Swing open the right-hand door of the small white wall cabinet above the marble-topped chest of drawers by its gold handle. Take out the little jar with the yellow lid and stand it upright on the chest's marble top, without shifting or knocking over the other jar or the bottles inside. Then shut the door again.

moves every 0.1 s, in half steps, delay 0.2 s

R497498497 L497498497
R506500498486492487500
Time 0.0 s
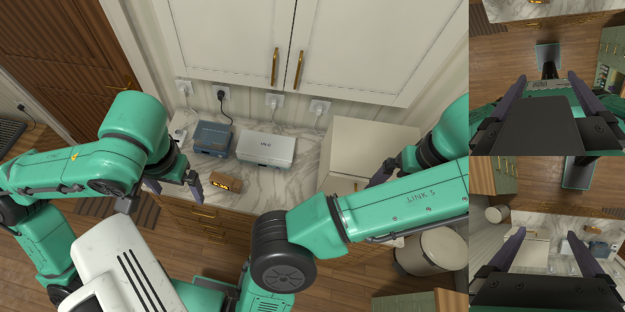C559 R569624299500600500403500525080e510600270 L465624303500600500597500474080e401600297

R523504500464482466500
R525502501445476457500 L496500501
R519498503434474462500
R517494502427476470500
R516490500425480475500
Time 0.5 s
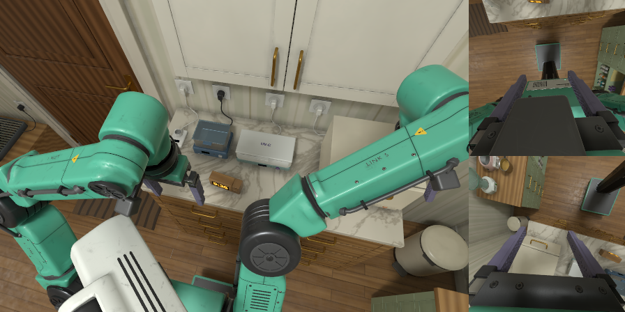C559 R574625299528590466405530503080e505605280 L465624303500600500597500474080e401600297

R516486500424484480500e499550550
R515484500423488484500e502554545
R509482502422492486500e504560545
R502482508420498489500
R495480514421502491500
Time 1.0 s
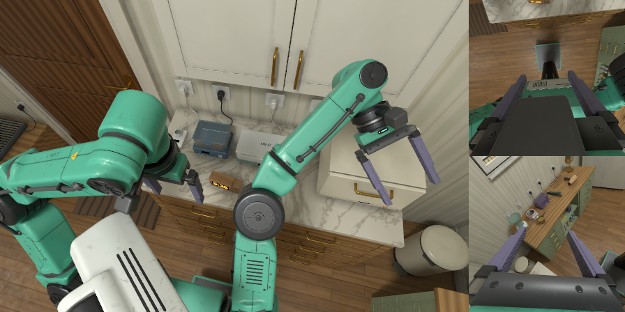C559 R579621300548540422413534464080e504620294 L465624303500600500597500475080e401600297

R490480517421506493500
R484480519424512494500
R480480518426518496500
R479482520428524495500
R475486523432530494466e517562510
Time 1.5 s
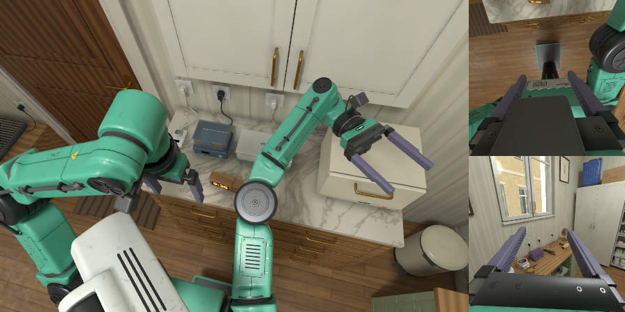C559 R576616306541474413411507456080e504639303 L465624304500600500597500475080e401600297

R470488527436534495500
R467490530440538494500
R464492535443542489500
R464494535446544486500
R464498535452548484500e526568491
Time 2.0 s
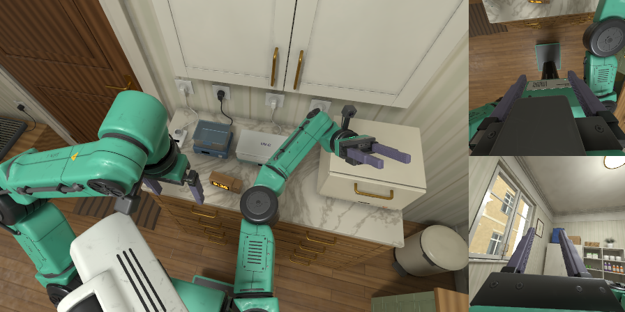C559 R568613315512425435401494489046e508656304 L465624303500600500597500475080e400599297

R463500537457550481500e533572485
R464502541460552476500e538562479
R464504541461554473500e534546480
R464508543465554470500
R465510545468552467500
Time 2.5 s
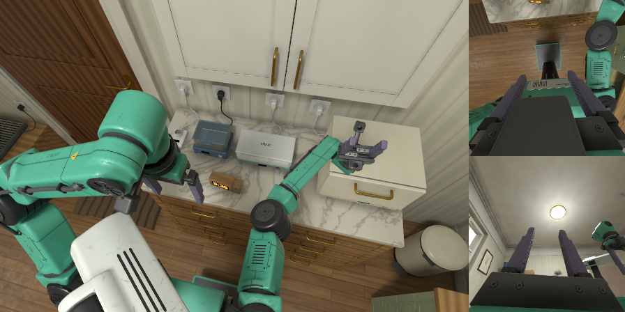C559 R559614327473407475408517535046e516672301 L465624303500600500597500474080e400600297

R465512545472552466500
R467514544475552463500
R469516546476552459500
R472518547478550456500
R473518547481548455500e519512486
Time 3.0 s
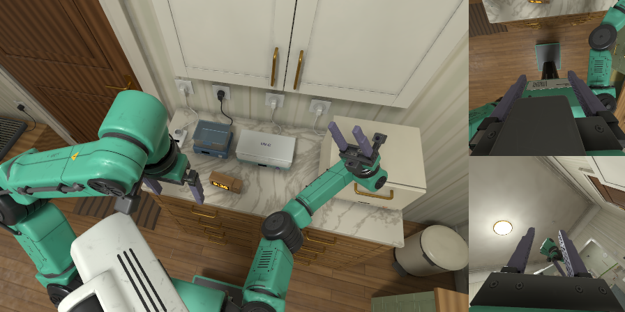C559 R551618340442421520447556563046e523680295 L465624303500600500597500475080e400600297

R475520544483546453500
R477520544484546450500
R477522546484544450500
R479522545484542450500
R481522545486540448500
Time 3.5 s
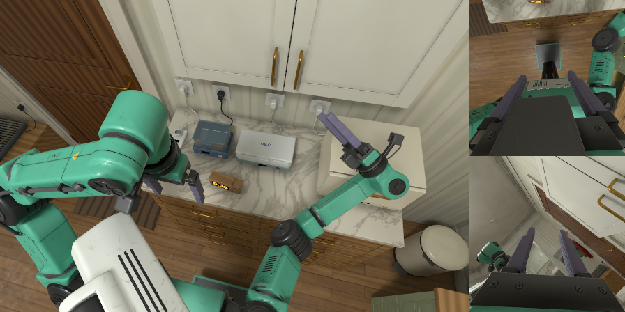C559 R545624354432458560507577563046e528684291 L465624303500600500597500474080e401600297

R483522544488540447500e510504491
R487522543488540447500e507502494
R489522542488538447500
R488522541488538447500
R490520540489538447500
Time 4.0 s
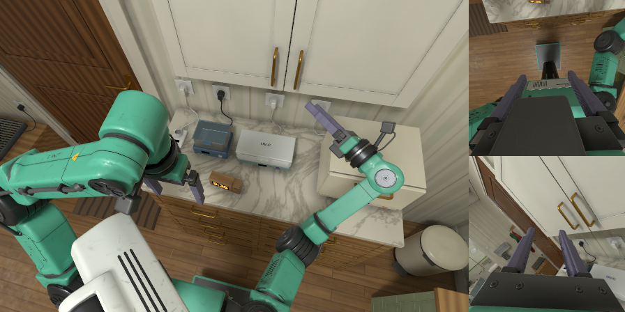C559 R541631367449498586565565539046e531685288 L465624303500600500597500475080e401600297

R492518539492536448500
R492518538492534448500e504498499
R491518536492534448500e501498502
R493516535494532448500e502496501
R494514533496528449500
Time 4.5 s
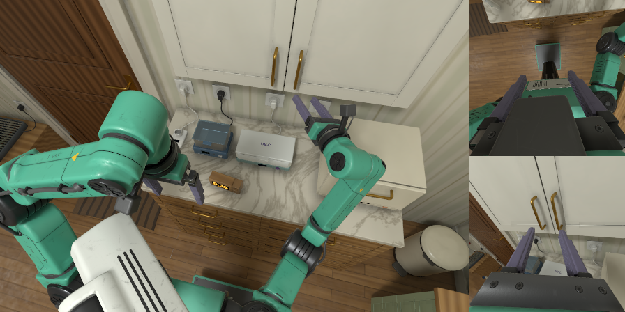C559 R540637378487523596596526507046e533685286 L465624303500600500597500475080e401600297

R496508522499518465500
R496502507500508485500
hold
hold
hold
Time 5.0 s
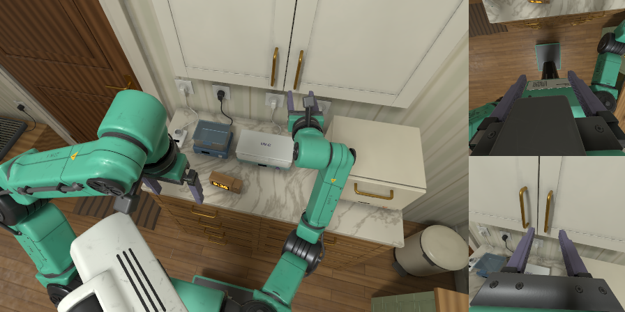C559 R539639384508525596600500492046e534685286 L465624303500600500597500474080e401600297

hold
hold
R495498497
hold
hold
R499498502
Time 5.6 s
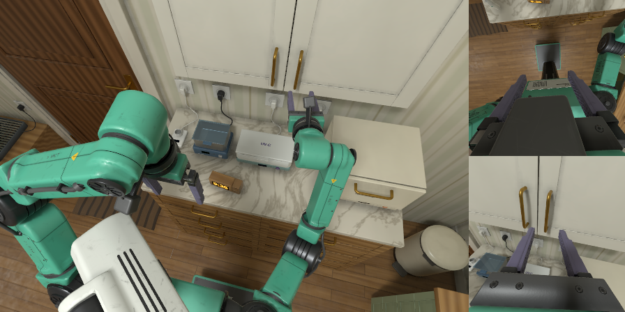C559 R539639383508525596600500492046e534685286 L465624303500600500597500475080e401600297

R499502525500498500500e507484504
R500508554500496500500e507474511
R504512574500494500500e494470522
R503514584500494500488e482466532
R500514575500496500500e481468528
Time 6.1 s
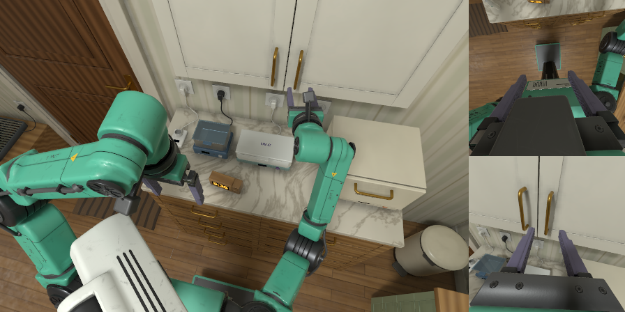C559 R540641392506526596600500494046e534680289 L465624303500600500597500475080e401600297

R497510557
R497506542502498499500
R497506534e498474509
R499504519e503482503
Re501492502
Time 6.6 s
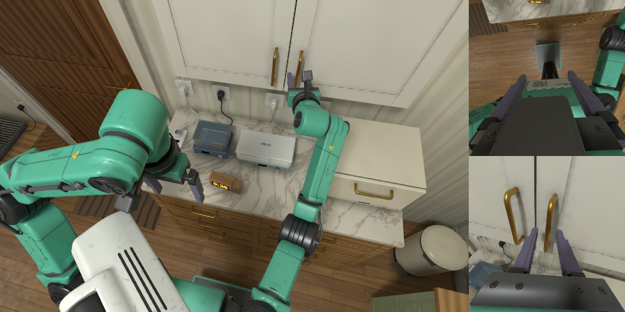C559 R540645409502527596600500497034e531672294 L465624303500600500597500475080e401600297

R498498499
R497498497500500500466
hold
R497498497
hold
hold
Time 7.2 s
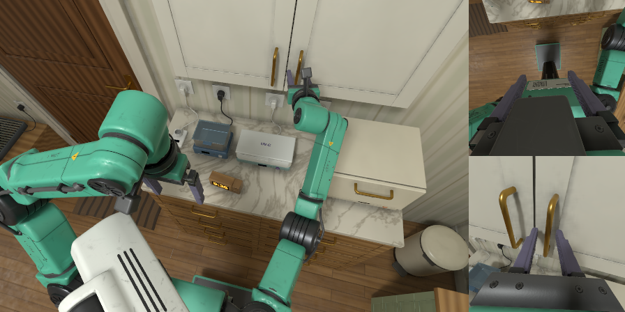C559 R541645411503526596600500497034e531671294 L465624303500600500597500475080e401600297

hold
hold
hold
hold
R493498491500502500500
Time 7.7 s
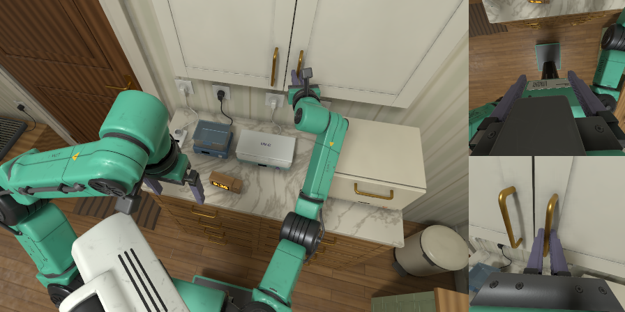C559 R541645411502526596600500498010e531671294 L465624303500600500597500474080e401600297

R493498483
R493498467
R492498448500502500500
R492496427500504500500
R495496414500504500500
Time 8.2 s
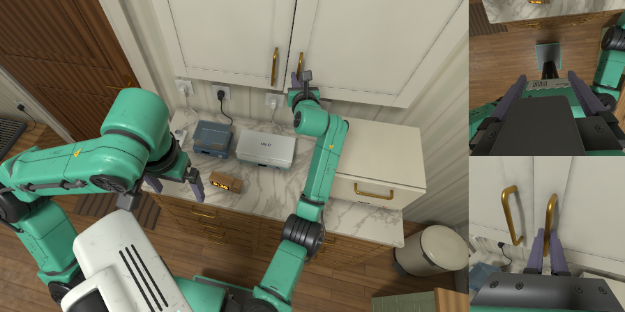C559 R540645406504526596600500496010e534676291 L465624304500600500597500475080e400600297

R501498406500504500500
R506498403500504500500e526538451
R514498401500504500500e525532449
R520498401500504500500e527526447
R527498401498506501500e526522445
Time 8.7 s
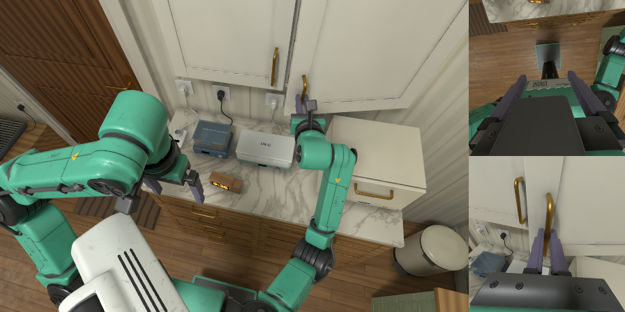C559 R542645381507525596600500493010e541687278 L465624303500600500597500475080e400600297

R534498404498506501500
R540498406500506500500
R545496409500506500500
R552498411498506501500e509516452
R558498416499506502500e503516458
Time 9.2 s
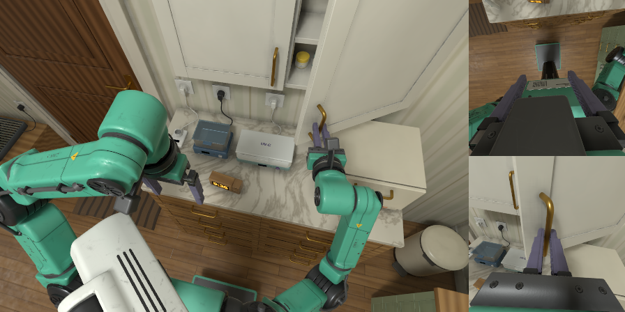C559 R552645355511526596599499489010e547692261 L465624303500600500597500474080e401600297

R563496420501508502500e500512463
R568498423500508500500e501508466
R573498428501506502500e503504472
R577498433499506502500e505500480
R582498438499508502500
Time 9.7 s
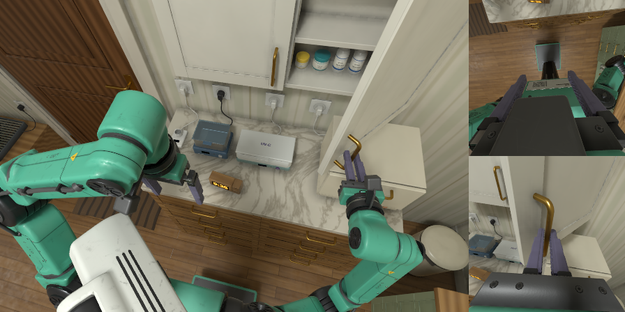C559 R569645333515526596599499485010e547696251 L465624303500600500597500474080e401600297

R584498444501508502500
R580498453501506502500
R571498464501506502500
R553498475
R536498486
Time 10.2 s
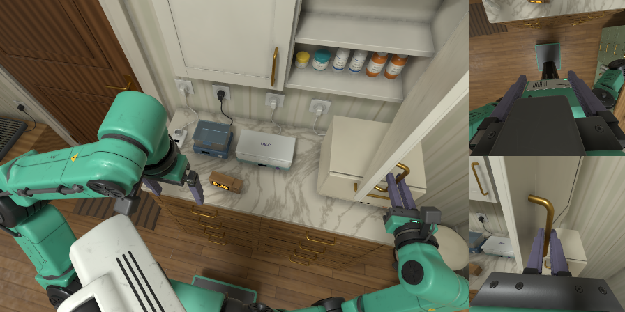C559 R590645319519525595598499481010e550694247 L465624303500600500597500474080e401600297

R517498493
hold
hold
hold
R501498502498502501515
R501498496
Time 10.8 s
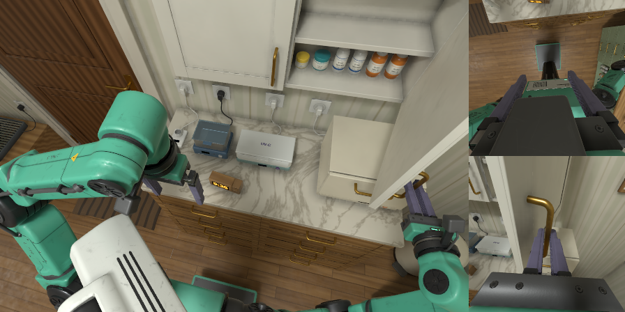C559 R595645317520525595598500480010e551693246 L465624303500600500597500475080e401600297

R495498474
R485498446501500502500e492510494
R465498427502496501500e486518494
R444498426504492499500e484522480
R417500461506484498500e477526477
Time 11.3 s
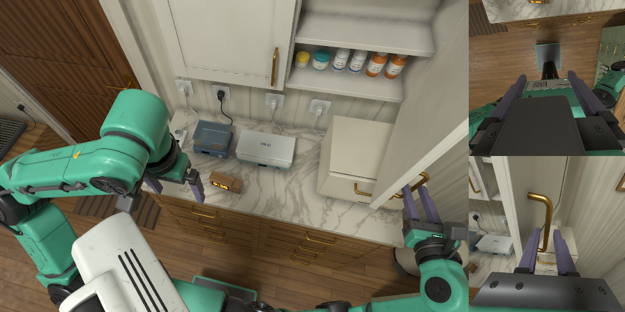C559 R594645310520526595598500479025e549695245 L465624304500600500597500475080e400600297

R397502503508478498500e472530497
R397506539506480500500e469530515
R407508561504482501522e470526521
R424506577e479518520
R443506586e489510520
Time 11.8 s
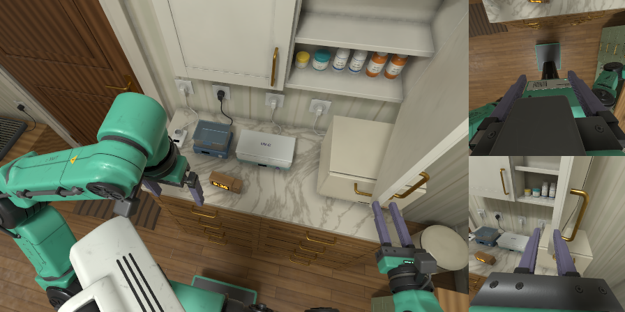C559 R571646307507520598600500493025e542702245 L465624303500600500597500474080e401600297

R459506592498502501500e499500519
R472506595496508499500e506490523
R477504598496510499500
R478504601496510501500
R477506604496510501500
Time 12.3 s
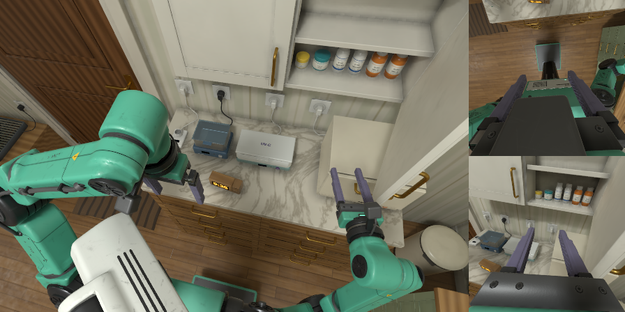C559 R559649333508522597600500492047e542701251 L465624303500600500597500474080e401600297

R476506602496510499500e506476552
R478506601496510499500e499476563
R478504600496510499500e493474566
R478504600496510501500e486474568
R477504598498510501500e479472568
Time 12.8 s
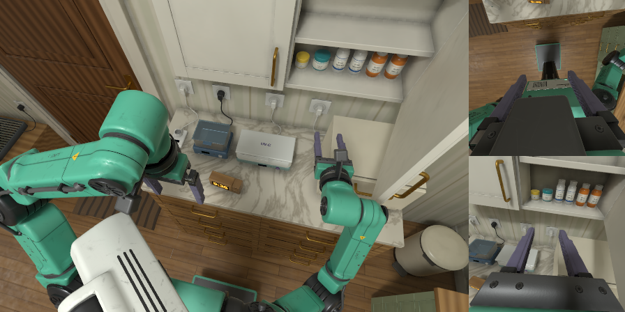C559 R555651361516528595599500483047e544694266 L465624303500600500597500475080e401600297

R478504587498508499500e475474561
R482502569498506499500e484474546
R488500539e496480524
R494498510500502500500
hold
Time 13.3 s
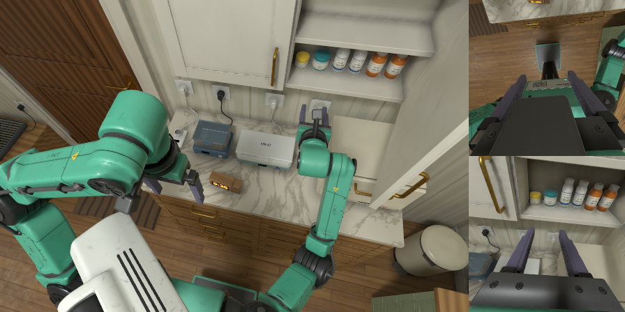C559 R550653384523531592597500476047e540687279 L465624304500600500597500475080e401600297

hold
hold
hold
R496498501 L498520521504500499476
L500544546508500498500
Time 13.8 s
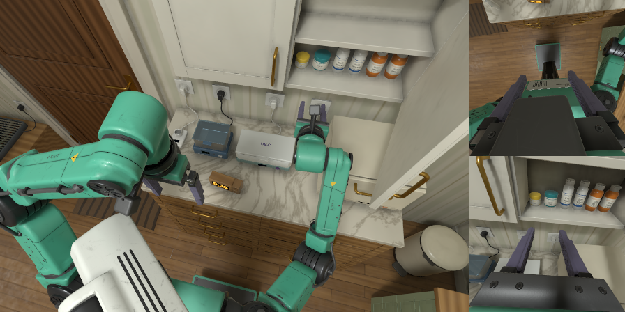C559 R550653384524531592597500475047e540687279 L465624303500600500597500474080e401600297

L499558563512500497500
L499566573513500496500
L502570574513500496500e478524527
L502572574513500496500e480522524
L502572574515500496500
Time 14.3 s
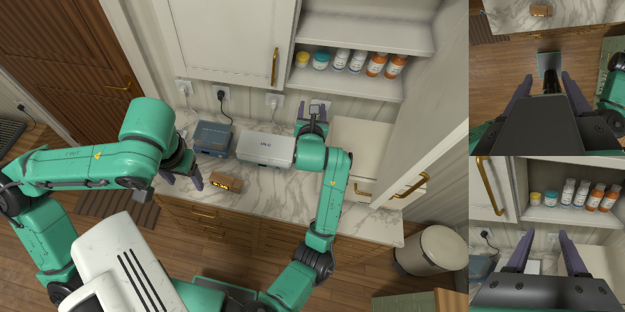C559 R550653385524531592597500475047e540687279 L466638318502600509597501475056e395605304

L501570572515500496500
L499570573515500496500
L498572575515500494500
L494574574515500494500
L488574570517500495500e482528517
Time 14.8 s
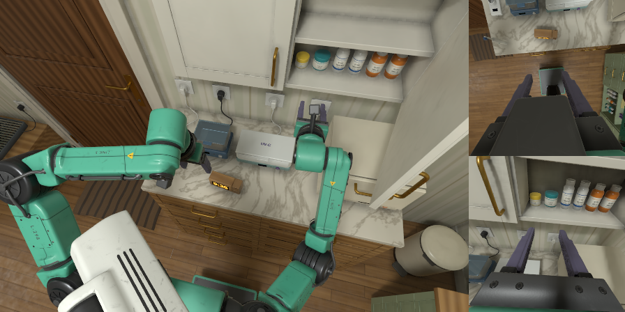C559 R550653384524531592597500475047e540687279 L467658339505598521597501475056e391613312

L481576565517500495500e477526513
L473576561517500495500
L464576558519500495500
L457576553519500495500
L449576547519498495500
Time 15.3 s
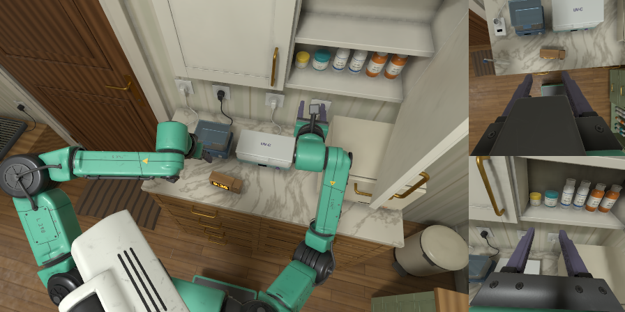C559 R550653385524531592597500475047e540687279 L463680358509593535597500474056e384622316

L441574541519498495500
L436572532517500495500
L432570525517500495500e432580488
L428566518517500495500e427594477
L423564515519500495500e429592460
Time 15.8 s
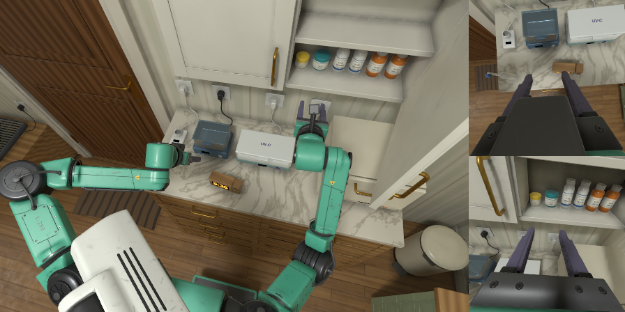C559 R550653385524531592597500475047e540687279 L448701370513586550597500474056e368638315

L420562512519500495500e438580447
Re497500503 L418560510518500497500e446562440
L420558510518500497500e458546437
L420558510517500495500e465530439
L419560508517498495500e474520445
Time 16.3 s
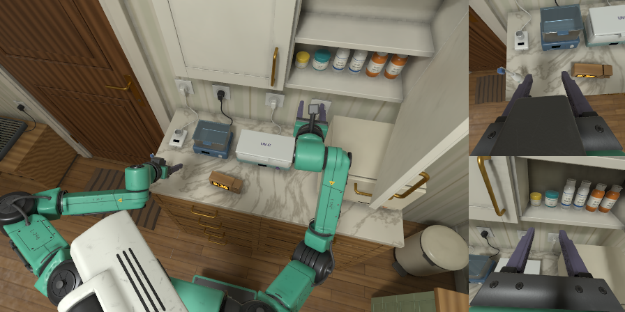C559 R550653385524531592597500475047e540687279 L426719374517576563597500475056e352657300

L421558507516500498500
L431550507514500498500
L445540505512500497500
L469522500
L491506498
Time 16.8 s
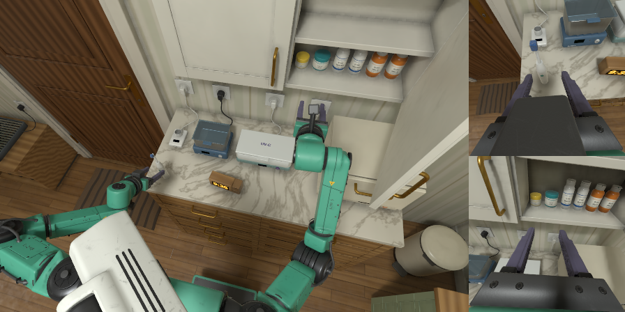C559 R550653385524531592597500475047e540687279 L406734377519566573597500475056e346660289

hold
hold
hold
hold
L501496498
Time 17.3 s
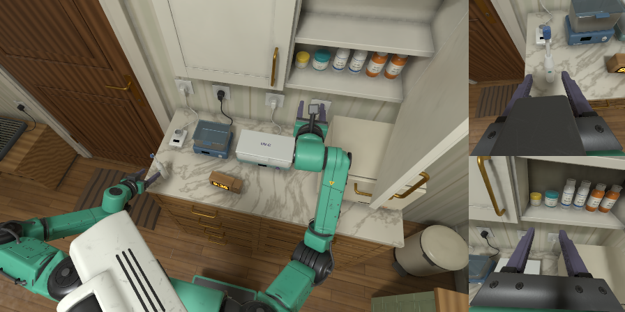C559 R550653385524531592597500475047e540687279 L403737377519565574597500475056e346660289

L501494496
hold
hold
hold
L508514512
L514530529
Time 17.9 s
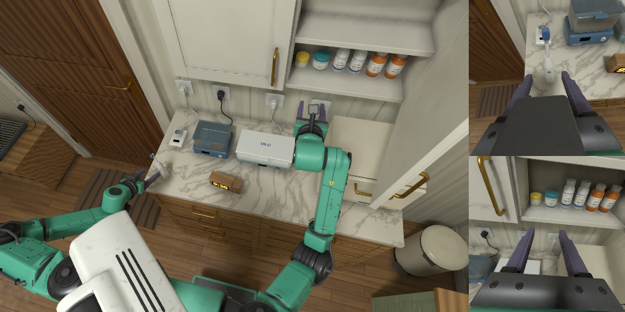C559 R550653385524531592597500475047e540687279 L403736377519565574597500475056e346660288

L517538539
L518540541
L514534536
L509526526
L506522523
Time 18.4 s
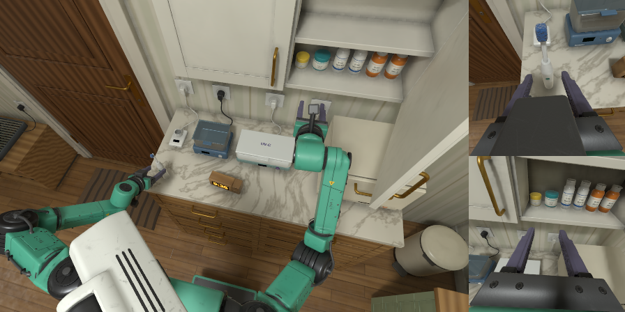C559 R550653385524531592597500475047e540687279 L407745386519565574597500475056e353664301

L506520523
L504514515
L502506508
L501502502
hold
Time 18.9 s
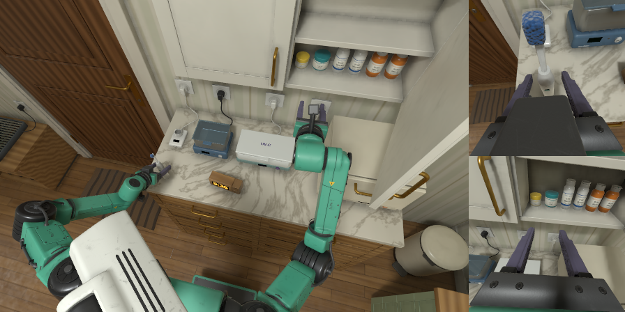C559 R550653385524531592597500475047e540687279 L409751392519565574597500475056e357668306

hold
L501498496500500500460
L501498498500500500460
L499498498500500500460
L499498498502500499461
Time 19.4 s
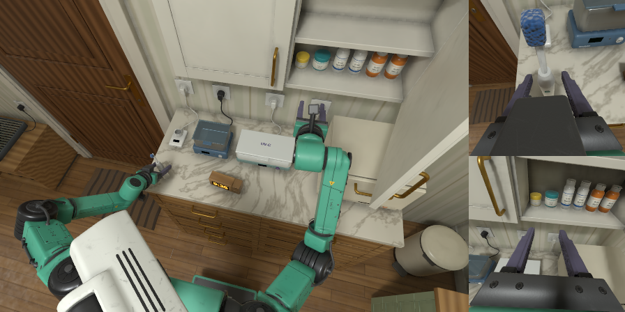C559 R550653385524531592597500475047e540687279 L409751392519565574597500475053e357668306

hold
hold
L499496498
L499486498
L500478500
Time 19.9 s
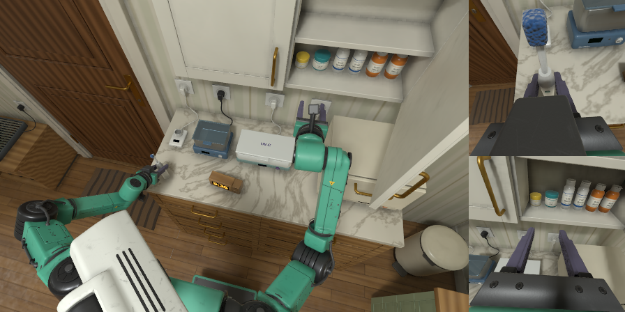C559 R550653385524531592597500475047e540687279 L409751392520564574597499475027e357668306

L499482498
hold
hold
hold
R493496489499498504509 L503466497
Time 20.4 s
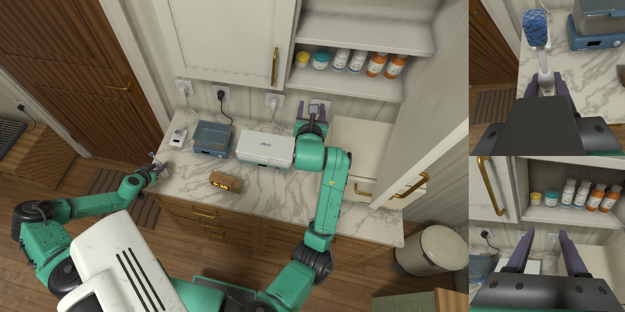C559 R550653385524531592597500475047e540687279 L409748393520564574597499475027e356666305

R485494481498494509500 L509434495499502496500
R479492475497492511500 L529422492496508487500
R474490472497492511500 L548424487495512474500
R472490473495490514500 L556432486493514469500
R470492473495490514500 L559442488493514469500
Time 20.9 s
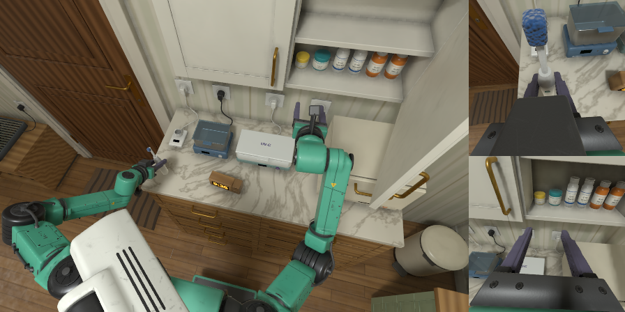C559 R546652381518534592598506479056e540687279 L413735392527564572595492471027e352661301

R470492475495490514500 L559448490493516469500
R472492474495490514500 L555450489493516467500
R472490473495490514500 L552450486493514467500
R469488471495490514500 L552450486493514467500
R471488471495490514500 L550450486493516467500
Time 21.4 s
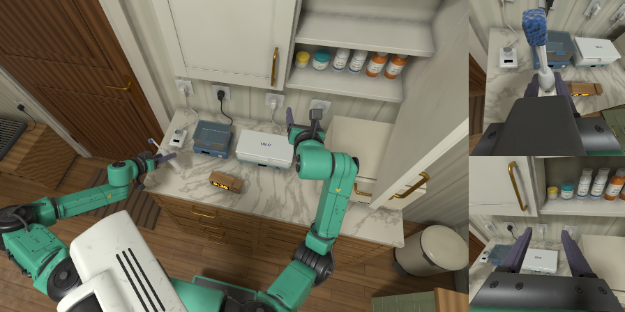C559 R538650375505539592598518488056e540686279 L429720389555556562583462460027e351660299

R472490473495490514500 L548452487493516469500
R472492473495490514500 L548454487493516469500
R472492473495490514500 L548454487491514467500
R472490473495492514500e491498511 L546454487491514467500
R472488473495490514500 L544452486493514467500
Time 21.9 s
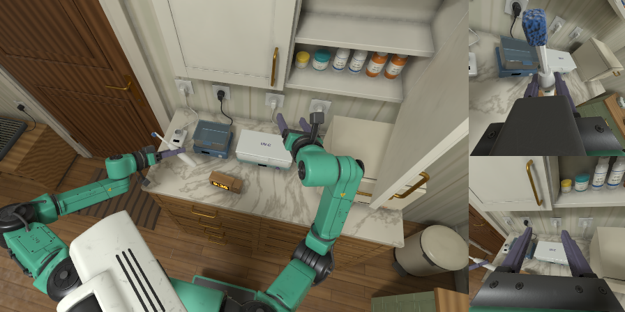C559 R530647367491543590595530496056e540686280 L443708386578540548561436454027e353660302

R470488473495490514500 L542454486493516469500
R472490473495490514500 L542454486493516469500
R471490471495490514500e502496501 L544452486493514467500
R471490471495490514500e510492497 L542454486493514467500
R471490471495490514500e508494498 L542454486493514467500
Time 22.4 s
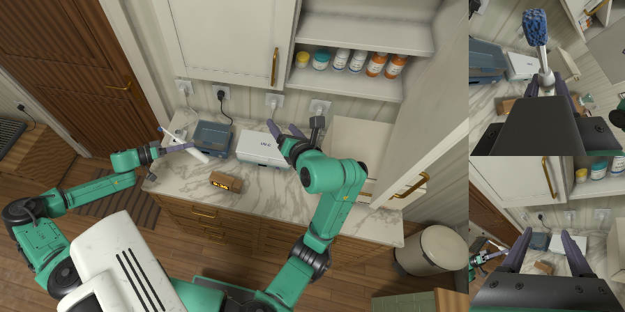C559 R522645361477544587591542503056e539685282 L455696383593516533531418453027e357663307

R471488471495490514500e507496496 L542452486493514467500
R471488471495490514500e511492493 L540452487493514469500
R471488471495490514500e514492490 L540452487493514469500
R471490471495490514500e514494490 L540452487493516467500
R472490473495490514500e507496496 L540452487493516467500
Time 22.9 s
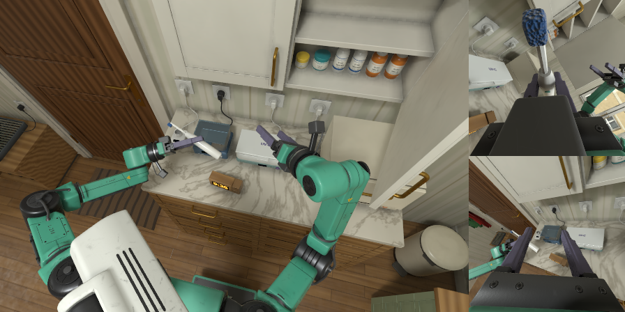C559 R514642353464544582584554508056e542683280 L466683380597488520498410457027e364666313

R475490476497492511500e502498499 L540452487491514469500
R480490481496492509500e504498499 L540452487491514469500
R488494487 L540448487493514467500
L542448486493514467500
L542448486491514467500
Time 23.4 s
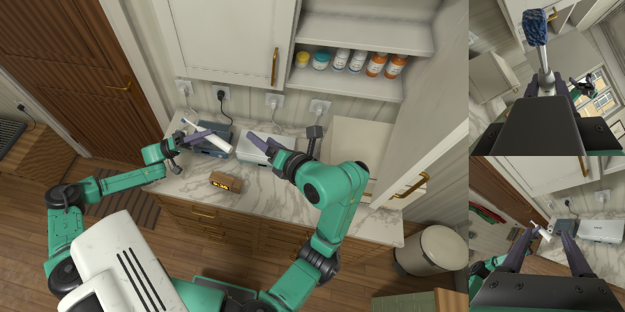C559 R507640348453543577577563512056e543682280 L477670377591460508464413467027e376672320

L542446486491514467500
L544444486493514469500
L544444486493514469500
L542446486491514469500
L538452487493512473500
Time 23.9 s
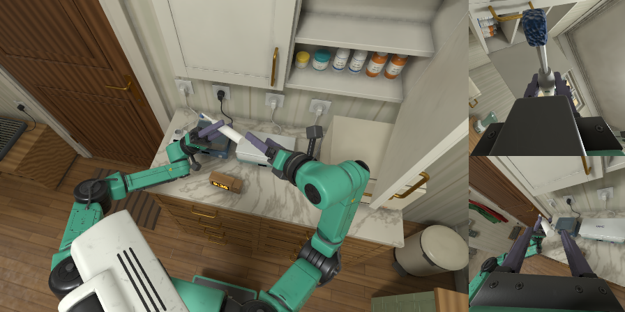C559 R507640348453543577577563512056e543682280 L490656374575434500435427480027e393677325

L523470492496506485500
L505488495
hold
hold
hold
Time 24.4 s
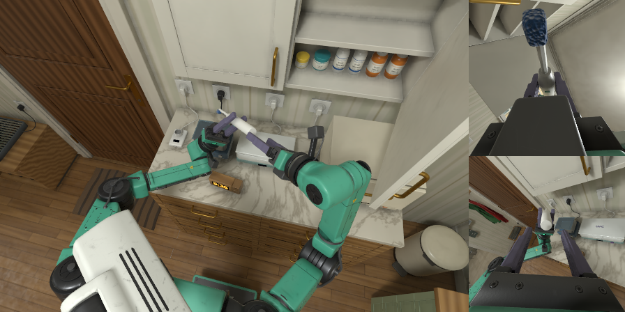C559 R508640348453543577577563512056e543682280 L497648372564423498423437488027e403678325

hold
hold
L497498497
R497498497
hold
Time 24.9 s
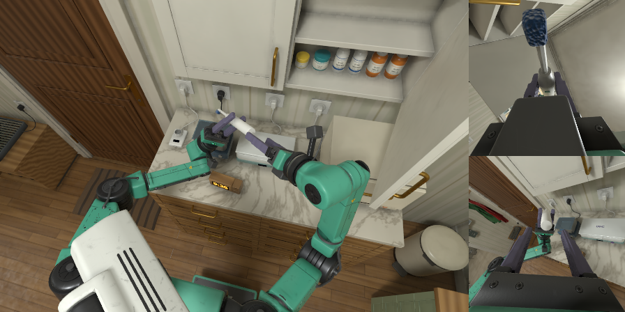C559 R508640348453543577577563512056e543682280 L496648372564423498423437488027e402678326

hold
hold
R487506514
R476516532501500502500
R469520540
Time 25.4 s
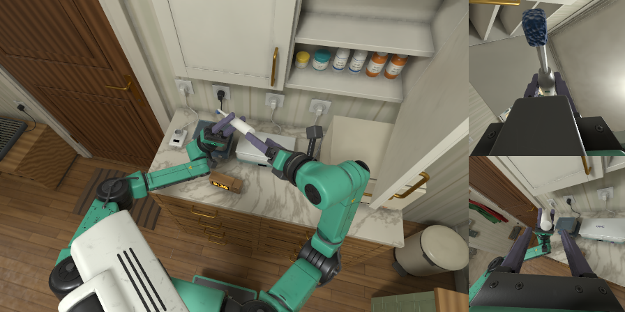C559 R507640348453543577577563512056e543682280 L496648372564423498423437488027e402678325

R468520540
R471520537
R474518534
R477516529
R480514526
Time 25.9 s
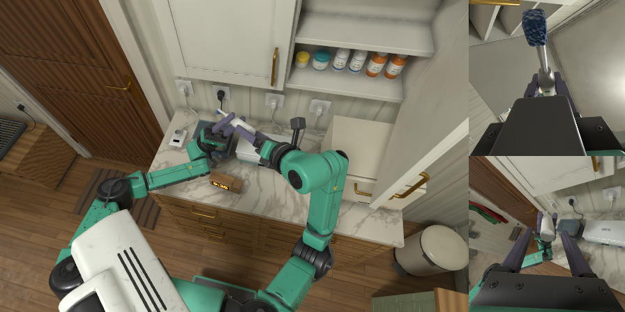C559 R500646359452542577576563512056e538685282 L496648373564423498423437488027e402678325

R486510518
R492504508
hold
hold
R499498496500500500460
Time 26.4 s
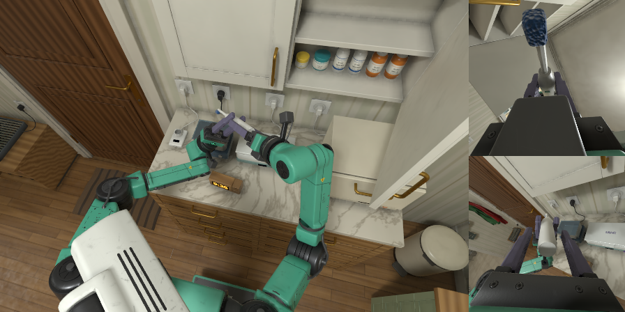C559 R496649365453542577576563512056e537685284 L496648373564423498423437488027e402678325

R499498496500500500460
R497498497500500500460
R498498499500500500465
hold
hold
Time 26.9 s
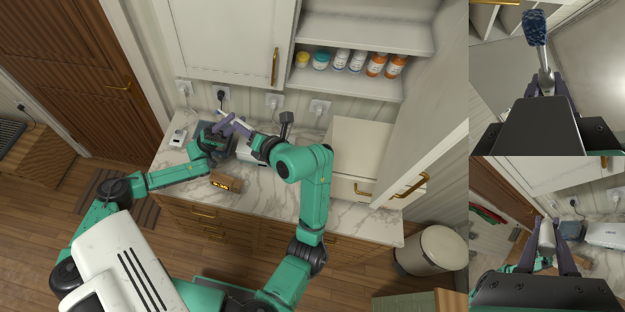C559 R496649365452542577576563512027e537685284 L496648372564423498423437488027e402678325

hold
hold
hold
L499498496500500500529
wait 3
L495502495
L476522496
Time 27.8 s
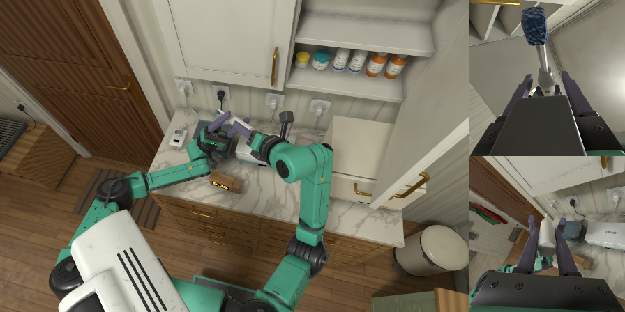C559 R496649365453542577576563512027e537685284 L496648372564423498423437488056e402678325

R503496495501502498500 L458544499
R521490494507506488500 L452550499
R543484492511512478500e518490491 L458544497
R557480488513516473500e523488487 L476524496
R563476487513516473500e528488482 L493506496
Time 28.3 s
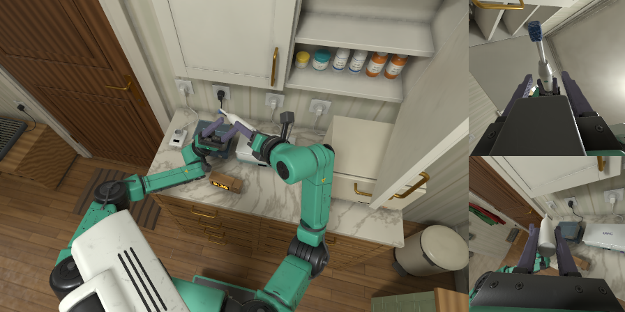C559 R500648365458543580581558512027e539684282 L488657373564423498424437488056e398681324

R565476488513516473500e528486480
R565478488513518472500e527488478
R563478489515518471500e525490477
R559476490515518471500
R560476492515518471500
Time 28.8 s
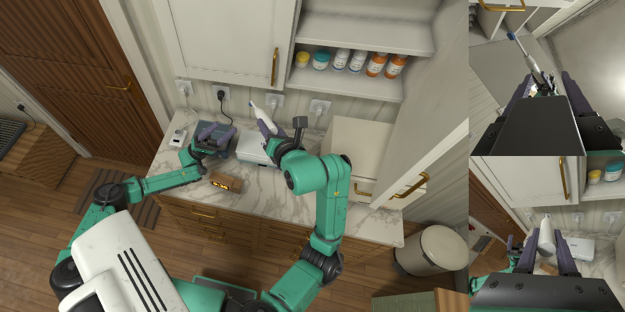C559 R518643362483540590594534503027e547681277 L487660373564423498424437488056e398682323

R560476494513518472500
R560478506513518472500 L499498496
R554480524513518473500
R540488555511518480500
R523496583507516488500
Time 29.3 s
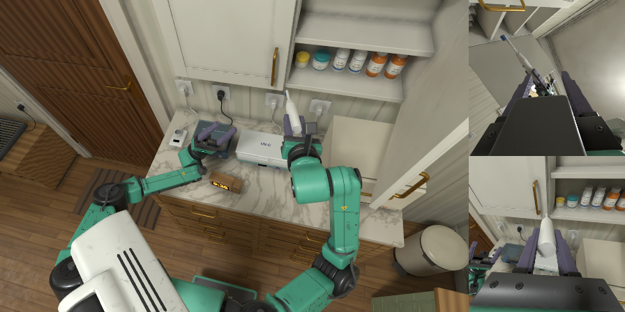C559 R535637363508529595599508489027e552678271 L486659372564423498423437488056e398682323

R504504598504512493500e464490558
R496508599501508498500e458490559
R496508592502506499500
R502508582
R507506569e479472531
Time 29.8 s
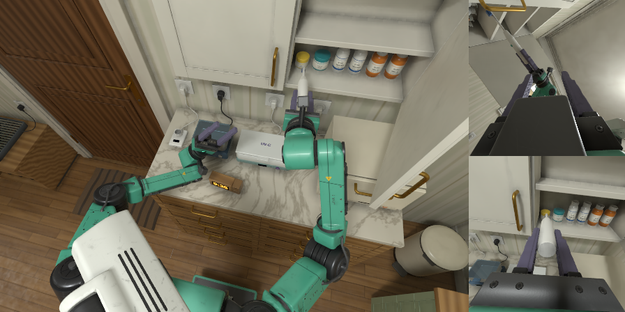C559 R540638387522525594597500477027e543674284 L486660373564423498423437488056e398682323

R509506554e487470522
R504502530
R498500509
hold
hold
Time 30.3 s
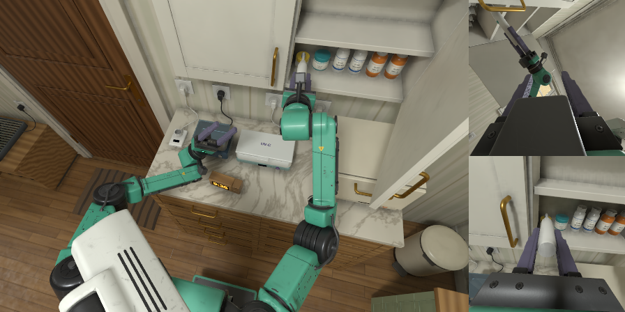C559 R543639402523524594597500477027e540669289 L487660373564423498423437488056e398682323

hold
hold
hold
R499496496
hold
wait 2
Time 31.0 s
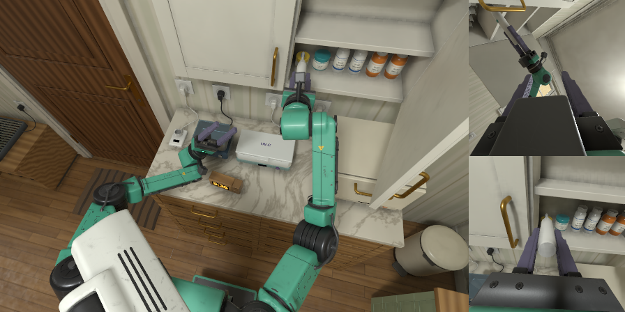C559 R542639402522524594597500477027e540669289 L486660373564423498423437488056e398682323

R502494516498500501500e492476515
R506494536494500502500e486452525
R507492548492502502500e478440527
R509492549492502502500e471434529
R507494542494500502500e470440525
R507496531496500501500e470448519
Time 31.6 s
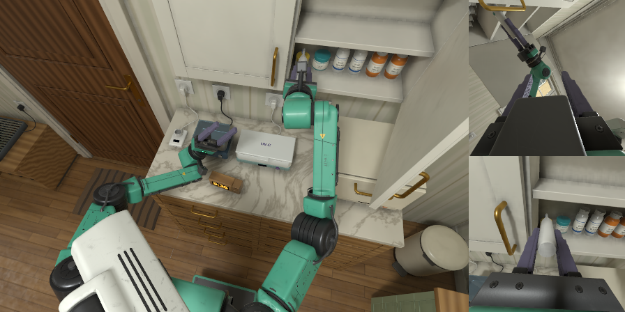C559 R544639411523529593597500476027e536658294 L487660373564423498423437488056e398682323

R505502519e478464512
R502508506
R499514498500500500500
R499514496
R498508494
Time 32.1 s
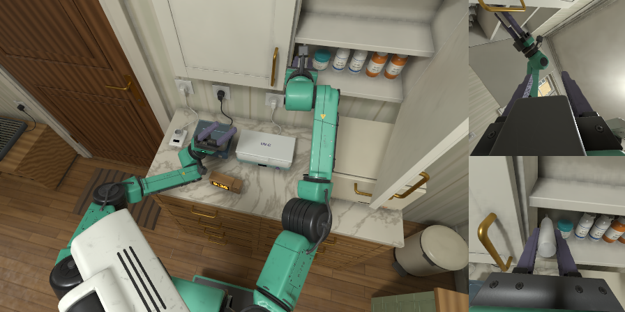C559 R546640418523532592597500476027e533651296 L486660373564423498423437488056e398682323

R497500490
R495496483
R493496473
R492498471e521506486
R492500471e520506488
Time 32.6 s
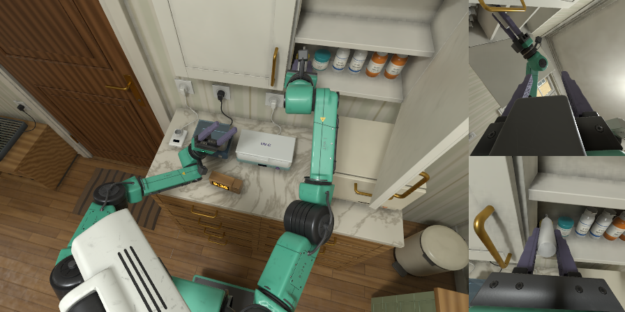C559 R546642416523532592597500476027e536654294 L486660373564423498423437488056e398682323

R494500471
R493500473
R493500483
hold
hold
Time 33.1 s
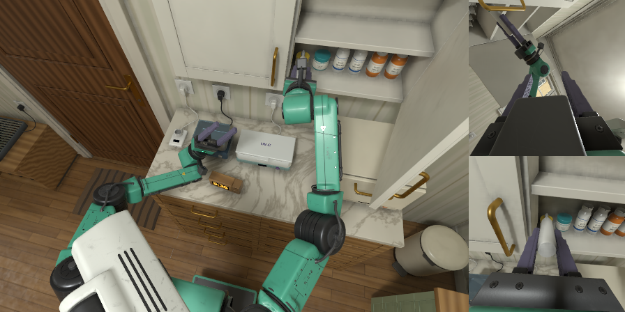C559 R544641409523532592597500476027e541657290 L486660373564423498423437488056e398682323

R503500503508502498500
R507500511515502496500
R514508515521500494500
R519520516523500494500
R518524514521500494500
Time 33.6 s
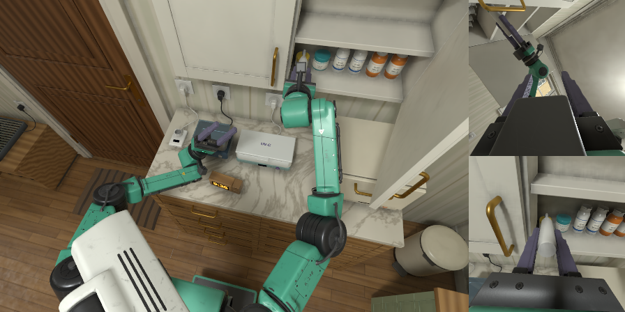C559 R545642411524524594597500475027e542660290 L486660373564423498423437488056e398682323

R516522512519500495500
R508520506
R500518500
R497514497
R496510495
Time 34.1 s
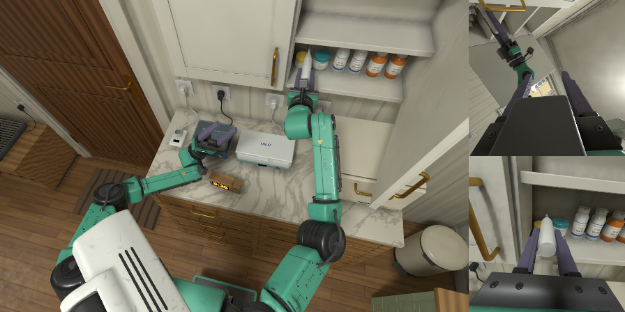C559 R550649415525509596597500475027e542666288 L487660373564423498423437488056e397682323

R491506496
R485500500
R482496501502500499500
R479496500
R484496496500496500500
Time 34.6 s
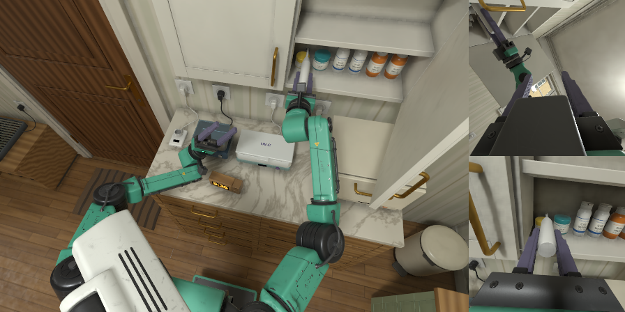C559 R548652416525509596597500475027e542668288 L487660373564423498423437488056e398682323

R495496491498492501500
R507494481498488501500
R512494476498484501500
R512496470500486500500
R507496467500490500500
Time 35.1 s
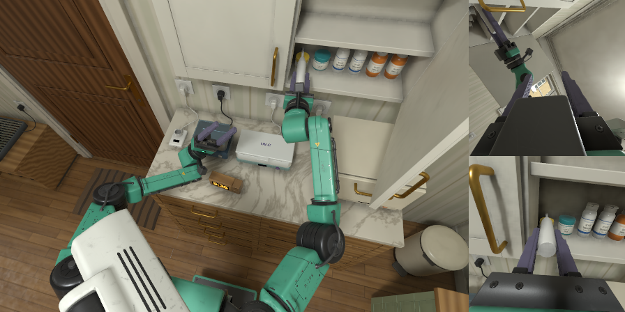C559 R547651414518510598598500482027e545667285 L486660373564423498423437488056e397682323

R500496469500494500500
R493498475
R494498485
hold
R497498497
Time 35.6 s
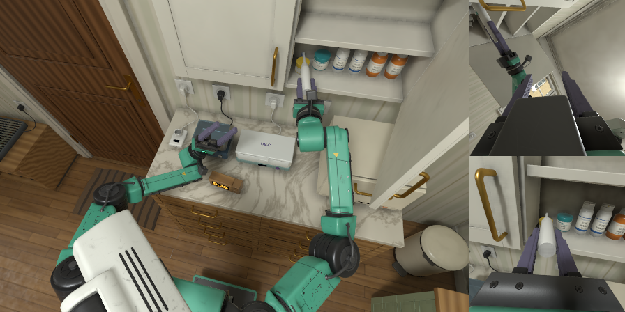C559 R548651407511510599599500489027e549668280 L487660373564423498423437488056e398682323

hold
R496498495
R496498487
R494498479
R494498471
R495496466
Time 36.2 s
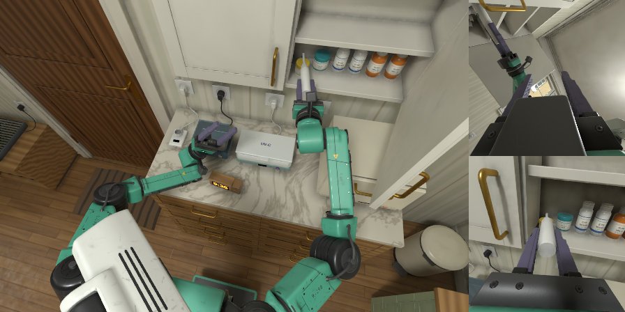C559 R548651406511511599599500488027e551669278 L487660373564423498423437488056e398682323

R495498466
R493498469
R493498475
R495496483
R497492490
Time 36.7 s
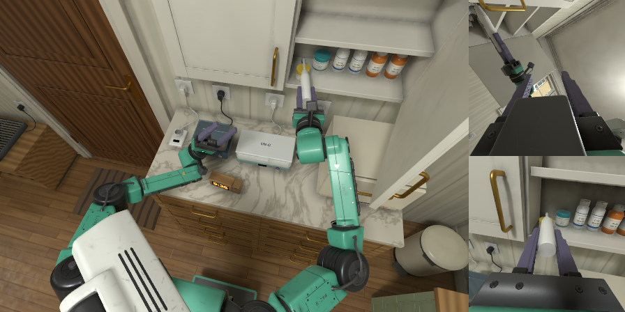C559 R547651398511510599599500488027e554670272 L487660373564423498423437488056e398682323

R498486499
R498468501
R498458499
R495470497
hold
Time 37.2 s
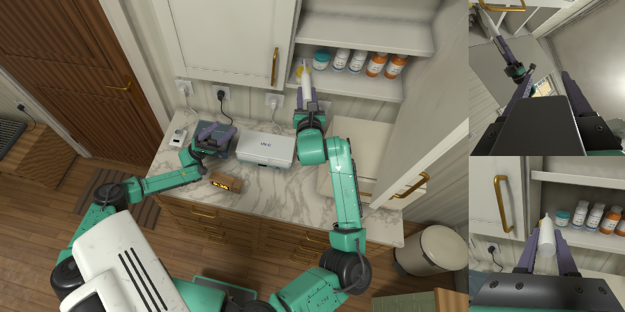C559 R547647397511511599599500489027e554668273 L487660373564423498423437488056e398682323

R497496497
hold
R497496490
R494494464500500500500
R490488434498500501500
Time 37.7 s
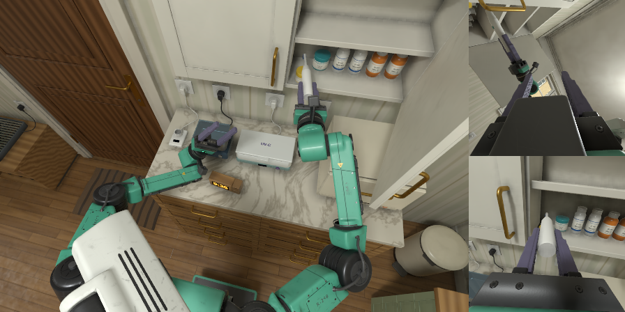C559 R547645397511511599599500489027e554668273 L487660373564423498423437488056e398682323

R488482412494500500500
R485478402492500500500
R483474401490500501500
R480472406488498503500e519466441
R467480420484494511500
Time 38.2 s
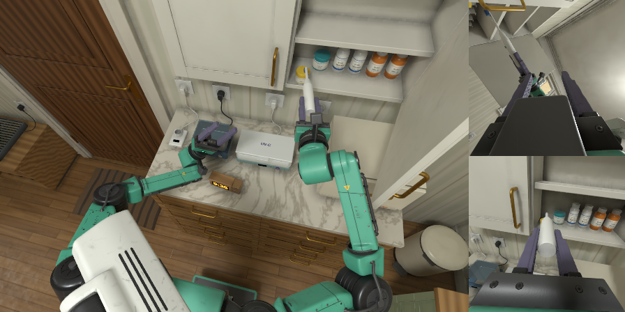C559 R544640375512516598599500488027e561664257 L487659372564423498423437488056e398682323

R451488437481490515500
R439498461481486522500
R433508483482484526500
R431514498485484527500
R433518504487484527500
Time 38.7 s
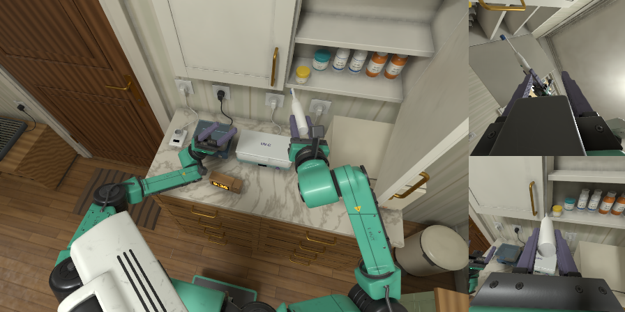C559 R532639361498533595599515497027e562660253 L487660372564423498423437488056e398682323

R435518505487484527500
R435518504487484527500
R435516504487486527500
R435516505487486527500
R435516505487484527500
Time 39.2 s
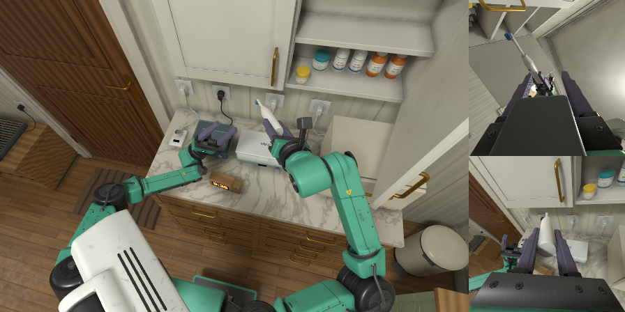C559 R514644363476542588592539507027e559664263 L487660373564423498423437488056e398682323

R435516505487484527500 L499496498
R437514505489486526500 L508484498
R445514505489488522500 L518470497
R467508501494492514500 L528462494
L532460495
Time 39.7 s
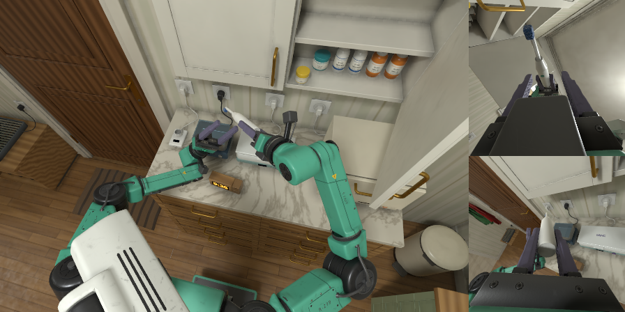C559 R498649365454544577578561512027e555668271 L489657373564423498423437488056e399681324

L528462494
L521470494
L512480497
L503488497
hold
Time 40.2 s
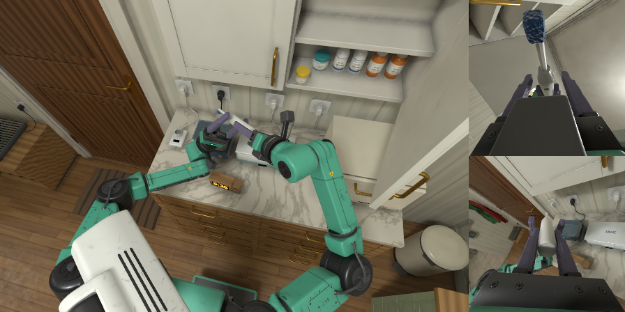C559 R497649365452543576576563513027e554669272 L496648372564423498423437488056e402679325

hold
hold
R496496495500500500500 L497498497500500500460
L497498497500500500460
R497498497 L497498497500500500460
L497498497502500499460
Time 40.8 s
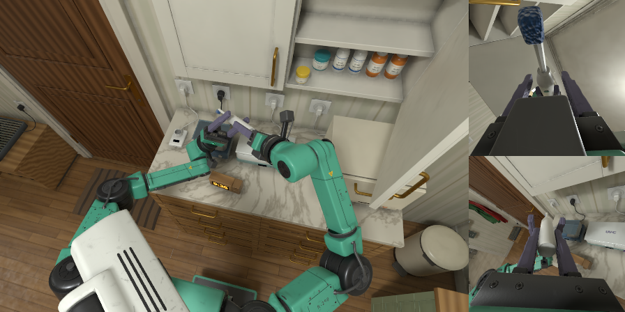C559 R496649365452543576576563512027e554669272 L496648373564423498423437488056e402678325

L497498497502500499473
L497498497
hold
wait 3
R499498498
hold
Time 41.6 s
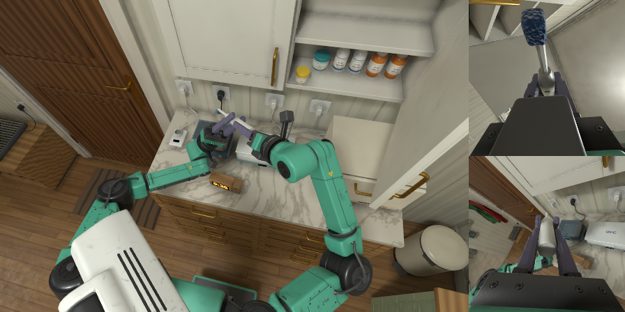C559 R496649365452543576576563513027e554669272 L496648373564423498424437487027e402678325

L495496495
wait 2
R499500498499500498519
hold
L496498495499502498500
hold
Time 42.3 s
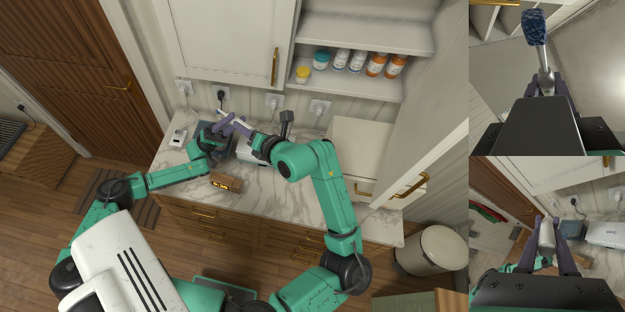C559 R496649365451543576576563513027e554669272 L496648373564423498424437487027e402678325

R499498496500502500500
hold
R498496494 L497496497
R508490483
R518482466
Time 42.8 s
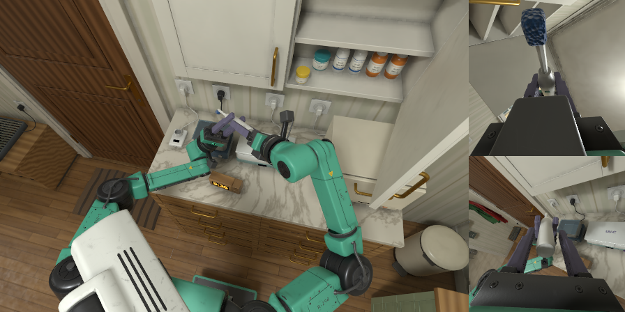C559 R497649365452543576576563512046e554669272 L496648372563423498423437488027e402679325

R528474451
R535466440 L495500495501498502500
R544468448503502495500 L479518500503494512500
R550478470503504489500 L462538504506490523500
R546496508506508484500 L450548508509486531500e431482496
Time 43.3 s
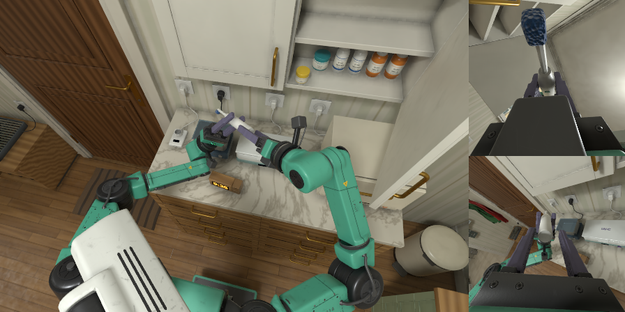C559 R504643354452543577577563512046e559666262 L495649372565424498424436487027e399678325

R541512543509512479500 L447552511509486533500
R541520559508514477500 L449552512507486533500
R544520561508514477500 L453550509507486533500
R545518556510514476500 L456548506509486533500
R543518552512516476500 L458548505509486533500
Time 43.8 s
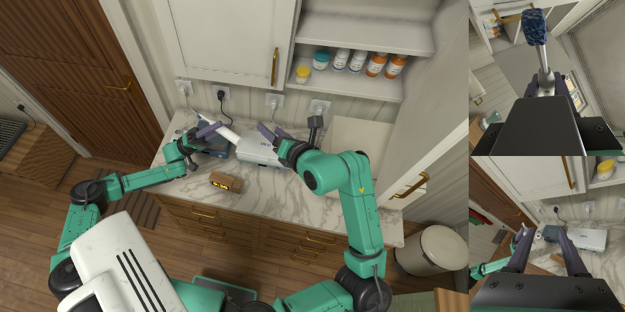C559 R517645362467545583587548508046e559665263 L483663376584446504449418473027e380674321

R543518552512516476500 L458546505509484533500
R544518554510514476500 L458544505509484533500
R543518557510514476500 L457546508509486533500
R543518557510514476500 L457546510507486531500
R543518557510514476500 L459544509507486531500
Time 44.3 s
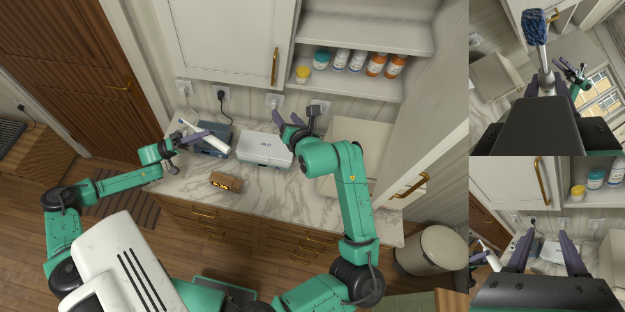C559 R530650377488542590596527500046e557666268 L471677378596475514482410461027e366669315

R545518556512516476500 L460544507509486533500
R545518556513514478500 L458542507509484533500
R541518559511512478500 L457542508507484533500
R533520566508510483500 L458542507507486533500
R525520568506508490500 L458542507507486533500
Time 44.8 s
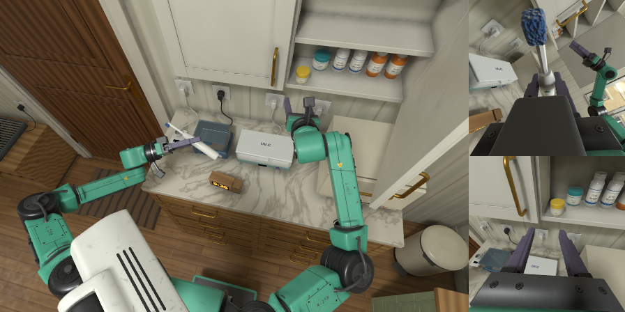C559 R542656394508534594599506489046e553667275 L459689381596503528516413454027e358664307

R517518560 L455544508507484533500
R508512543501502498500 L455542508509484533500
R501506520 L456542506509486533500
L454542506507486533500
L454542505507486533500
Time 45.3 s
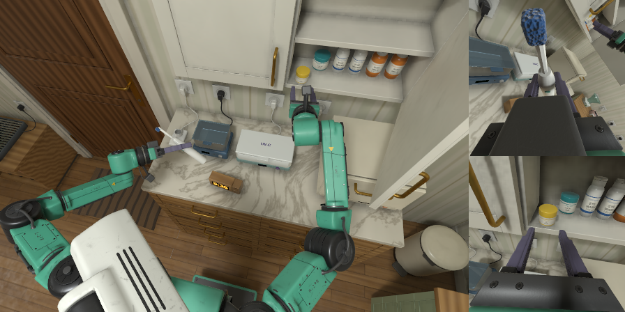C559 R547661410515531594599500485046e546666285 L447702385585530542549427452027e353661302

L454542506509484533500
L453544509509484533500
L451546509507486533500
L449544510507486533500
L446544509507484533500e502496499
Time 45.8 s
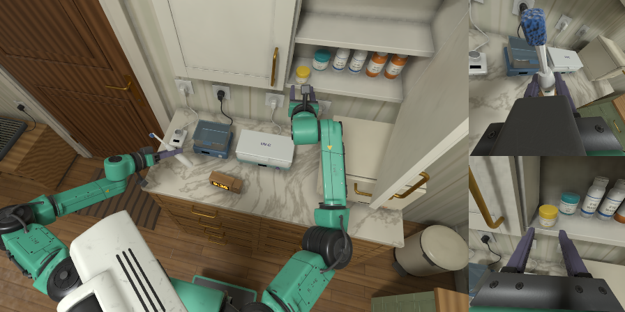C559 R547661410515530594599500484046e546666285 L434714387565550557575451457027e351658299

L444546507507484533500
R501496496 L443550505507484533500
L442548508509484533500
L440552508507484533500
L448560508506488528500
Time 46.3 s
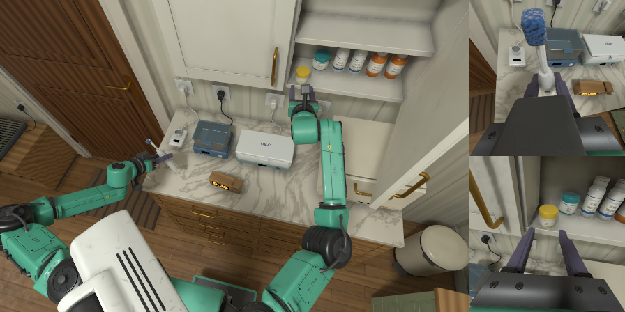C559 R547661410515530594599500484046e546666285 L419727391538562569592480466027e351659300

L460566505505490519500
L477564500503494512500
L493556496
L501540496
L501524496
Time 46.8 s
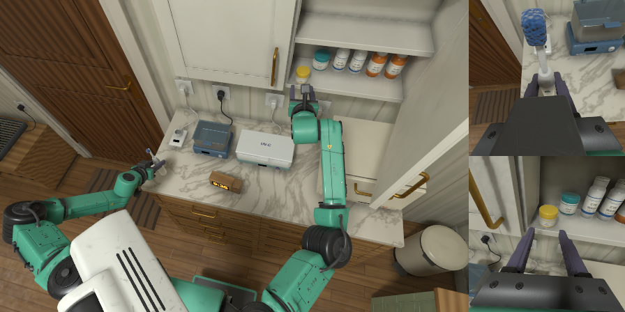C559 R547661410515530594599500484046e546666285 L408745393519564574597500475027e355665305

L501516496
L501512498
hold
L499500498
hold
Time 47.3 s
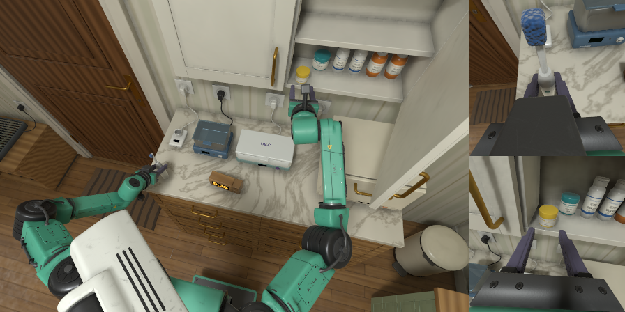C559 R547661410515530594599500484046e546666285 L408751393520564574597500475027e357667306

hold
hold
hold
R501498498
hold
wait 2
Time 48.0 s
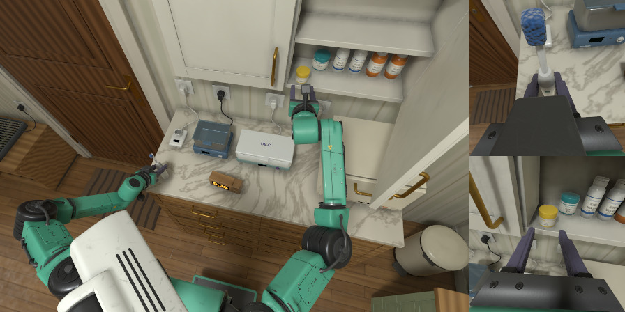C559 R548661410515530594599500484046e545666285 L408751393520564574597500475027e357667306

L499500496500500500533
hold
hold
hold
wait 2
L498486486
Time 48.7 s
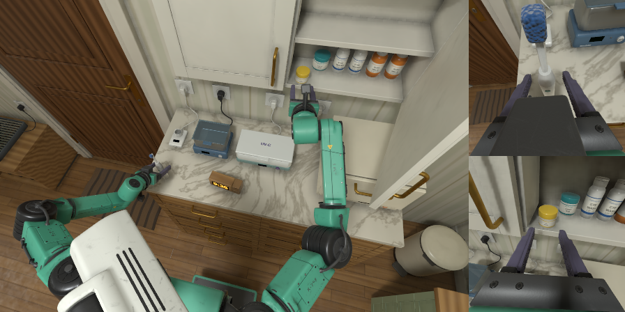C559 R547661410515530594599500484046e545666285 L408751392520564574597500475060e357667306

L492468465
L485450444
L482438428
L482434426
L484444436
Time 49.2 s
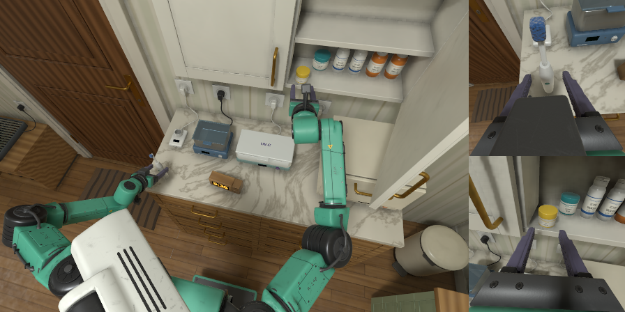C559 R548661410515530594599500484046e546666285 L406744384520564574597500475060e349662295

L490462457
L495482483
hold
hold
hold
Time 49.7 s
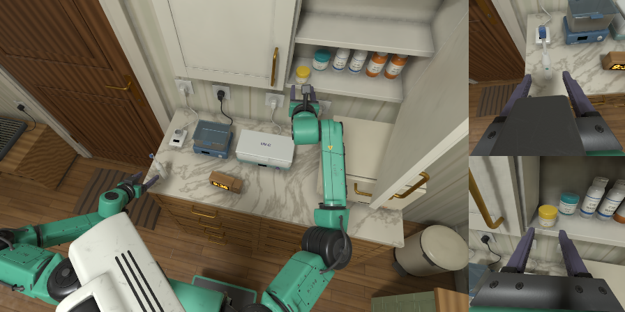C559 R548661410515530594599500484046e545666285 L403733372520564574597500475060e345659284

hold
L500498494
L502498493
hold
hold
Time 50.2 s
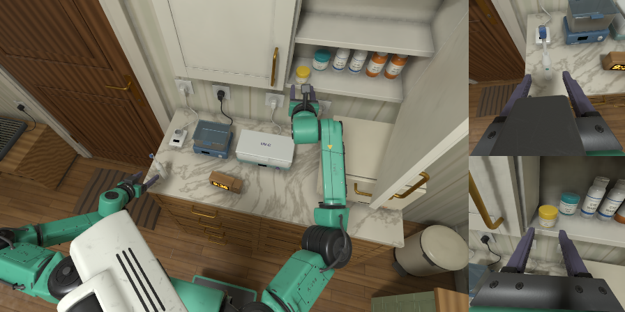C559 R547661410515530594599500484046e545666285 L403733372520564574597500475060e344659284

hold
hold
R502504516504500499506
R506508536506500500500
R505506542
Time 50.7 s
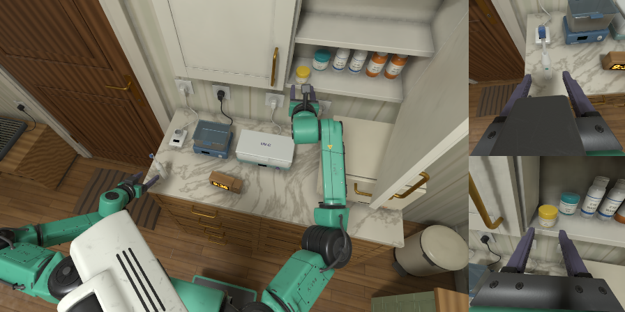C559 R548661411515530594599500484046e544666286 L403733372520564574597500475060e344659284

R505502540502500499500
R505500534
R504496528
R505494526
R504496522
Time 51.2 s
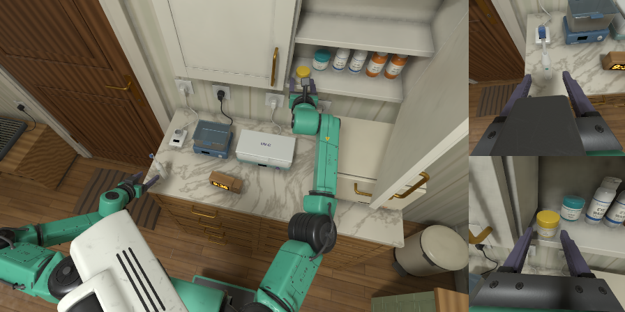C559 R549663422515528595599500485052e534661295 L403734372520564574597500475060e344659284

R501498512
R499498502
R499498498
hold
hold
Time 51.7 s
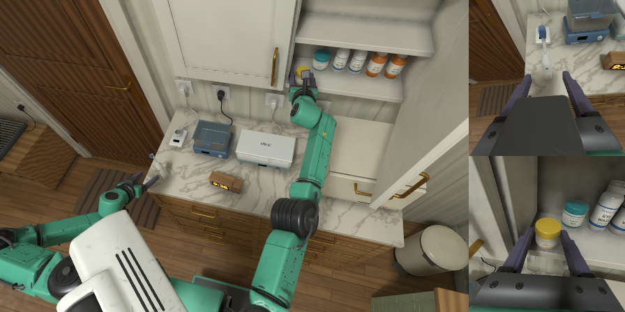C559 R550663427515528595599500485052e526654300 L403734372520564574597500475060e344659284

R500498492500500500492
hold
hold
R500498494
R500498494500500500492
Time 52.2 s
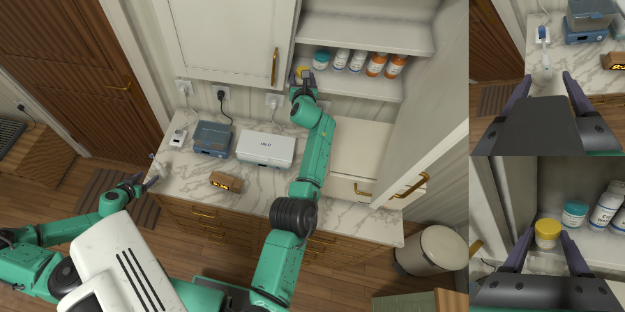C559 R550663427515528595599500485045e526654300 L403733372520564574597500475060e344659284

hold
R500496492502500499492
R499488490
R498482486
R498486484
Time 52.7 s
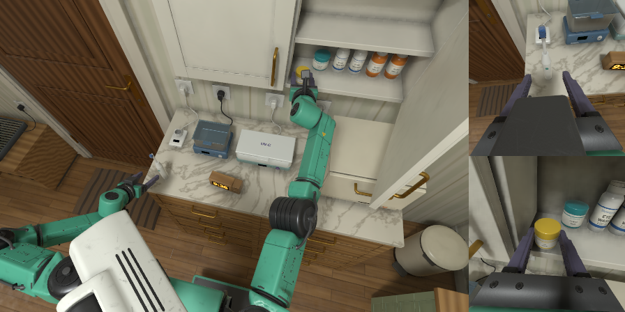C559 R550662427515527595599500484044e527655299 L403734372520564574597500475060e344659284

hold
hold
hold
R499496496
hold
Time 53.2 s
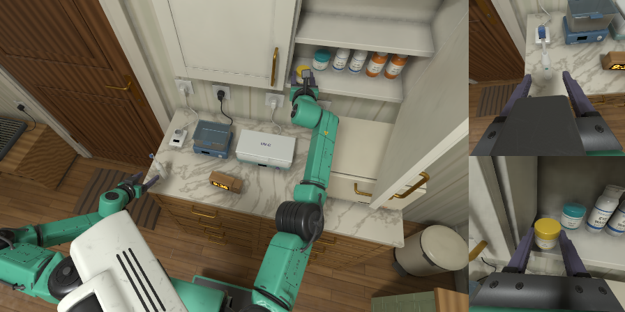C559 R550661426515527595599500485044e530656298 L403733372520564574597500475060e344659284

hold
hold
R498494471
R494496448
R489502424
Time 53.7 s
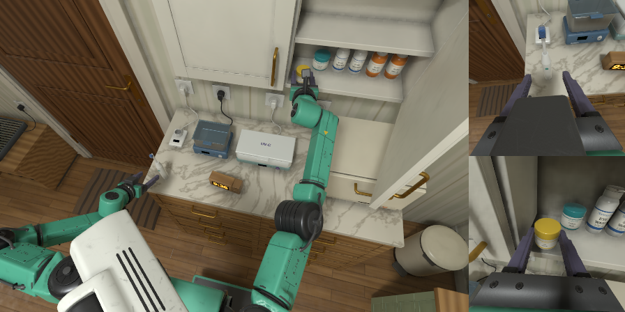C559 R550660424515527595599500484044e533658296 L403734372520564574597500475060e344659284

R487500408
R485508400
R479520402498494501500
R474546414498488501500
R472568427498484501500
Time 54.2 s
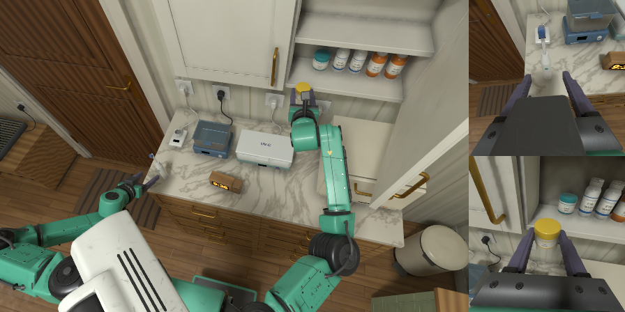C559 R546662401514527595599499486044e552668276 L403733372520564574597500475060e344659284

R472582437500480500500
R474588443500480500500
R477592446501482502500
R477592448498484501500
R480592451500490500500
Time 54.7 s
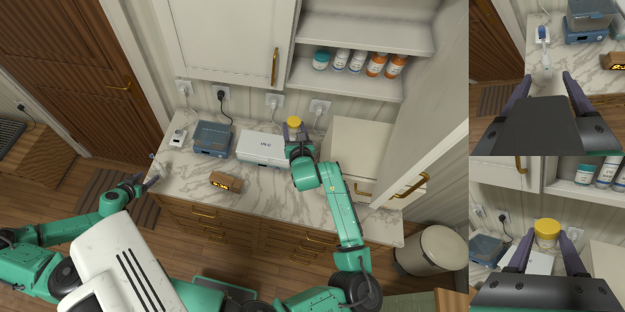C559 R539684385498527596600500502044e559673257 L403733372520564574597500475060e345659284

R483594455500494500500
R486596458
R489598460
R490598463500504500500
R494598464500506500500e459576466
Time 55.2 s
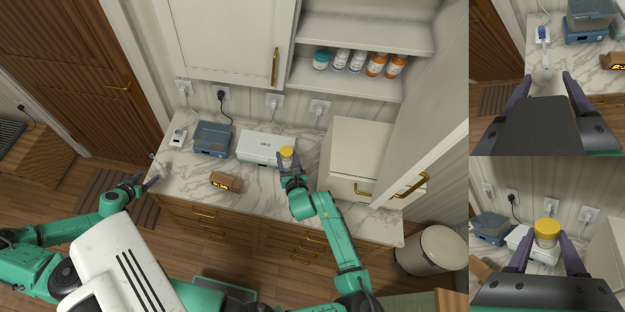C559 R534711373493527596600500508044e558680247 L403733372520564574597500475060e345659284

R498598463500508500500e448582462
R498598463500510500500e441576467
R499600465500510500500e441564475
R497600468500508500500
R497594474500506500500
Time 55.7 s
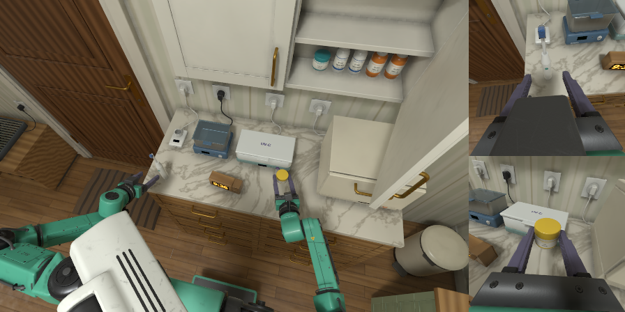C559 R534739364499527596600500501044e545700238 L403733372520564574597500475060e345659284

R497588482500504500500e478520517
R497578490e490510532
R503566495500502500500e494506537
R501546498e493504529
R499528498e495504518
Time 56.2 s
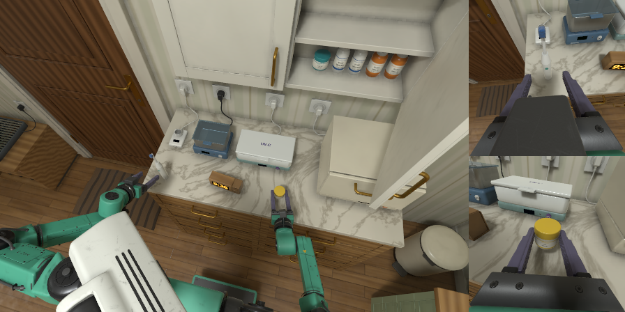C559 R533762360503527596600500497044e539705243 L403733372520564574597500475060e345659284

R499520496e495504514
R499516496
R499508498
hold
hold
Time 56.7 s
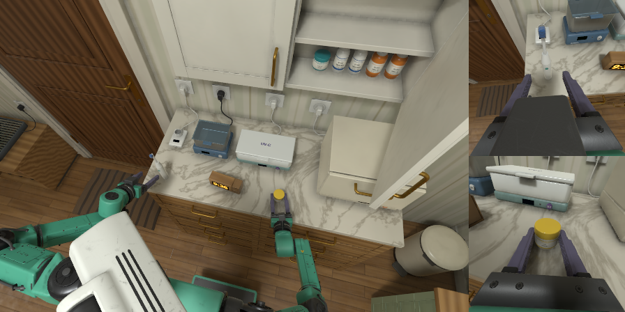C559 R533767360503526596600500497044e537706246 L403733372520564574597500475060e345659284

hold
R499506498498500501522
hold
hold
hold
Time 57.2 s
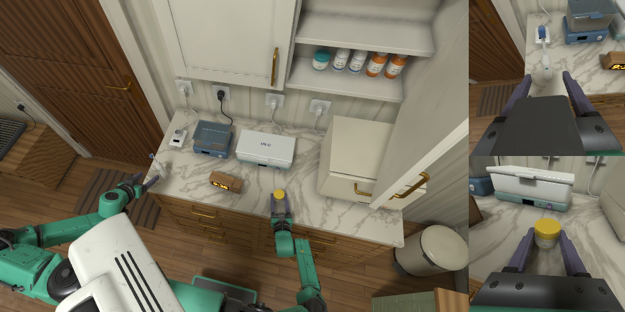C559 R533768360503527596600500497066e537706247 L403733372520564574597500475060e345659284

R500482494
R501454487
R503428481
R506408478498500499500
R512398476494500500500
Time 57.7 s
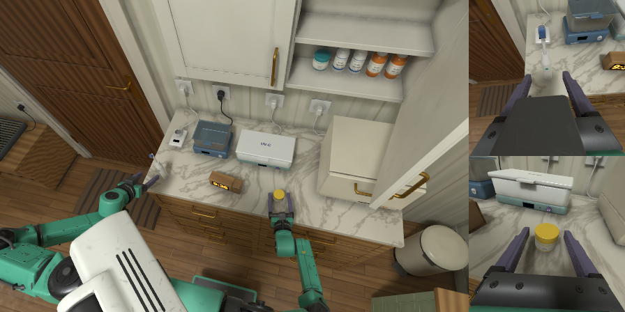C559 R533759359503528596600500497066e540704240 L403733372520564574597500475060e345659284

R520398474492500500500
R526398474490500501500e500484448
R530400473490500501500
R533402470490502501500
R535402468490502501500
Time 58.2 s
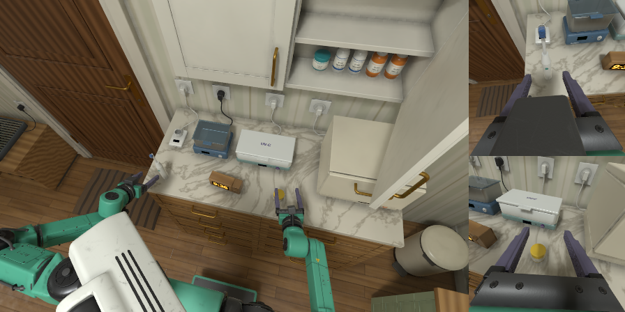C559 R539732352503536593600500497066e541700224 L403733372520564574597500475060e345659284

R535404463492502500500
R536408457494502500500
R537410453498502501460
R539412448500502500460
R540414443502502501460
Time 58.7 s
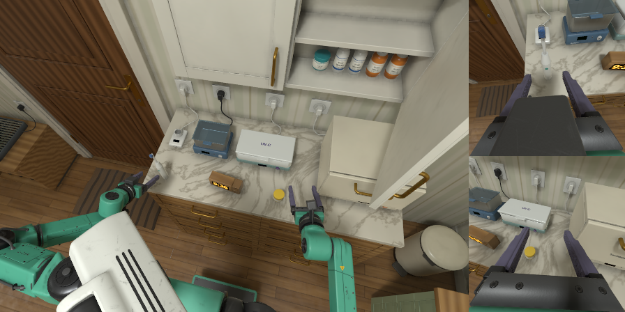C559 R548707341504543590600500496066e545690215 L403733372520564574597500475060e345659284

R543418438506502500479
R546422433508504500500
R547424431510504499500
R547426429513504501500
R548428427513504501500
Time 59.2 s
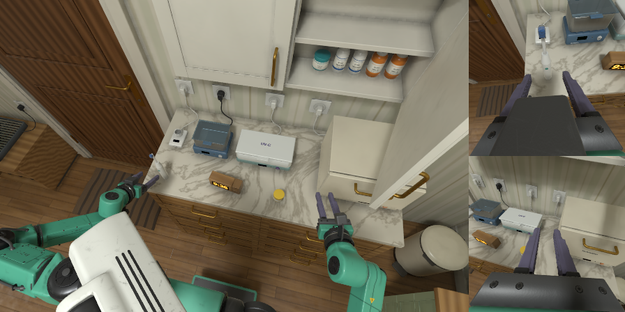C559 R559685324505538592600499495025e538689205 L403733372520564574597500475060e345659284

R548428427513504501500
R551428428513504501500
R557428435513504501500
R561426442513506501500
R570426452510506499500
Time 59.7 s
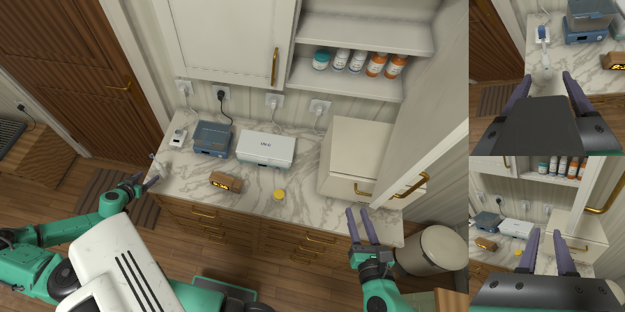C559 R572665305508528596600500492025e532692202 L403733372520564574597500475060e345659284

R577426462508506500500
R576432473506504500500
R566442482504504501500
R545460490504504501500
R521482494
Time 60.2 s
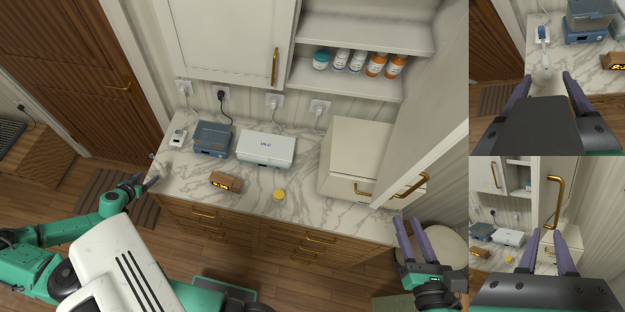C559 R590647296510522597599500489025e544684207 L403733372520564574597500475060e345659284

hold
hold
hold
hold
hold
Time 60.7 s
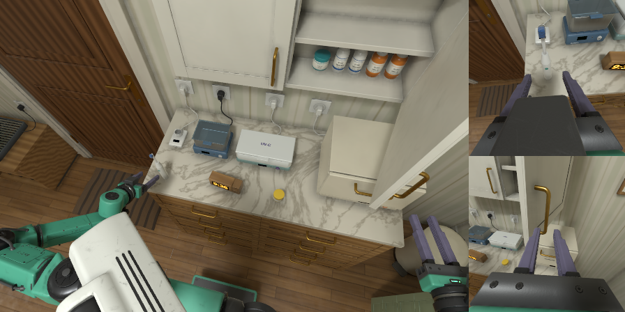C559 R593645295512521597599500488025e545683207 L403733372520564574597500475060e345659284

R499500498
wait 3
R502500522
R505500546
R505498563
R506498567
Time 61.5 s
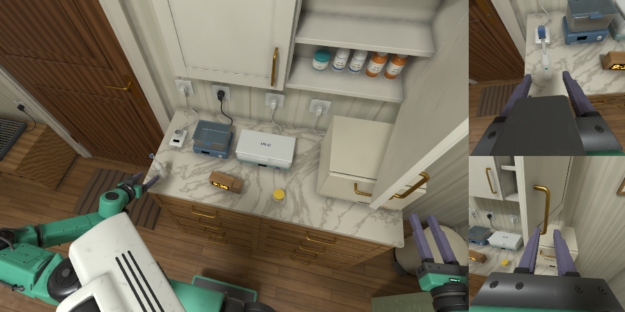C559 R593645299512521597599500488025e547682209 L403733372520564574597500475060e345659284

R505500563
R504498553
R501496533
R496498516
hold
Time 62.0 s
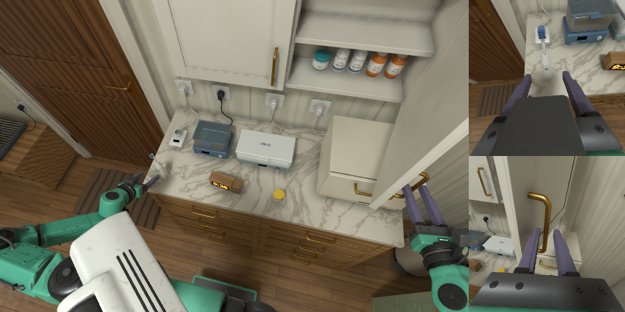C559 R595645316511521597599500488025e553677214 L403733372520564574597500475060e345659284

hold
hold
R499498498500500500475
hold
hold
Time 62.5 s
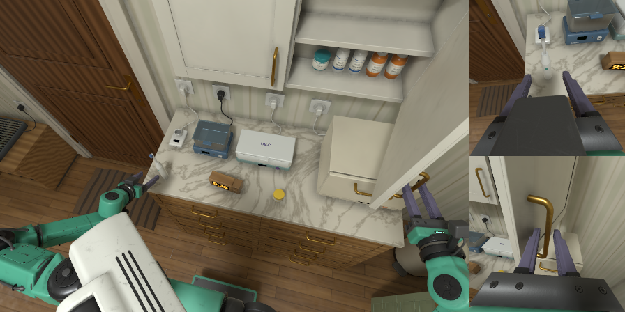C559 R595645317512521597599500488025e553677214 L403733372520564574597500475060e345659284

hold
hold
hold
R490498501e498496492
R477498506
R457498516
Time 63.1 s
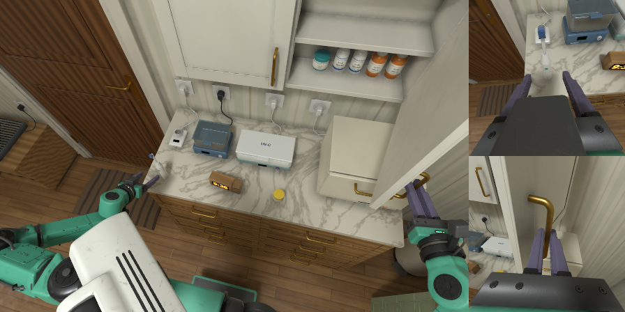C559 R595645317512521597599500488010e553676213 L403733372520564574597500475060e345659284

R437498528
R424498540
R416498550501496502500
R415498559
R418496564501496502500
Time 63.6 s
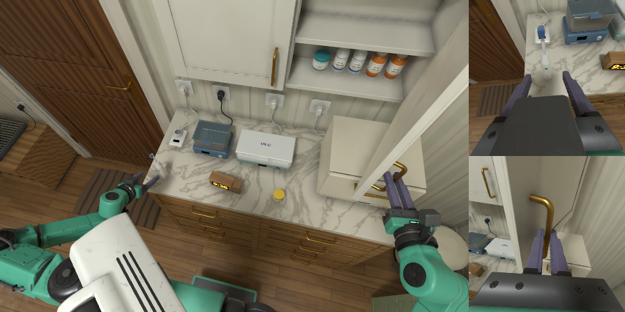C559 R581645325512521597599499487010e553675213 L403733372520564574597500475060e345659284

R423496567
R428496572502496501500
R433496574
R439496579
R444496582501496502500
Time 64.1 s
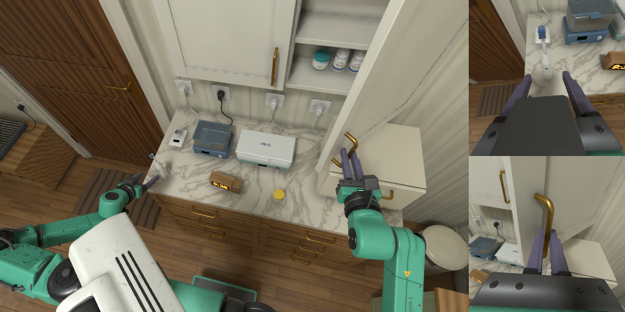C559 R560645344510521597599499490010e560662223 L403733372520564574597500475060e345659284

R449496585
R454496588500496500500
R460496590
R467496592
R472496593500498500500
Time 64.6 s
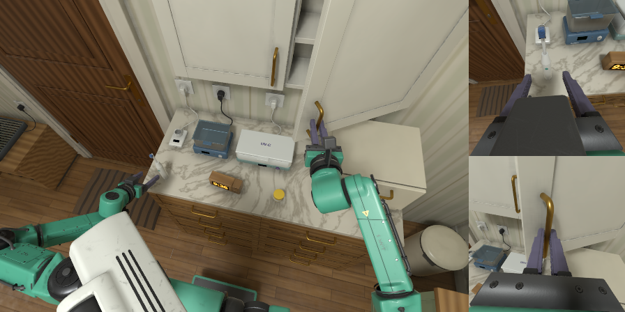C559 R546645368508521597600500492010e562642244 L403733372520564574597500475060e345659284

R479496595
R483496596502496499500e454456589
R490496592e449466585
R496496582
R498496567
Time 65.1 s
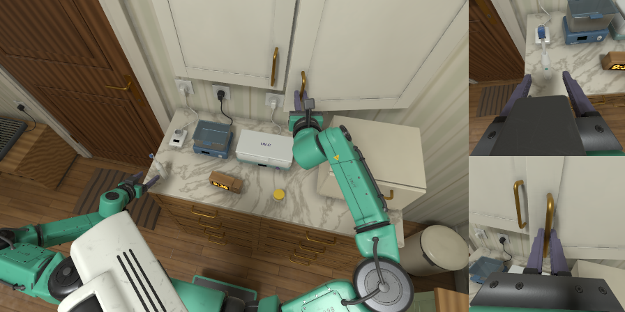C559 R540645395506521598600500494010e552629268 L403733372519564574597500475060e345659284

R500496552
R500496537500498500500
R499496525
R497496511
hold
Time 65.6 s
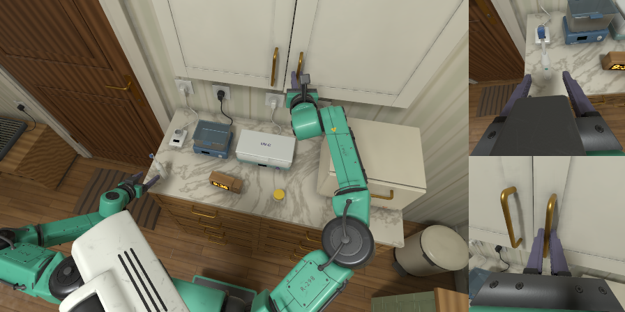C559 R541645411506522597600500494010e546634281 L403733372519564574597500475060e344659284

hold
hold
hold
R497496503502500499524
hold
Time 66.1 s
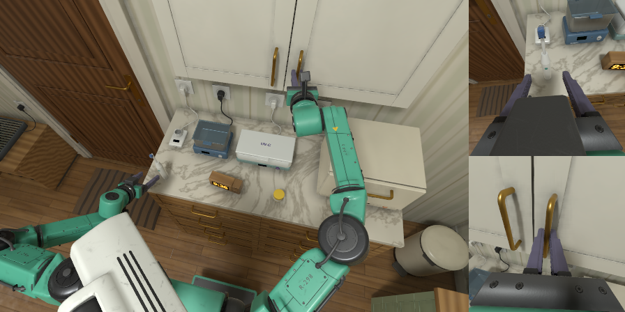C559 R541645411505522597600500494010e545635282 L403733372520564574597500475060e345659284

hold
hold
R499496498
hold
R501494481502500499516
R500496461
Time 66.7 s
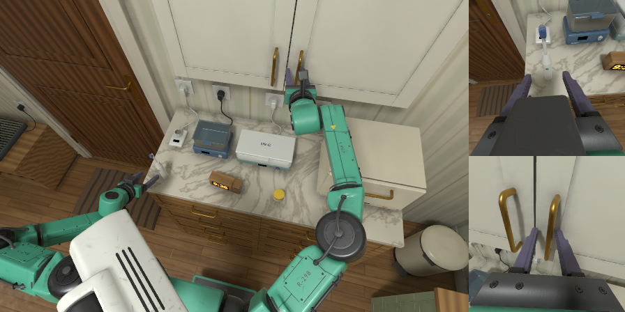C559 R540645413505521598600500494034e545635282 L403734372520564574597500475060e344659284

R500498440500500500500
R497500422e530474438
R494500412e534484428
R494498410e534498426
R496500418
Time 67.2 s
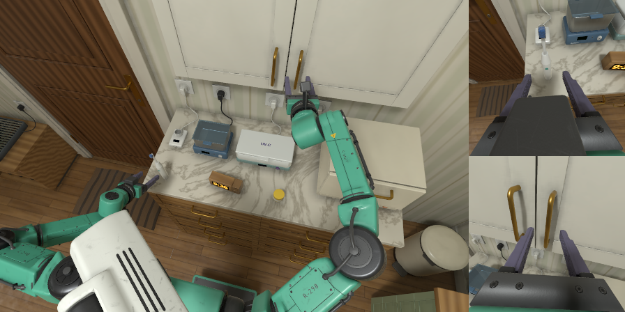C559 R540645399505520598600500495050e552628267 L403733372520564574597500475060e344659284

R496500435
R497500457
R499500482
R499500496
hold
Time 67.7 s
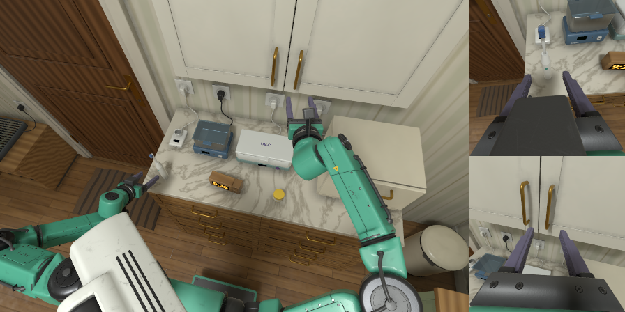C559 R539645382505520598600500495050e557630255 L403733372520564574597500475060e344659284

hold
hold
hold
R502496493
hold
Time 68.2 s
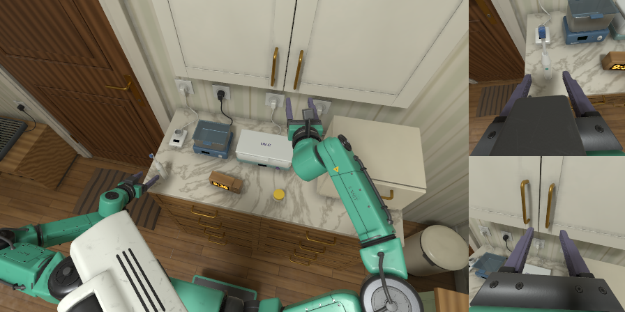C559 R539645382505521598600500495050e557630255 L403733372520564574597500475060e344659284

hold
hold
hold
R499498496
hold
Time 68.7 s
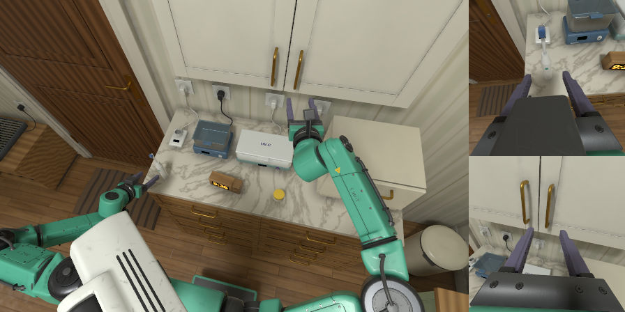C559 R539645382505521598600500495050e557630254 L403733372520564574597500475060e344659284

hold
hold
hold
hold
hold
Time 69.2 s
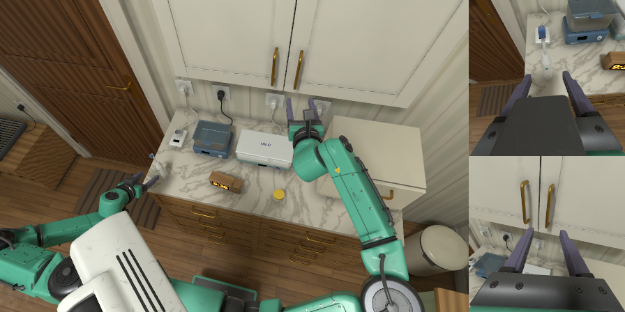C559 R539645382505521598600500495050e557630254 L403733372520564574597500475060e344659284

done
